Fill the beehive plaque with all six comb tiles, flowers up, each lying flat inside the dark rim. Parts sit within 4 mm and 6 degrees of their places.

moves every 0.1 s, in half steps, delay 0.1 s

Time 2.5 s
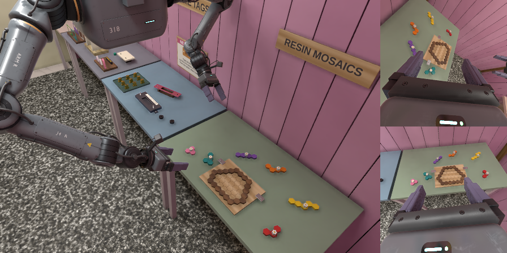C542 R494688410573552544557487419094e384602372 L538678494542555428436461434094e543588583

hold
B500500502
B500501507
B500501514
B500502521
B500502528
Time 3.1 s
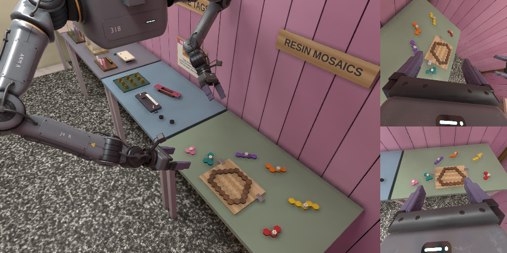C542 R496688412572552546560487421094e386603371 L538678497544555429438461432094e542588586

B500503535
B500504541
B500504546
B501504552
B501505558
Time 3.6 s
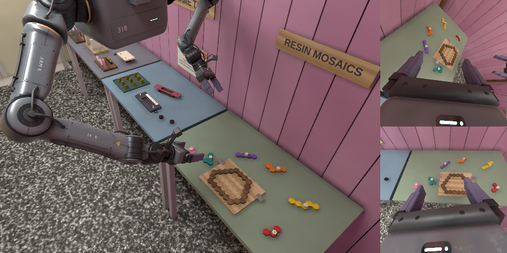C542 R509688422564552556571487431094e405603366 L537678513554555436449461423094e529588600

B501506563
B502507568
B502507571
B503507574
B503507577
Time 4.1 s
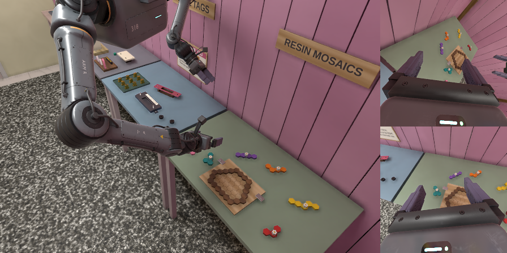C542 R527688443548552571586487451094e439603362 L532678537569555452470461413094e502588619

B503507580
B504507582
B505507583
B505507583
B504507583
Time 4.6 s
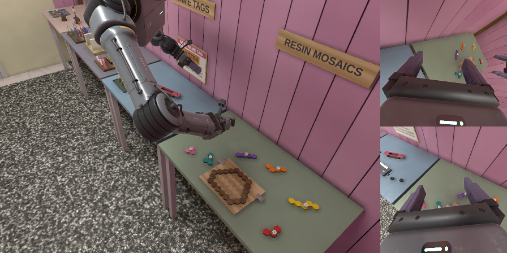C542 R543688476521552583598487483094e492603372 L516678566581555478501461408094e457588634

B504507583
B505507581
B505507579
B504507577
B504507575
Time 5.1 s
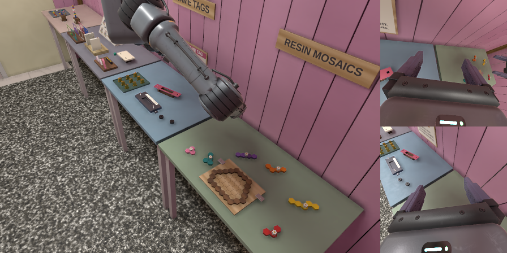C542 R548688505498552586599487510094e523603388 L496678585584555501526461412094e425588634

B504506571
B504505567
B503505562
B503505557
B503505552
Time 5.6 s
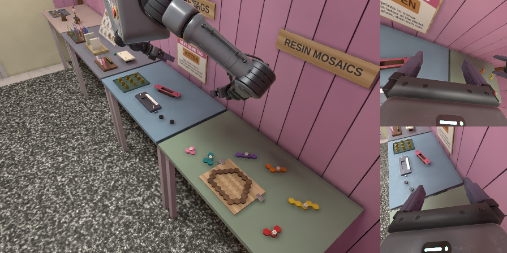C542 R544688533476552582593487535094e552603415 L474678596581555523548461421094e391588625

B503504547
B503503541
B502502534
B501502527
B501502521
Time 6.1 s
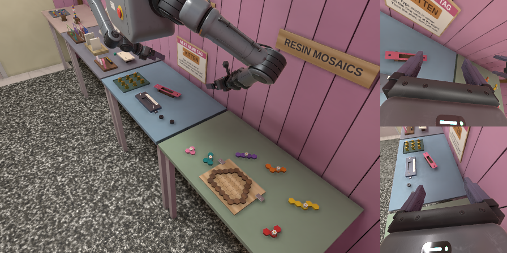C542 R539688549463552577586487550094e566603435 L459678601576555535560461430094e372588615

B501502514
B501501507
hold
hold
hold
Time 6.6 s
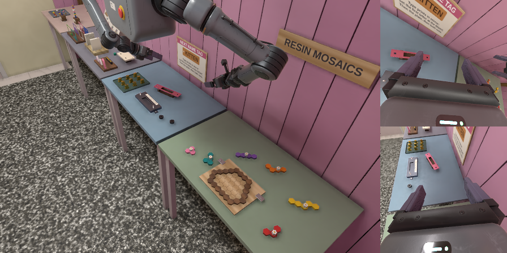C542 R537688552460552576584487553094e569602441 L456678601575555538563461432094e367588612

hold
R506502492496502501460
R511504483493506504460
R521508466485512507460
R530514452478516508500
R536516441474520509460
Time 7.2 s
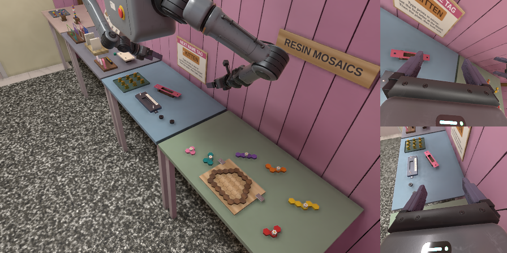C542 R539689548462555574587493549079e569601438 L456678601575555538563461432094e367588612

R540516438472522510468
R538518437472524510500
R538516437474526509500
R538516437475526508500
R541516437475526508500
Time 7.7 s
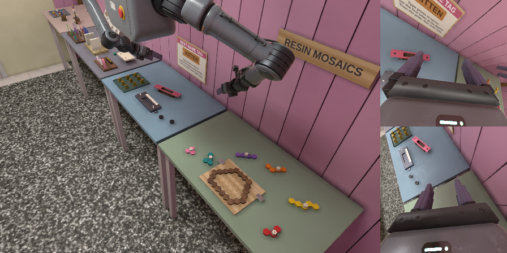C542 R551694530473572564596513526038e568594426 L456678601575555538563461432094e367588612

R540516435475528508500
R540516435477530506500
R538516437478530505500
R540516438478530505500
R541516437480530504500e496482480
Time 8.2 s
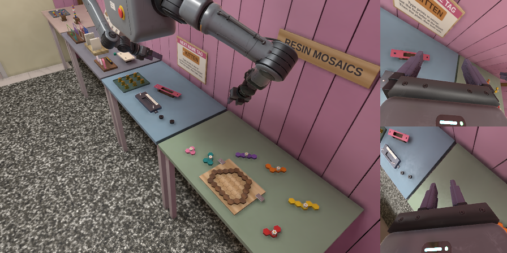C542 R561697514483582554598521498033e566590419 L456678601575555538563461432094e367588612

R541516434481530503500
R540514435480532501500
R540516435480534501500
R540516435482532500500
R541514434483532499500
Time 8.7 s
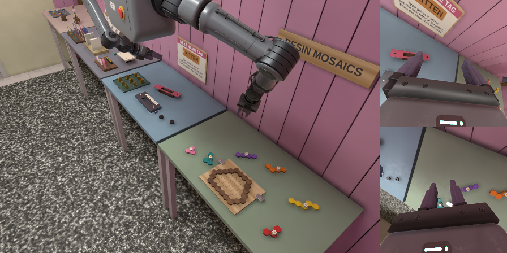C542 R572702496496591541592520465033e564587414 L456678601575555538563461432094e367588612

R541512437485534497500
R540514435485536497500
R539516434486534496500
R540514435488534495500
R541512434488536495500
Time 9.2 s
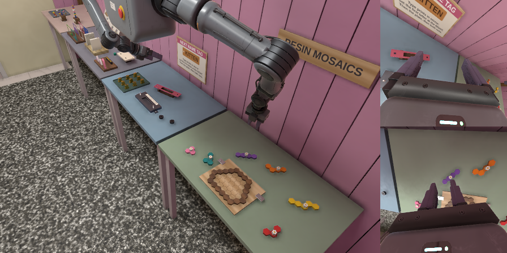C542 R583706478509596527576511436033e562585409 L456678601575555538563461432094e367588612

R540512435489536493500
R540512435489534491500
R541512434489534491500e497498497
R540512435491534489500e499498498
R541512437493536488500
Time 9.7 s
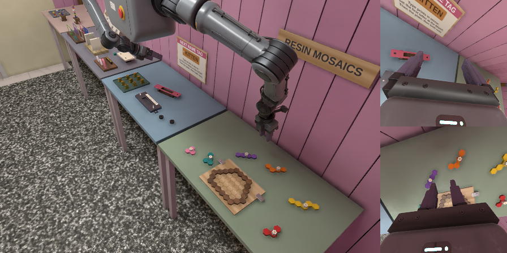C542 R594709460522597512550499414033e560584406 L456678601575555538563461432094e367588612

R539514434493536488500
R540512435494534487500
R541510437496534485500
R540510435497534484500
R540510435497532484500
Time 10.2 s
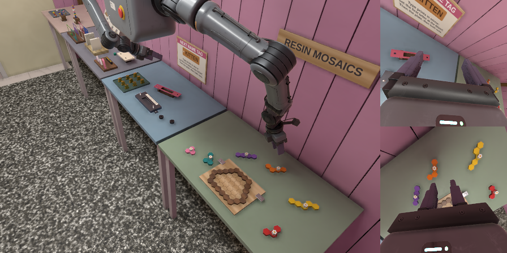C542 R606712443535594497518490402033e559585406 L456678601575555538563461432094e367588612

R540512435497532481500
R540510435499532480500
R540510435499532480500
R540510435499532480500
R538510437500530479500
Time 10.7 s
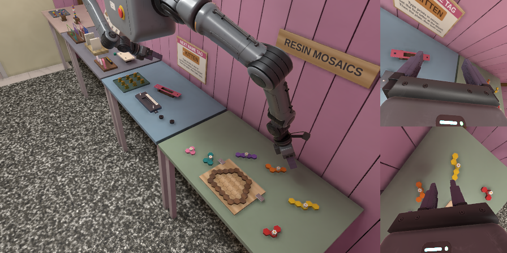C542 R617715424547586482486488402033e557589406 L456678601575555538563461432094e367588612

R539508434502530477500e500520513
R538508437502530477500e501524517
R536508446503526479500e500526516
R528508453503520482500
R519504463501514486500
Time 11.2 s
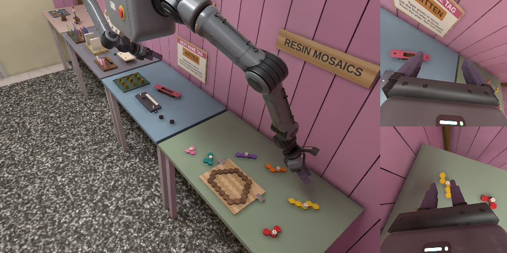C542 R628718408557577470457496410033e557596410 L456678601575555538563461432094e367588612

R512502480501510492500
R506500492
hold
R500500500
hold
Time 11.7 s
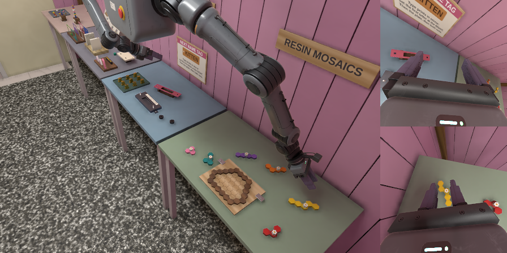C542 R631719402559573466450500413033e557599411 L456678601575555538563461432094e367588612

R500502500
R500508500e498510501 L500508500e500508500
R498522501e498522501 L500522500e500522500
R498536501e501536502 L500536500e499536498
R500546500e501546504 L500546500e497544497
R502548499e500550506 L500550500e499546496
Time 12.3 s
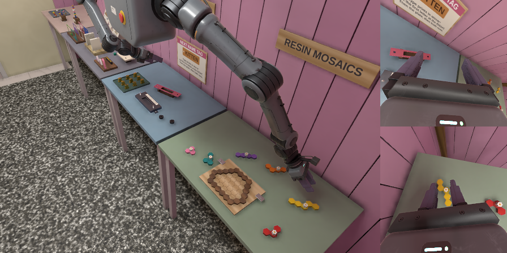C542 R631726402559573466450500413033e557606412 L456686601575555538563461432094e366595611

R500544500e500544503 L500544500e500542497
R500542500e498542501 L500542500e499540498
R500540500e500540500 L500540500e500538500
R499538498e500538497 L500536500e500538503
R500538500e500540497 L500538500e500540503
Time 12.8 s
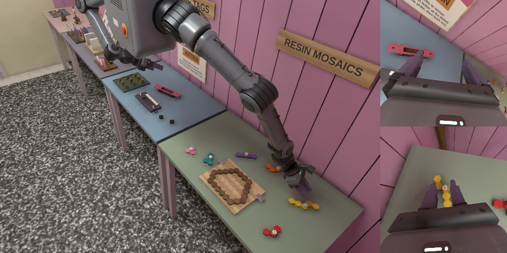C542 R631737402559573466450500413033e556616413 L456697601575555538563461432094e366605611

R500540500e500542500 L500542500e501540502
R500538500e500538500 L498540501e500538500
R500530500e500530494 L500530500e501532504
R500516500e502516490 L500514500e502520509
hold
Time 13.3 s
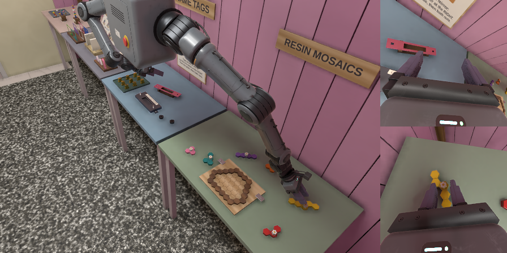C542 R631747402559573466450500413033e556626412 L456706601575555538563461432094e367615611

hold
hold
hold
R504512499499500498500
R512522498
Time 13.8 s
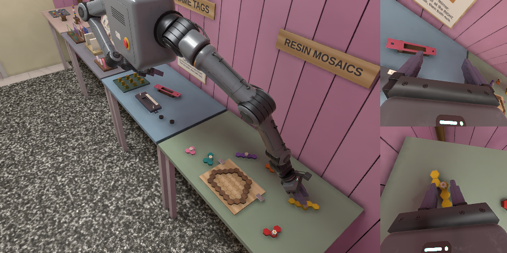C542 R631747402560573466450500413033e557626411 L456706601575555538563461432094e367616612

R517530496
R524532491502498499500
R518526490
R510516494
hold
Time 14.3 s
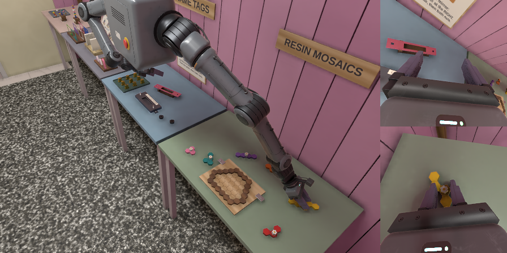C542 R635754401560572466451501413033e556636420 L456706602575555538563461432094e367616612

hold
hold
R500500500500500500468
R500502500
R502502499
hold
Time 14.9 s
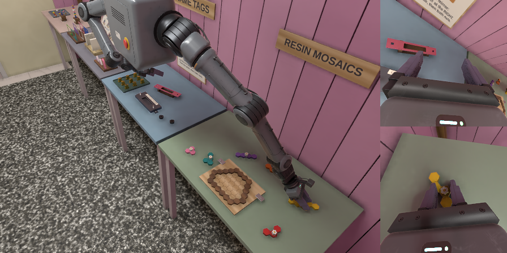C542 R636755400561572466451501413033e556637421 L456706601575555538563461432094e367616612

hold
hold
hold
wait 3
R500486500
R498470501
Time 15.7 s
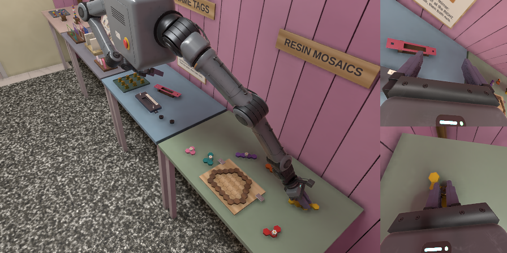C542 R636754400561572466451501413017e556636420 L456706602575555538563461432094e367616612

R494454502500502500500
R484446506
R461452512500506500500
R436468517500510500500
R414488525500512500500
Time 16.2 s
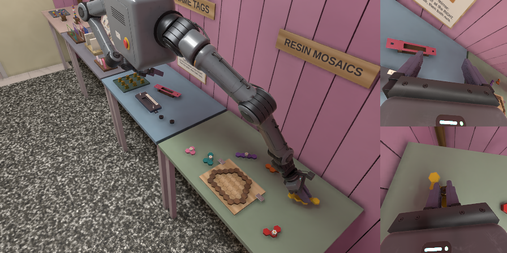C542 R632743401560572465449500414017e557624409 L456706601575555538563461432094e367616612

R401498528500514500500
R398502531500516500500
R397502529500516500500
R395502530500516500500
R395502530500516500500
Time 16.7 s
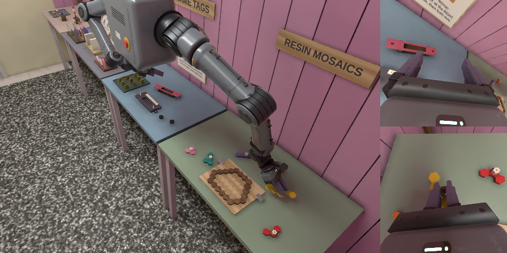C542 R605741409555572457438501422017e553619402 L456706602575555538563461432094e367616612

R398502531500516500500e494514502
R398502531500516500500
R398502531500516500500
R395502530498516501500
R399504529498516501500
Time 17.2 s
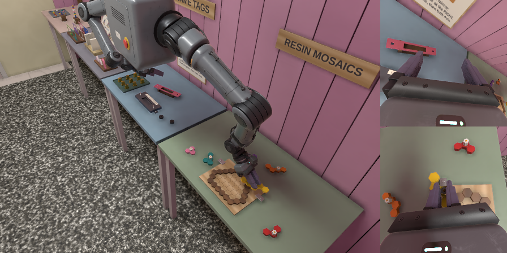C542 R574741418547572449426501433017e548626402 L456706601575555538563461432094e367616612

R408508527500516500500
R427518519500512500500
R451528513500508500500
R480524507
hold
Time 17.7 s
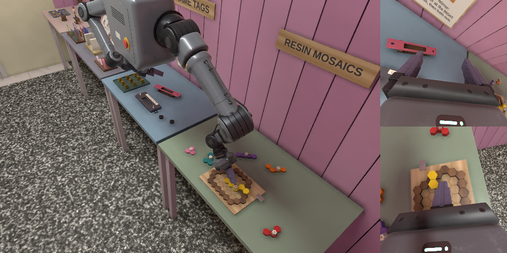C542 R555745424541572444419501441000e540637403 L456706601575555538563461432094e367616612

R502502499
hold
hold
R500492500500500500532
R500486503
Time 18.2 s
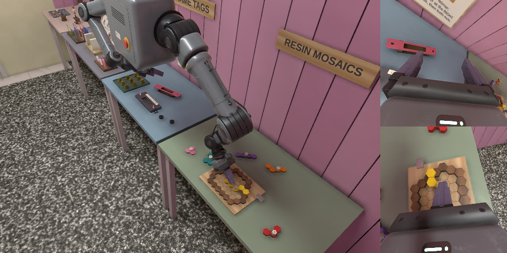C542 R554746424541572444419501442000e540638404 L456706601575555538563461432094e367616612

R501484510503502500500
R504484517
R506490516503502500500
R504498515
hold
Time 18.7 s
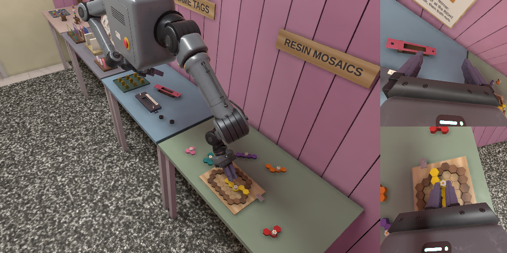C542 R555743427540573445418502443029e536639402 L456706601575555538563461432094e367616612

R500500503500502500500
hold
R500500500500500500500
hold
R502500499
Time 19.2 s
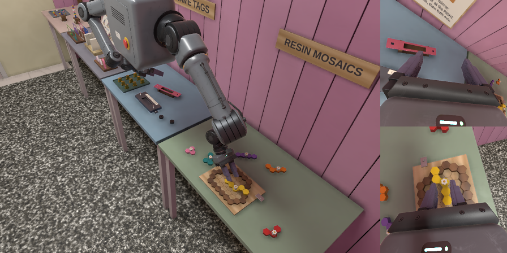C542 R555743428540573445418502443032e535639402 L456706601575555538563461432094e367616612

hold
hold
R503510495502498499500
R508522485503498495500
R516530476504498492500
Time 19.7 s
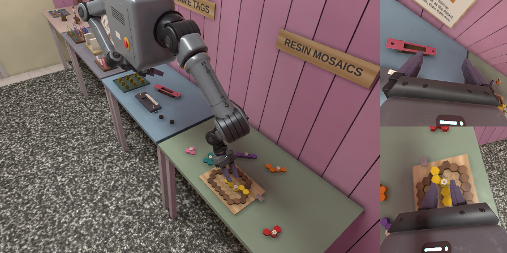C542 R555744427541573446418503443032e537638402 L456706602575555538563461432094e367616612

R520536471504498492500e540480516
R516528476503498495500
R510516484
hold
R500502500
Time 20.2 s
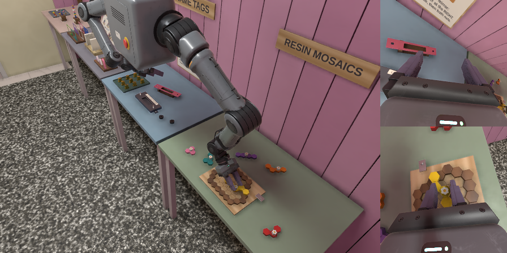C542 R560751421545572448419509442032e546634406 L456706601575555538563461432094e367616612

hold
R499502498500500500468
hold
hold
hold
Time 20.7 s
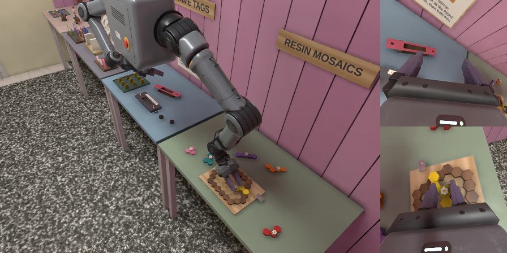C542 R560751421545572448419509442032e546634406 L456706601575555538563461432094e367616612

hold
hold
hold
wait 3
R500488500
R500476500
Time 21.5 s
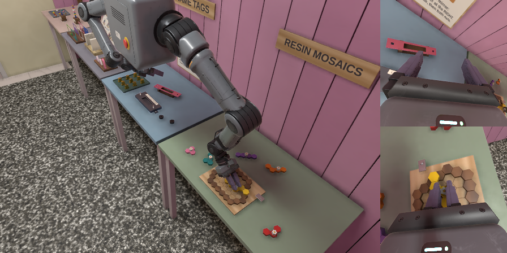C542 R560751421545572448419509442017e546634406 L456706602575555538563461432094e367616612

R497460500500500503500
R493452504501500504500
R484466508499498508500
R478488511497498513500
R478512511499498511500
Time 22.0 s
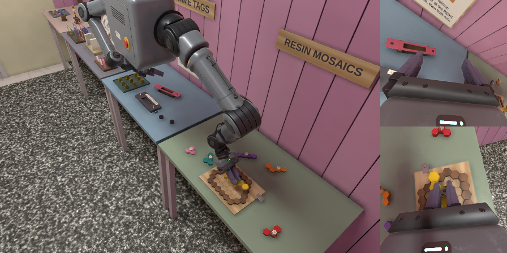C542 R557742422542575449419505441017e544630401 L456706601575555538563461432094e367616612

R482530507499500508500
R491532505
R497524503
R500512500
R502504499
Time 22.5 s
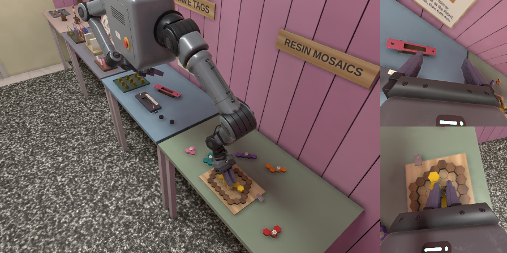C542 R554748424538576448419500441017e542635403 L456706602575555538563461432094e367616612

hold
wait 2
R500504500
R500508500500498500500
R498508501
R500508500
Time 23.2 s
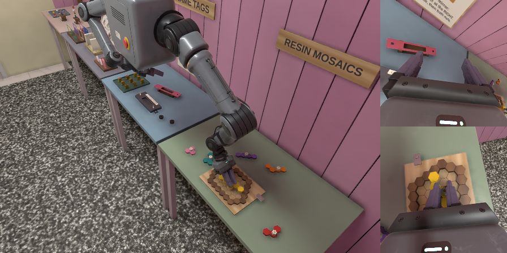C542 R554749424538576448420500440017e542635403 L456706601575555538563461432094e367616612

R500508500
R500508500
R500508500
R501510502
R501510502
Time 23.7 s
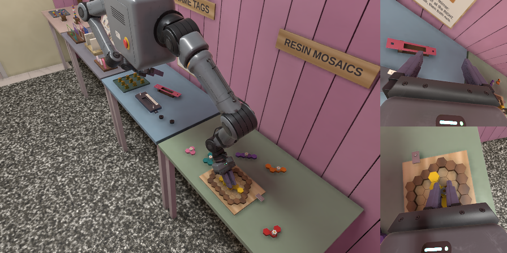C542 R554751424539576448420500440017e543636405 L456706601575555538563461432094e367616612

R500508500
hold
hold
R500500500
hold
hold
hold
R500500500500500500515
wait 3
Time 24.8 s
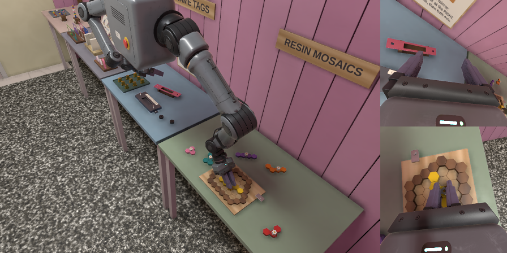C542 R554753424539576448420500440017e543637405 L456706601575555538563461432094e367616612

hold
hold
hold
R500490500
R502478499
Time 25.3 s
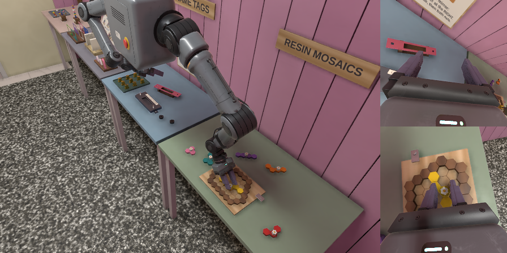C542 R554753424539576448420500440032e543637405 L456706601575555538563461432094e367616612

R507464489500502500500
R516456479500506500500
R531464456498510501500
R547480435497514500500
R559492422499518498500
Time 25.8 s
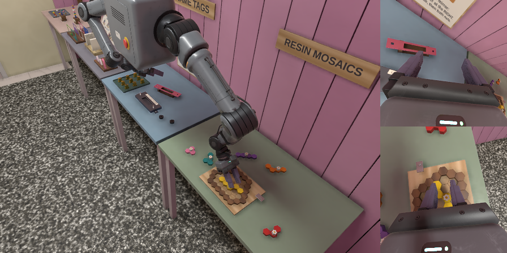C542 R558744419536576447417500444032e542630399 L456706602575555538563461432094e367616612

R563498416499520498500
R563498413499520498500
R563500413497520500500
R566500414497520500500
R563500416499520498500
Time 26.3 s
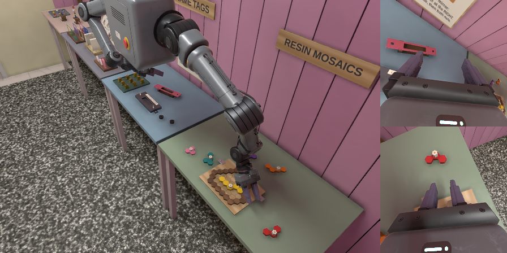C542 R575743396527575439408500460032e544623397 L456706601575555538563461432094e367616612

R555502423499518498500
R547510435499514498500
R533516459500510500500
R516518479500506500500
R504514492
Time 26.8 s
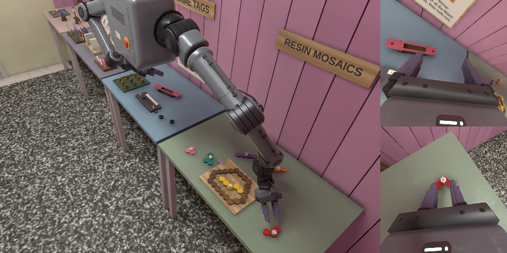C542 R589745377517574435403500474032e545626399 L456706601575555538563461432094e367616612

hold
hold
R504508492
R506518482
R508530472
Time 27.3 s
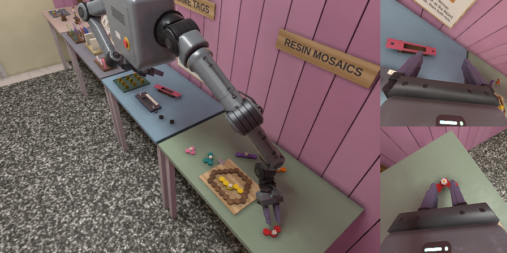C542 R590748375517574435403500475032e545629401 L456706601575555538563461432094e367616612

R509534467
R507528474
R504516483
R502506493
hold
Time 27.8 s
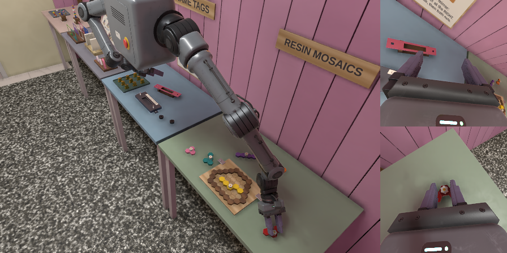C542 R592755368517574435403500475032e544634405 L456706602575555538563461432094e367616612

hold
R500500500498500501468
hold
R500502500
hold
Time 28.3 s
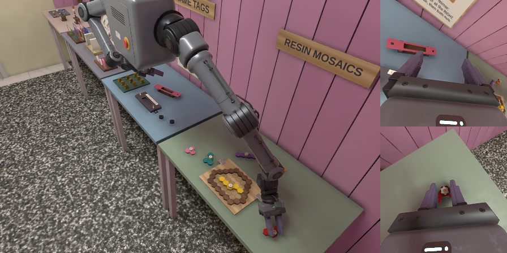C542 R592755368516574435403499475027e544635405 L456706602575555538563461432094e367616612

hold
hold
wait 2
R500486500
R498470501502498499500
R498450504500494500500
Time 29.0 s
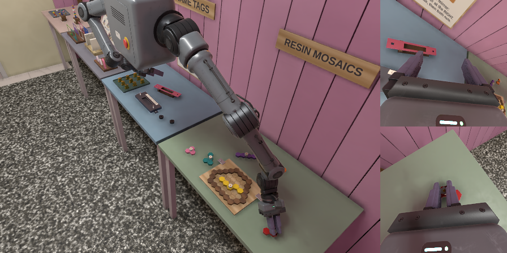C542 R591752368517574435403500474017e544632403 L456706602575555538563461432094e367616612

R495442509500488500500
R490452522500478500500
R483472530500470500500
R481488539500466500500
R479496541500462500500
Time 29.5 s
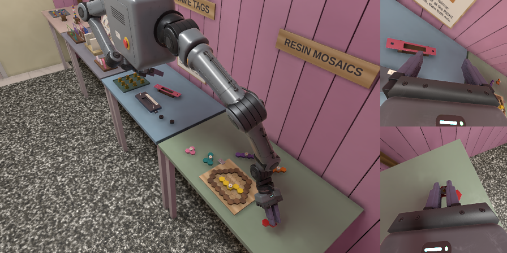C542 R588741375531574440411500454017e544617394 L456706601575555538563461432094e367616612

R479500541500462500500
R478502542500462500500
R479500544500462500500
R478500542502460499500
R479500541502460499500
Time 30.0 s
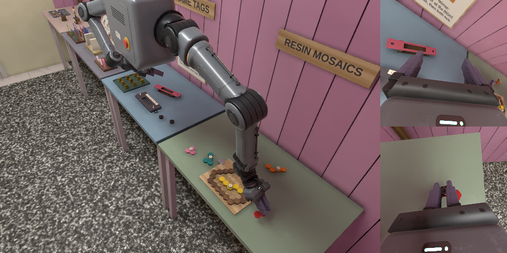C542 R583741386548574453431500428017e543613392 L456706602575555538563461432094e367616612

R479500541500462500500
R481500542499462498500
R479500544502460499500
R478500542502460499500
R481500542499462498500
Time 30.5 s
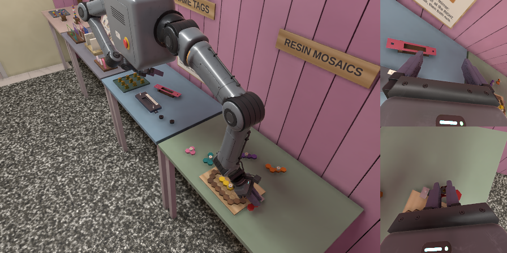C542 R577741397562574475462500407017e541615391 L456706602575555538563461432094e367616612

R479500544499462498500
R478500545500462500500
R475500542500462500500
R476500543502462499500e501510504
R478500545502460499500
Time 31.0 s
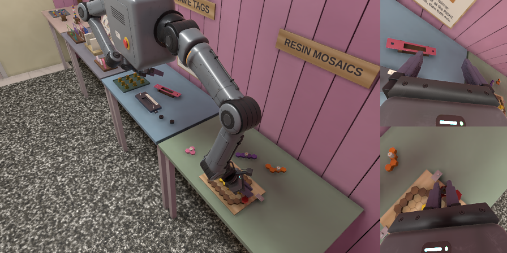C542 R570741409567574498497499400017e539618391 L456706601575555538563461432094e367616612

R479500544500460500500
R477500541500462500500
R475500542500462500500
R475500542500462500500
R476500543500462500500
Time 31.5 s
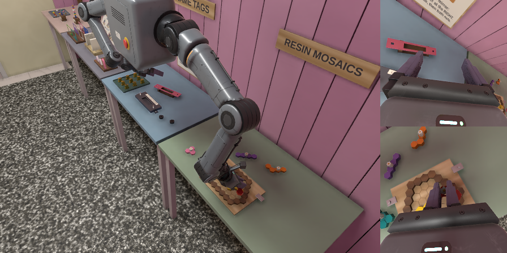C542 R564741421564573522534499406017e539620391 L456706601575555538563461432094e367616612

R473500543501462502500
R473500543501462502500
R475500542500462500500
R475500542500462500500
R475500542500462500500
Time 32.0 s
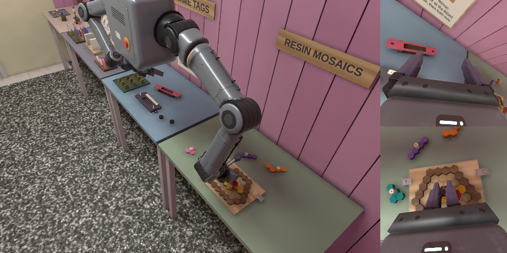C542 R556741434550574546568500426017e539619392 L456706601575555538563461432094e367616612

R475500542500462500500
R475502542500462500500
R475506539500462500500
R480516532500468500500
R484526524500476500500
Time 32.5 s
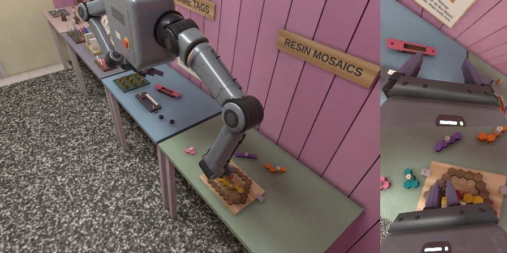C542 R550742443534573559587499451017e541618392 L456706601575555538563461432094e367616612

R492528515
R497526505498496501500
R500516500
hold
hold
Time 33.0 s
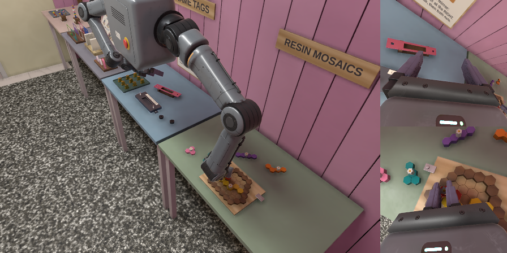C542 R548748446528574561591499459017e541623395 L456706601575555538563461432094e367616612

hold
R500502500
R500506500
R500508500
R500508500
R500508500
R500508500
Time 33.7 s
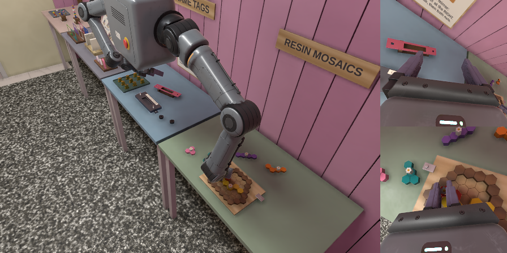C542 R548750446528574561591499459017e541625395 L456706601575555538563461432094e367616612

R500508500
R500508500
R500508500
R500510500
hold
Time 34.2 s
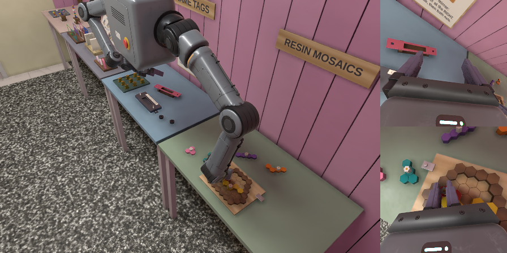C542 R548752446528574561591499459017e540627396 L456706601575555538563461432094e367616612

hold
hold
R500502500500500500515
hold
hold
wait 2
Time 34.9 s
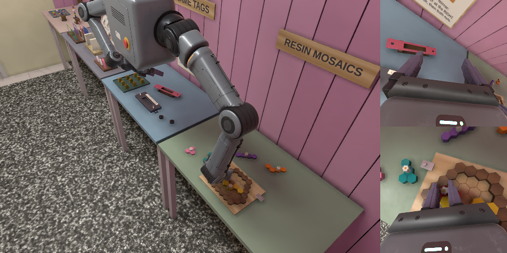C542 R548753446528574561591499459031e540628396 L456706601575555538563461432094e367616612

hold
R500494500
R500484500
R503472503
R511460509500502500500
R526462522500506500500
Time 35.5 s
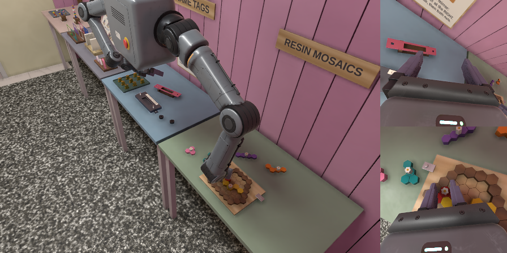C542 R548749447528574561591499459032e541622394 L456706601575555538563461432094e367616612

R543474539498510501500
R556486555498514501500e520492512
R567494564498516501500
R571498566500518503500
R570500564497518503500
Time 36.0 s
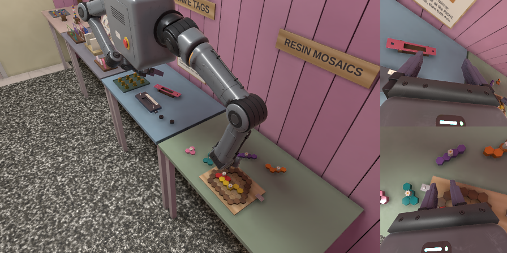C542 R561743458534575557586499450032e545620396 L456706601575555538563461432094e367616612

R566504560497516503500
R555508553498514501500
R540512535498510501500
R521516519498506501500
R509512508
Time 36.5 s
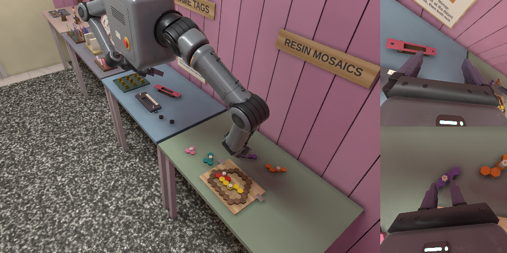C542 R576745473540576551579500438032e549625402 L456706602575555538563461432094e367616612

hold
hold
hold
R505510506
R512520514
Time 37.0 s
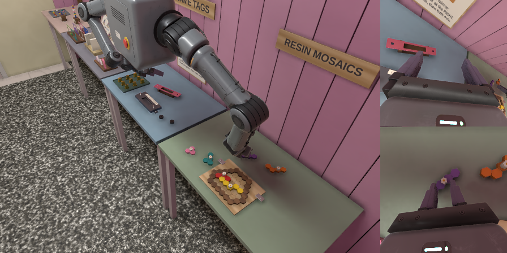C542 R578747474540577550578500437032e549627404 L456706601575555538563461432094e367616612

R519530526
R523534528500502500500
R518528524
R510516512
R505508503
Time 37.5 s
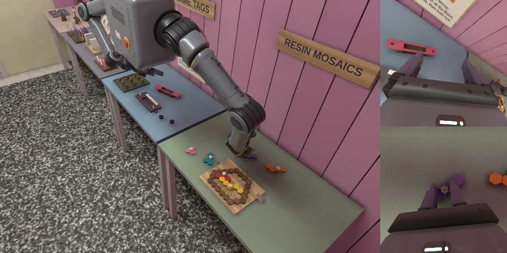C542 R582754480541576550577500437032e550634410 L456706602575555538563461432094e367616612

hold
hold
R498500501500500500468
hold
hold
hold
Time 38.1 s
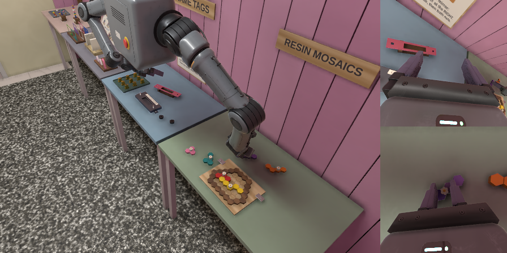C542 R583755480541577550577500437027e550635411 L456706601575555538563461432094e367616612

hold
hold
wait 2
R500488500
R499472498
R498454494500502500500
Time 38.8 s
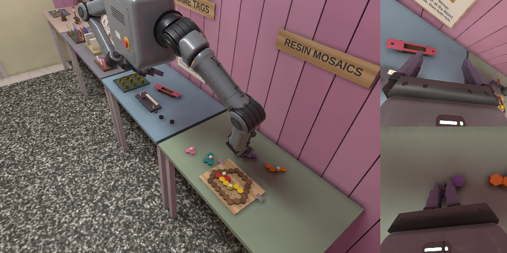C542 R583753480541577550577500437017e550634410 L456706602575555538563461432094e367616612

R493444488500504500500
R481450471500512500500
R470466455500520500500
R454484439500526500500
R448496429502532499500
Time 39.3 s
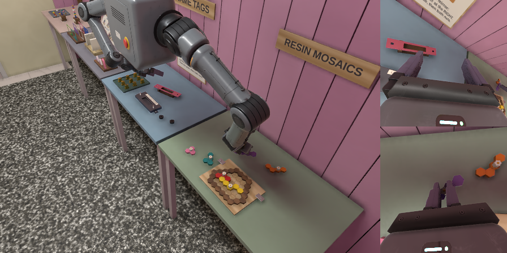C542 R578741473546577544570500428017e549624402 L456706601575555538563461432094e367616612

R446502423502534499500e479502484
R443502423500534500500e481504487
R446500423500534500500
R443500423500534500500
R443500423499534498500
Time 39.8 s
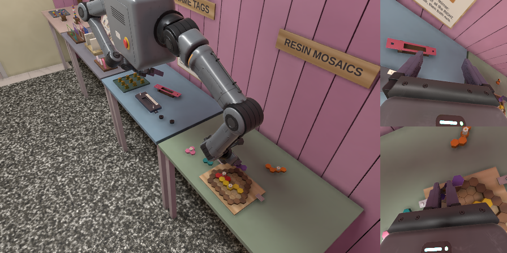C542 R562741451557577528543501410017e543624396 L456706601575555538563461432094e367616612

R444502424500534500500
R447504427500532500500
R451506432499530498500
R461518447499524498500
R475528467500516500500
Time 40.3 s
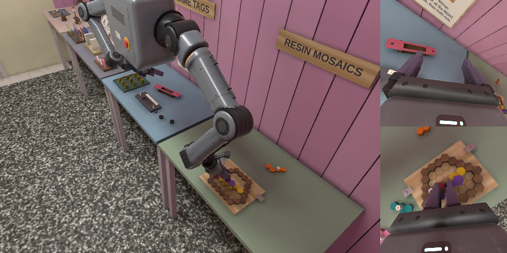C542 R547743430564577509513500401017e534630394 L456706601575555538563461432094e367616612

R490530485
R499524496500502500500
R500514500
hold
hold
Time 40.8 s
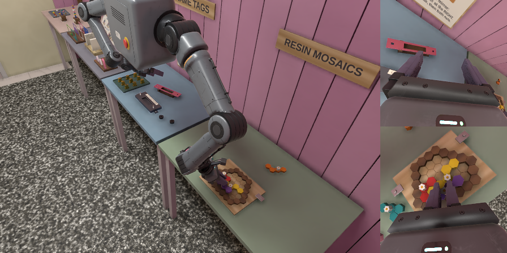C542 R546748428564577507510500400017e532633395 L456706602575555538563461432094e367616612

R500500500
hold
R500504500
R500508500
R500508500
R500508500
R500508500
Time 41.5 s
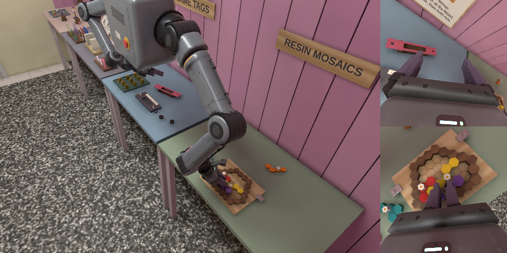C542 R546750428564577507510500400017e532634396 L456706602575555538563461432094e367616612

R498508501
R498508501
R500510500
R499510498
R500508500
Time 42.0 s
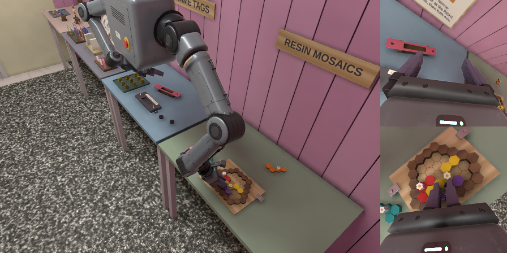C542 R546752428564577507510500400017e531636397 L456706601575555538563461432094e367616612

hold
hold
R500500500
hold
hold
hold
R500500500500500500515
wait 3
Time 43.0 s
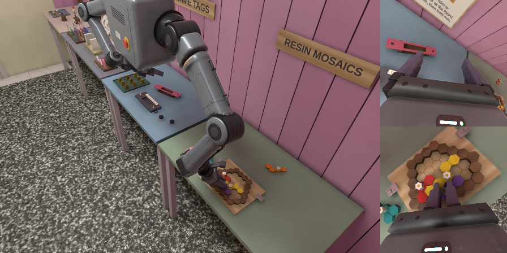C542 R546753428564577507510500400017e531636397 L456706601575555538563461432094e367616612

hold
hold
R500496500
R500484500
R504472502500502500500
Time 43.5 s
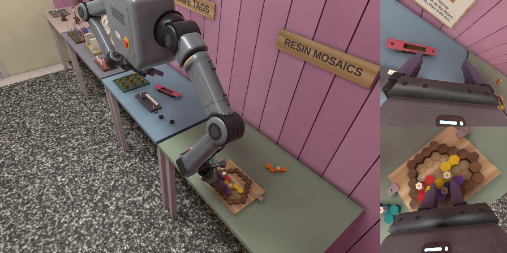C542 R546752428564577507510500400032e531636397 L456706602575555538563461432094e367616612

R515460506500508500500
R532458513500514500500
R552470522500522500500
R568486529502530499500
R575496534500534497500
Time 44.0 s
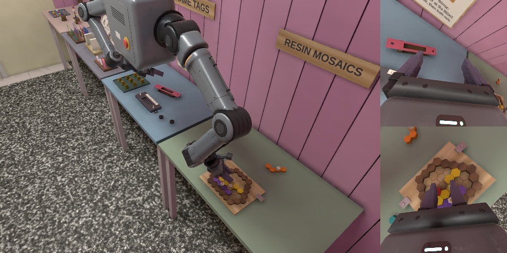C542 R554743432564577498496500400032e535630395 L456706601575555538563461432094e367616612

R579498535499536498500
R579500535500536500500
R578500534500536500500
R578500534500536500500
R578500537500536500500
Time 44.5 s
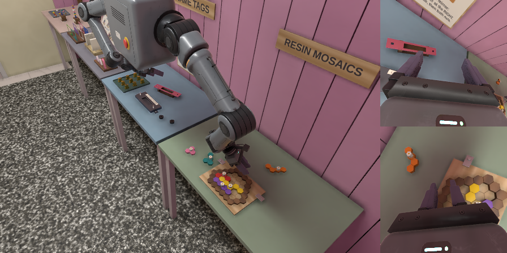C542 R576743441561576476463501407032e540632399 L456706601575555538563461432094e367616612

R576498535499536498500
R575498534497536500500
R575500534500536500500
R577500532500536500500
R578498534500534500500
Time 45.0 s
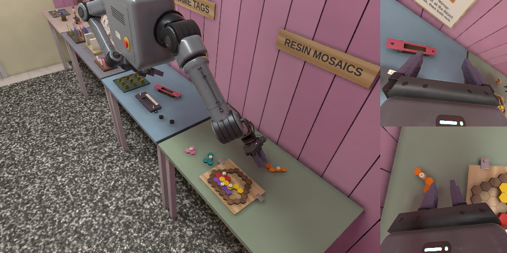C542 R597743451550575456434500425032e536646409 L456706601575555538563461432094e367616612

R575500536500532500500
R565506531499530498500
R550512526499524498500
R530518514500514500500
R514516507500506500500
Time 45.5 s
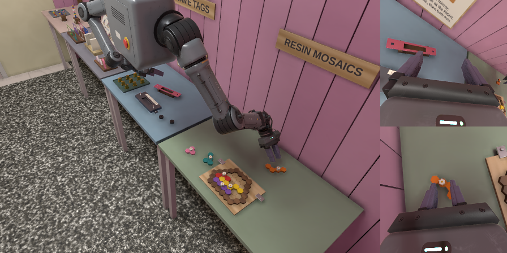C542 R614745459536575444416500446032e539657432 L456706602575555538563461432094e367616612

R503508500
hold
hold
R506508492
R510520484
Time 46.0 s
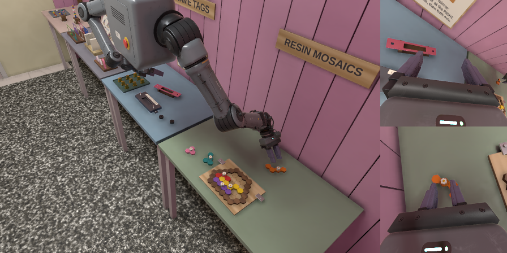C542 R615747458535575443415500447032e541658436 L456706601575555538563461432094e367616612

R515530474
R520534471
R516526476
R510516487
R503508495
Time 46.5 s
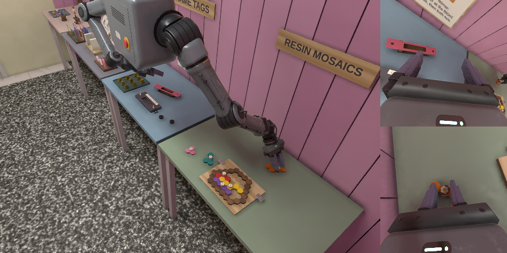C542 R619754452535574443415500447032e543658440 L456706601575555538563461432094e367616612

hold
hold
R500500500500500500468
hold
R500502500
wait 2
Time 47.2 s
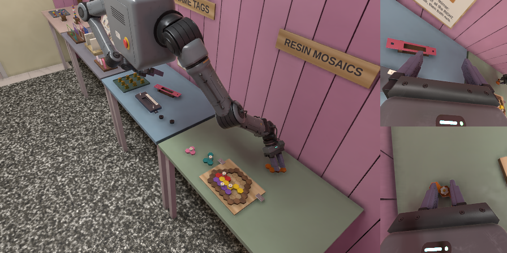C542 R619755452535575443415500447018e543658441 L456706601575555538563461432094e367616612

hold
hold
hold
R500484500
R499468498
R496454495500496500500
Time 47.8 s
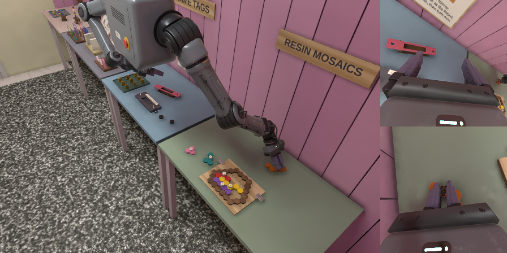C542 R619753452535575444415500447017e543658439 L456706602575555538563461432094e367616612

R492446496500488500500
R483454496500478500500
R476470494500468500500
R471486493500464500500
R471496493500462500500
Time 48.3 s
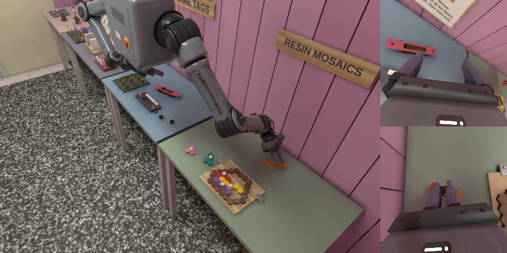C542 R615742451546574452427500431017e539653422 L456706601575555538563461432094e367616612

R472500495500462500500e499460446
R471500493500462500500
R468502493500462500500
R471500493500462500500
R469500494500462500500
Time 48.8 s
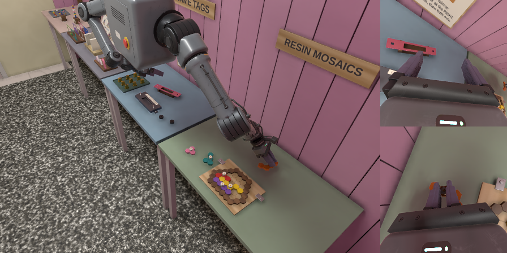C542 R606741449561574473460500409017e541639406 L456706601575555538563461432094e367616612

R469500494500462500500
R469500494500462500500
R469500494500462500500
R469500494500462500500
R468500496500462500500
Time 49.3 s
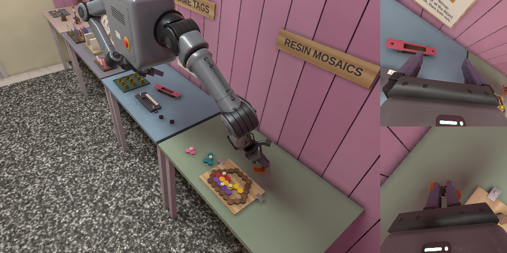C542 R597741447567574496495500400017e542629399 L456706601575555538563461432094e367616612

R468500493500462500500
R468500493500462500500
R466500494500462500500
R468500496500462500500
R468502496500462500500
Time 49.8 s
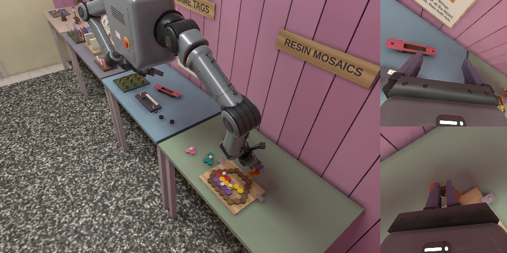C542 R589741446564575518527500404017e541624395 L456706601575555538563461432094e367616612

R468502493500462500500
R466500494500462500500
R465500493500462500500
R466500494501462502500
R466500494501462502500
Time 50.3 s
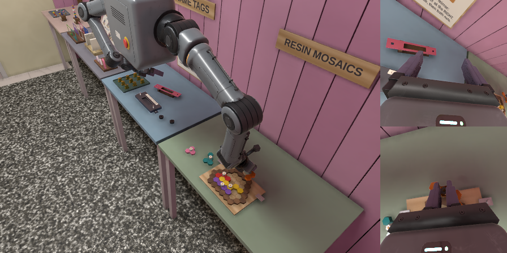C542 R579742444552575542563500422017e541618392 L456706601575555538563461432094e367616612

R468500493500462500500
R465502493500462500500
R465504493500464500500
R468508493500464500500
R472516495500470500500
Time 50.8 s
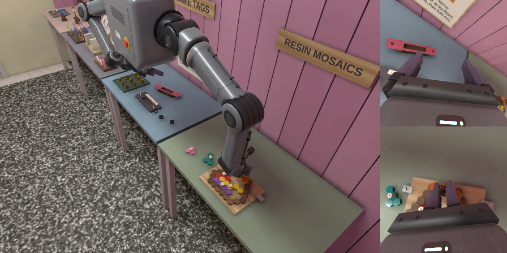C542 R570742442537574556584500446017e541616391 L456706601575555538563461432094e367616612

R478524495500476500500
R486528499500486500500
R496526501
R501516502
hold
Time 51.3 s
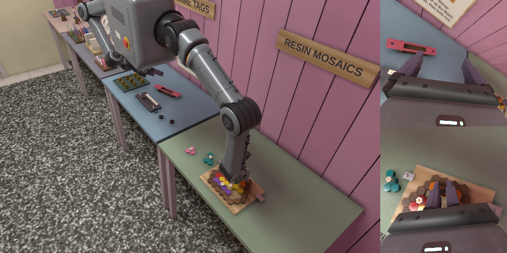C542 R566748442528574561591500459017e540621393 L456706602575555538563461432094e367616612

hold
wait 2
R500504500
R502508499
R500510500
R500510500
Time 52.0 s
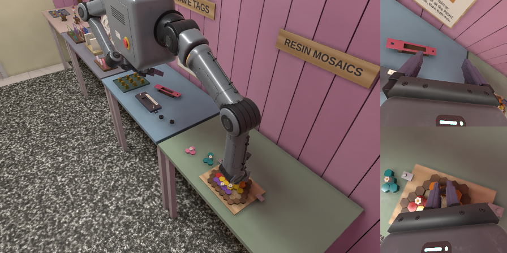C542 R567750442528574561591499459017e540623393 L456706601575555538563461432094e367616612

R500510500
R500510500
R500512500
R500512500
hold
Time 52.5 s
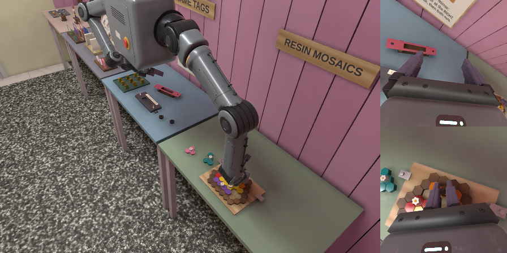C542 R567752442528574561591500459017e539625394 L456706601575555538563461432094e367616612

hold
R499502498498498501515
hold
hold
hold
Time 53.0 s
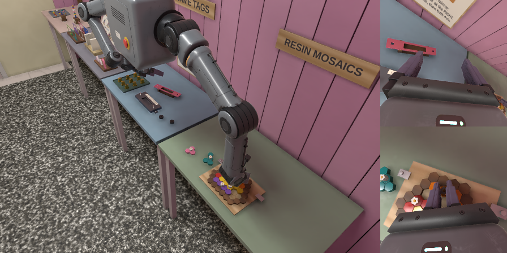C542 R567753442527575561591500459017e539625395 L456706602575555538563461432094e367616612

hold
hold
R501498502
R501488502
R500476500500502500500
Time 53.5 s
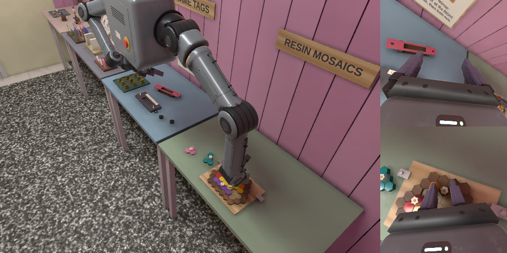C542 R566753442527575561591500460032e539625395 L456706602575555538563461432094e367616612

R496464495500508500500
R489458493500514500500
R479466491500522500500
R475478489502530499500
R471490488502532499500
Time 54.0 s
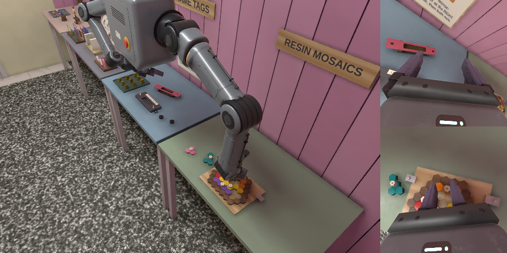C542 R564744440535575556585500448032e539617391 L456706601575555538563461432094e367616612

R471496488500534500500
R471500488500536500500
R470502486502536499500
R470502486502534499500
R470500486500534500500
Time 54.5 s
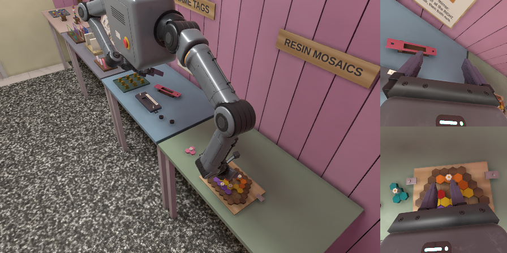C542 R556743436552574542563500423032e535620389 L456706602575555538563461432094e367616612

R470500486500536500500
R470500486500534500500
R474500488500530500500
R478500490500526500500
R485500492500518500500
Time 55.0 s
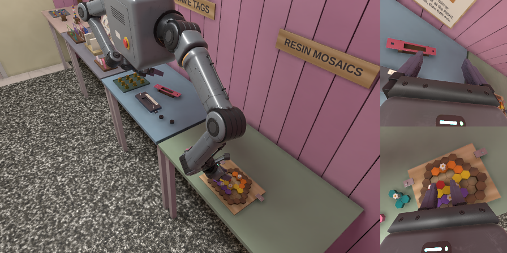C542 R548743433562574525537500407032e529625389 L456706601575555538563461432094e367616612

R492500496500510500500
R499500498499504498500
hold
hold
hold
hold
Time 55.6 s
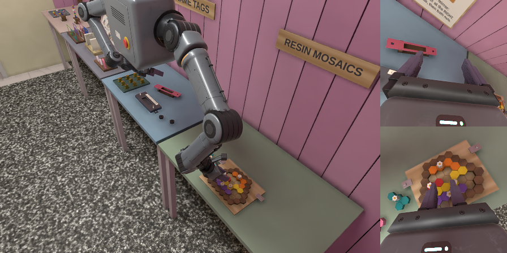C542 R546743432564574520530500405032e527628389 L456706601575555538563461432094e367616612

B497506505
B491515512
B483526521
B477536529
B472544535
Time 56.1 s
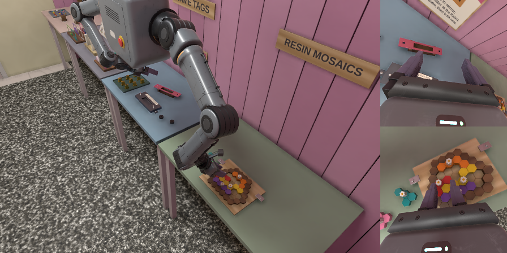C542 R541743440563574523535500406032e525628395 L443706605573555541566461435094e357616612

B469549540
B467552543
B465553544
B466552542
B469548539
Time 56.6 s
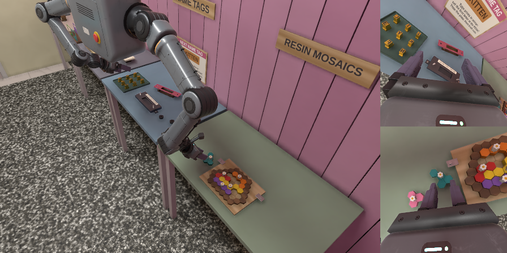C542 R520743467558574533549500413032e511628419 L397706615565555552575461446094e312616608

B472542536
B477535530
B483526522
B490516513
hold
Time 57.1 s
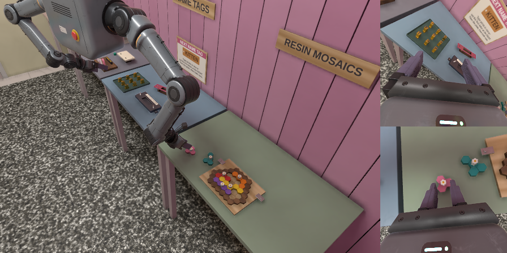C542 R501743484554574539559500419032e498628437 L362706617559555559581461455094e277616599

hold
hold
hold
hold
hold
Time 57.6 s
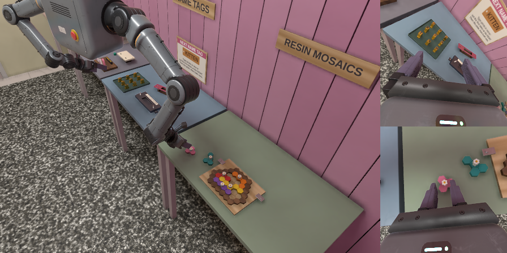C542 R502743484554574539559500419032e497628438 L362706617559555559581461456094e275616598

hold
R504508502
R507518505
R515532511
R520542515
R524540516
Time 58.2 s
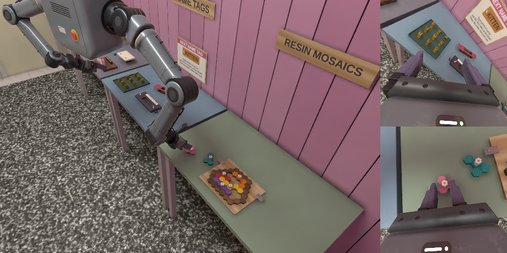C542 R503747485554574539559500419032e496630439 L362706617559555559581461456094e275616598

R522532513500498500500
R515520511
R508512506
hold
hold
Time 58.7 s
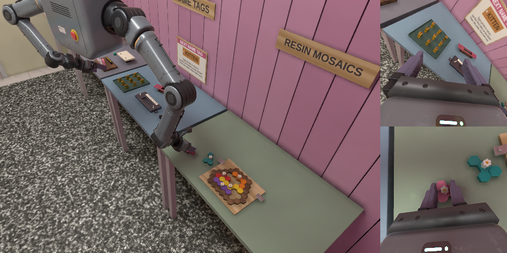C542 R508755489554574540560500420032e494635441 L362706617559555559581461456094e275616598

R500500500500500500468
hold
R501500502
hold
hold
hold
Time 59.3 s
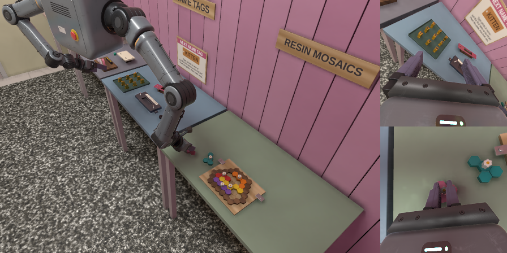C542 R508755489554574540560500420017e494635442 L362706617559555559581461456094e275616598

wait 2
R500488500
R502472499
R505454493500504500500
R510442487500508500500
R518450472500516500500
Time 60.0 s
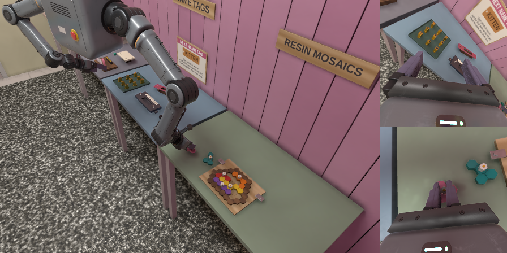C542 R509749488554574539559500419017e497631440 L362706617559555559581461456094e275616598

R529468460500524500500
R536486449500532500500
R541496443500536500500
R541500440500536500500
R541500440500536500500
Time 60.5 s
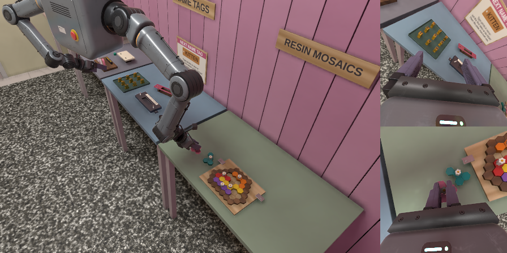C542 R517741477562574525537500407017e500623438 L362706617559555559581461456094e275616598

R541498440500536500500
R541500440500536500500
R541500440499536498500
R540500438497536500500
R541500440498538501500
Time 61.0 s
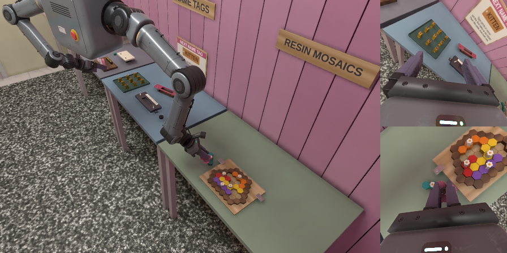C542 R528741460567574503504500400017e502619437 L362706617559555559581461456094e275616598

R541498440500538500500
R541498440500536500500
R538500439500536500500
R538500439500536500500
R536500441501538502500
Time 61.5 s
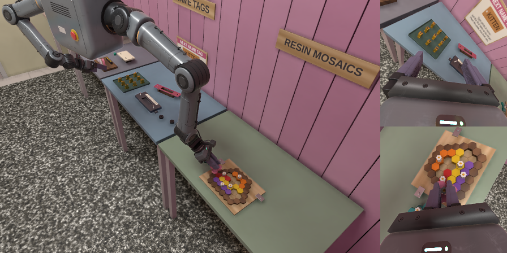C542 R539741444564574480470500405017e505613438 L362706617559555559581461456094e275616598

R538500439500538503500
R539500441498536501500
R538500442500536500500
R535500442500536500500
R535502442500536500500
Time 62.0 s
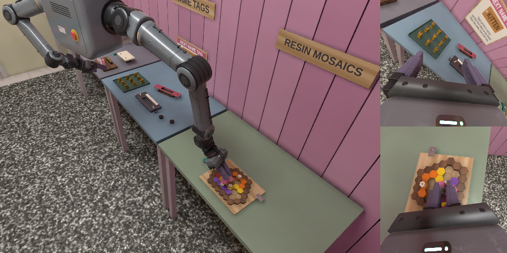C542 R550741427553574460439500420017e507612439 L362706617559555559581461456094e275616598

R533506446500534500500
R527516457498526501500
R518526472498518501500
R507530486500510500500
R502526496
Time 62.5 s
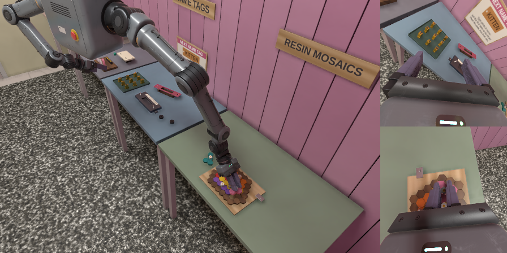C542 R558746414539574446420500441017e504622442 L362706617559555559581461456094e275616598

R500514500
hold
hold
hold
hold
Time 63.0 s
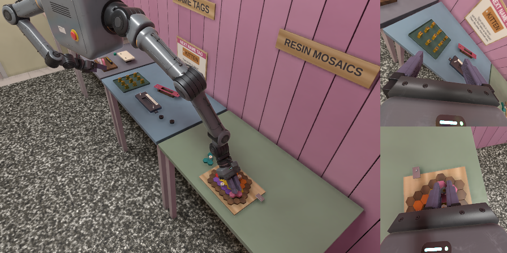C542 R558748414539574446419500441017e503624442 L362706617559555559581461456094e275616598

hold
R502500499
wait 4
R500504500
R500510500
R500512500
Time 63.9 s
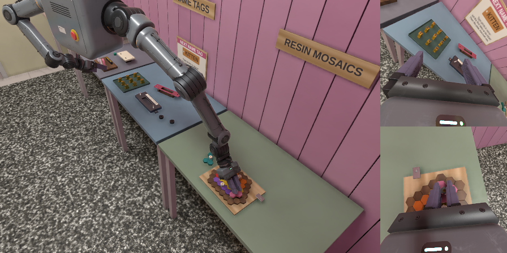C542 R559749414539574446419500441017e503626442 L362706617559555559581461456094e275616598

R500510500
R500510500
R500510500
R498512501
R500510500
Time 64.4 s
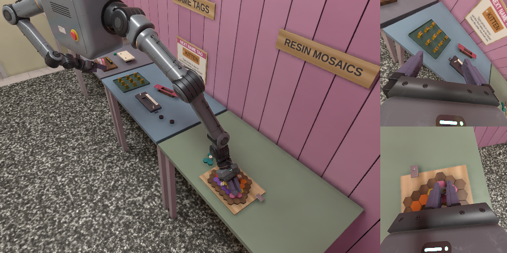C542 R558752414539574446419500441017e502628443 L362706617559555559581461456094e275616598

hold
hold
hold
R500502500500500500515
hold
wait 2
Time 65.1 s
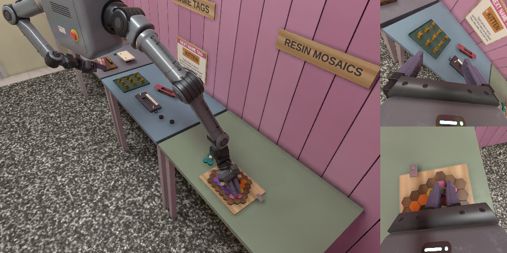C542 R559753414539574446419500441022e501630444 L362706617559555559581461456094e275616598

hold
hold
R500492500
R500480500
R498466504500498500500
R493458516
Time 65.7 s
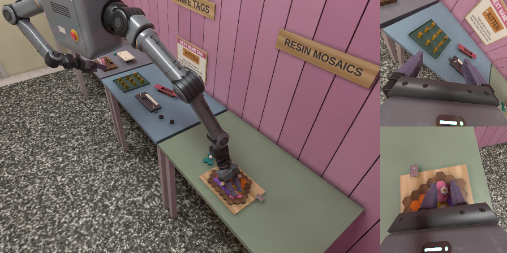C542 R558750414540574446420500441032e503625442 L362706617559555559581461456094e275616598

R482462538500496500500
R470476564500490500500
R457488580500488500500
R454496588499488498500
R455500593499486498500
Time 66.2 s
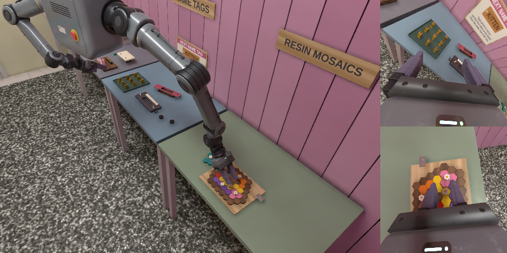C542 R552743427543574449424500435032e506617441 L362706617559555559581461456094e275616598

R455502595499486498500
R455500595499486498500
R455500595500486500500
R455502595500486500500e497528515
R453502594499486498500
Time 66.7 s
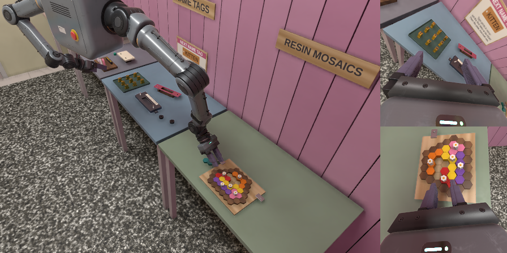C542 R539743453551573454433500426032e505621442 L362706617559555560581461456094e275616598

R457504588499486498500
R462510576500488500500
R474516556500492500500
R486518530500496500500
R495514512500498500500
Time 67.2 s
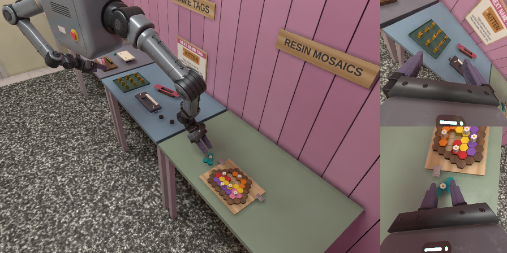C542 R528745474556573460442500419032e504630447 L362706617559555560581461456094e275616598

hold
hold
hold
R508510494
R515520487
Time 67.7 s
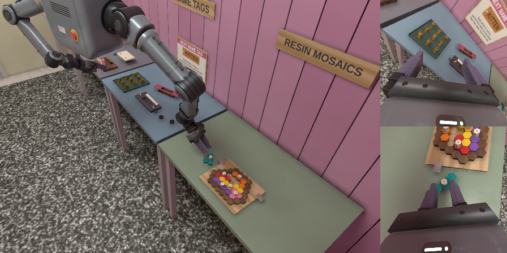C542 R528747476556573460442500418032e503632448 L362706617559555559581461456094e275616598

R524530482
R527536480
R524528485
R514516491
R506506495
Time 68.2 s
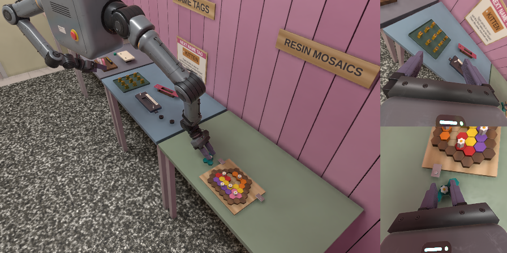C542 R534755471556573460442500418032e504635451 L362706617559555559581461456094e275616598

hold
hold
R500500500500500500468
hold
R502502499
hold
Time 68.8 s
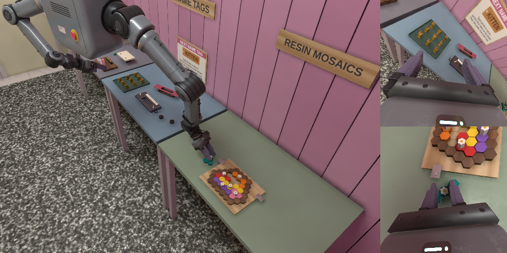C542 R535755471556573460442500418018e504635452 L362706617559555559581461456094e275616598

hold
hold
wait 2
R498488501
R500472500
R505454493500498500500
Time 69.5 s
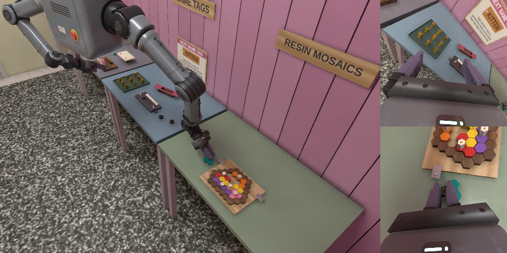C542 R534753471556573460442500418017e504634451 L362706617559555559581461456094e275616598

R511444488500494500500
R520452478500486500500
R530468464500478500500
R538484452500470500500
R543494446500466500500
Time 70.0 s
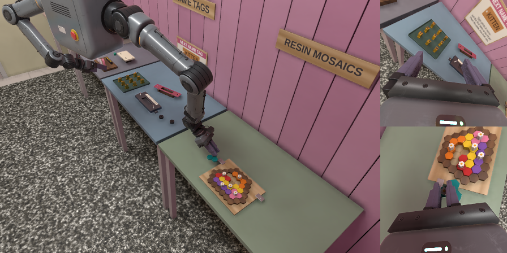C542 R540742465561573468453500412017e509621446 L362706617559555559581461456094e275616598

R546498443500464500500
R546500443502462499500
R546500443502462499500
R545500444500464500500
R544500447500466500500
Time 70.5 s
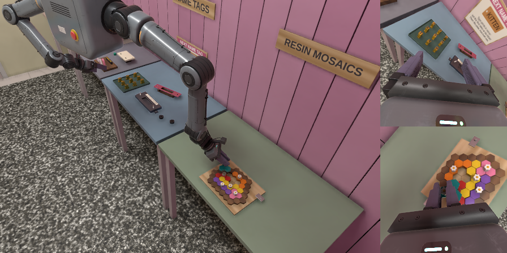C542 R552742450568573491486500401017e509614443 L362706617559555559581461456094e275616598

R540506451500468500500
R529518463500476500500
R519528473500484500500
R510528487500492500500
R502524496
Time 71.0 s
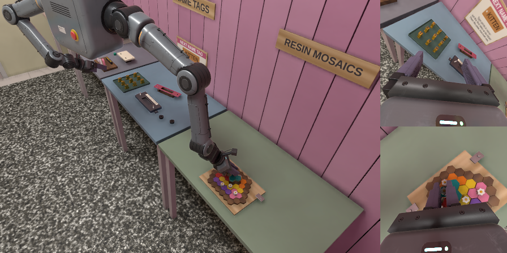C542 R561746439568573507510500400017e507619442 L362706617559555559581461456094e275616598

R500514500
hold
hold
R500500500
hold
R500504500
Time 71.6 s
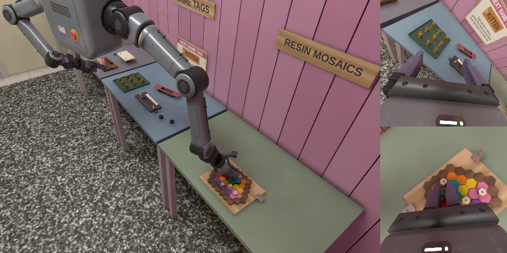C542 R561748439568573507510500400017e505623443 L362706617559555559581461456094e275616598

R500508500
R500508500
R500508500
R499508498
R499510498
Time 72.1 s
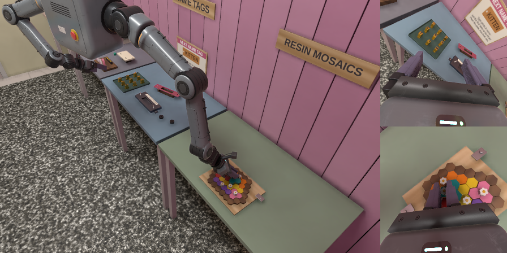C542 R561750439568573507510500400017e504625444 L362706617559555559581461456094e275616598

R500508500
R500508500
R500508500
R498508501
hold
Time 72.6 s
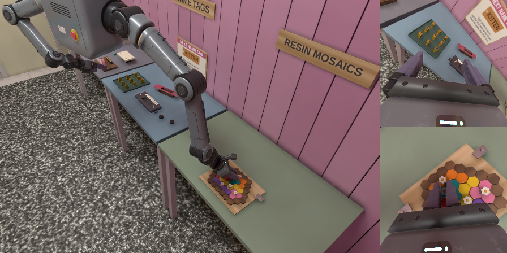C542 R561752439568573507510500400017e503627444 L362706617559555559581461456094e275616598

R500502500
hold
hold
R500500500
hold
hold
hold
R500500500500500500515
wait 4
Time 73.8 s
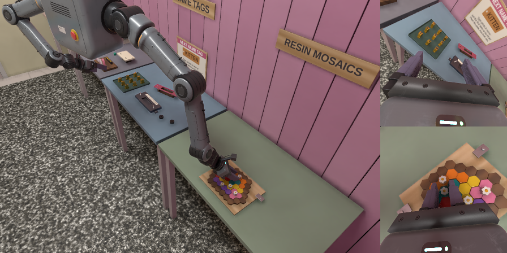C542 R561753439568573507510500400032e503628444 L362706617559555559581461456094e275616598

hold
R500496500
R500486500
R496468498
R485448497
R469434494499500498528
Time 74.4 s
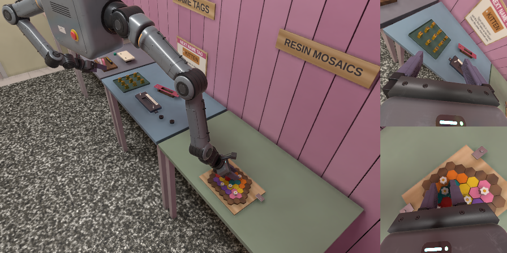C542 R561749439568573507510500400032e505624443 L362706617559555559581461456094e275616598

R446430495
R434436496
R435446494
R446460495
R463474497
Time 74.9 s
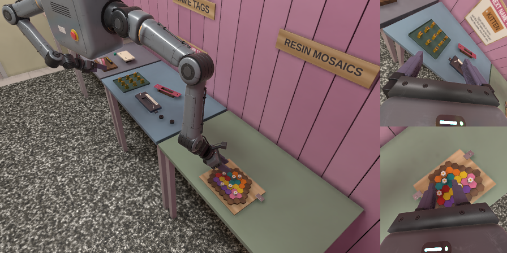C542 R547732437569573506509499400047e508606439 L362706617559555559581461456094e275616598

R480486498
R492494499
hold
hold
hold
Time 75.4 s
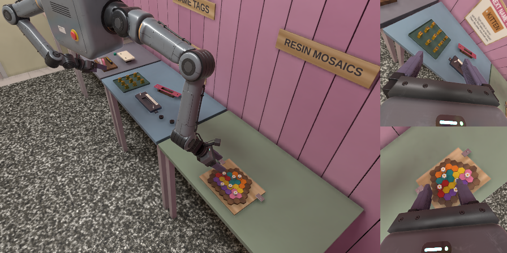C542 R541728437569572506510499400060e509604438 L362706617559555559581461456094e275616598

hold
hold
R498502501
hold
hold
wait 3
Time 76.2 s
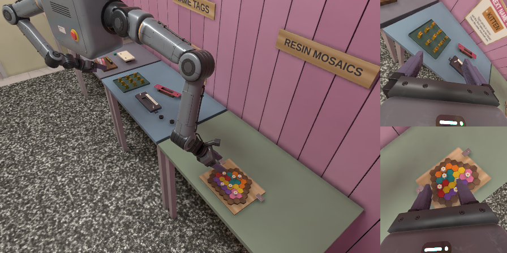C542 R541728437569572506510499400060e509604438 L362706617559555559581461456094e275616598

hold
hold
hold
hold
hold
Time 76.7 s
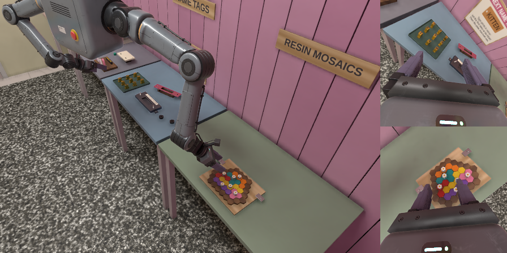C542 R541728437569572506510499400060e509604438 L362706617559555559581461456094e275616598

done
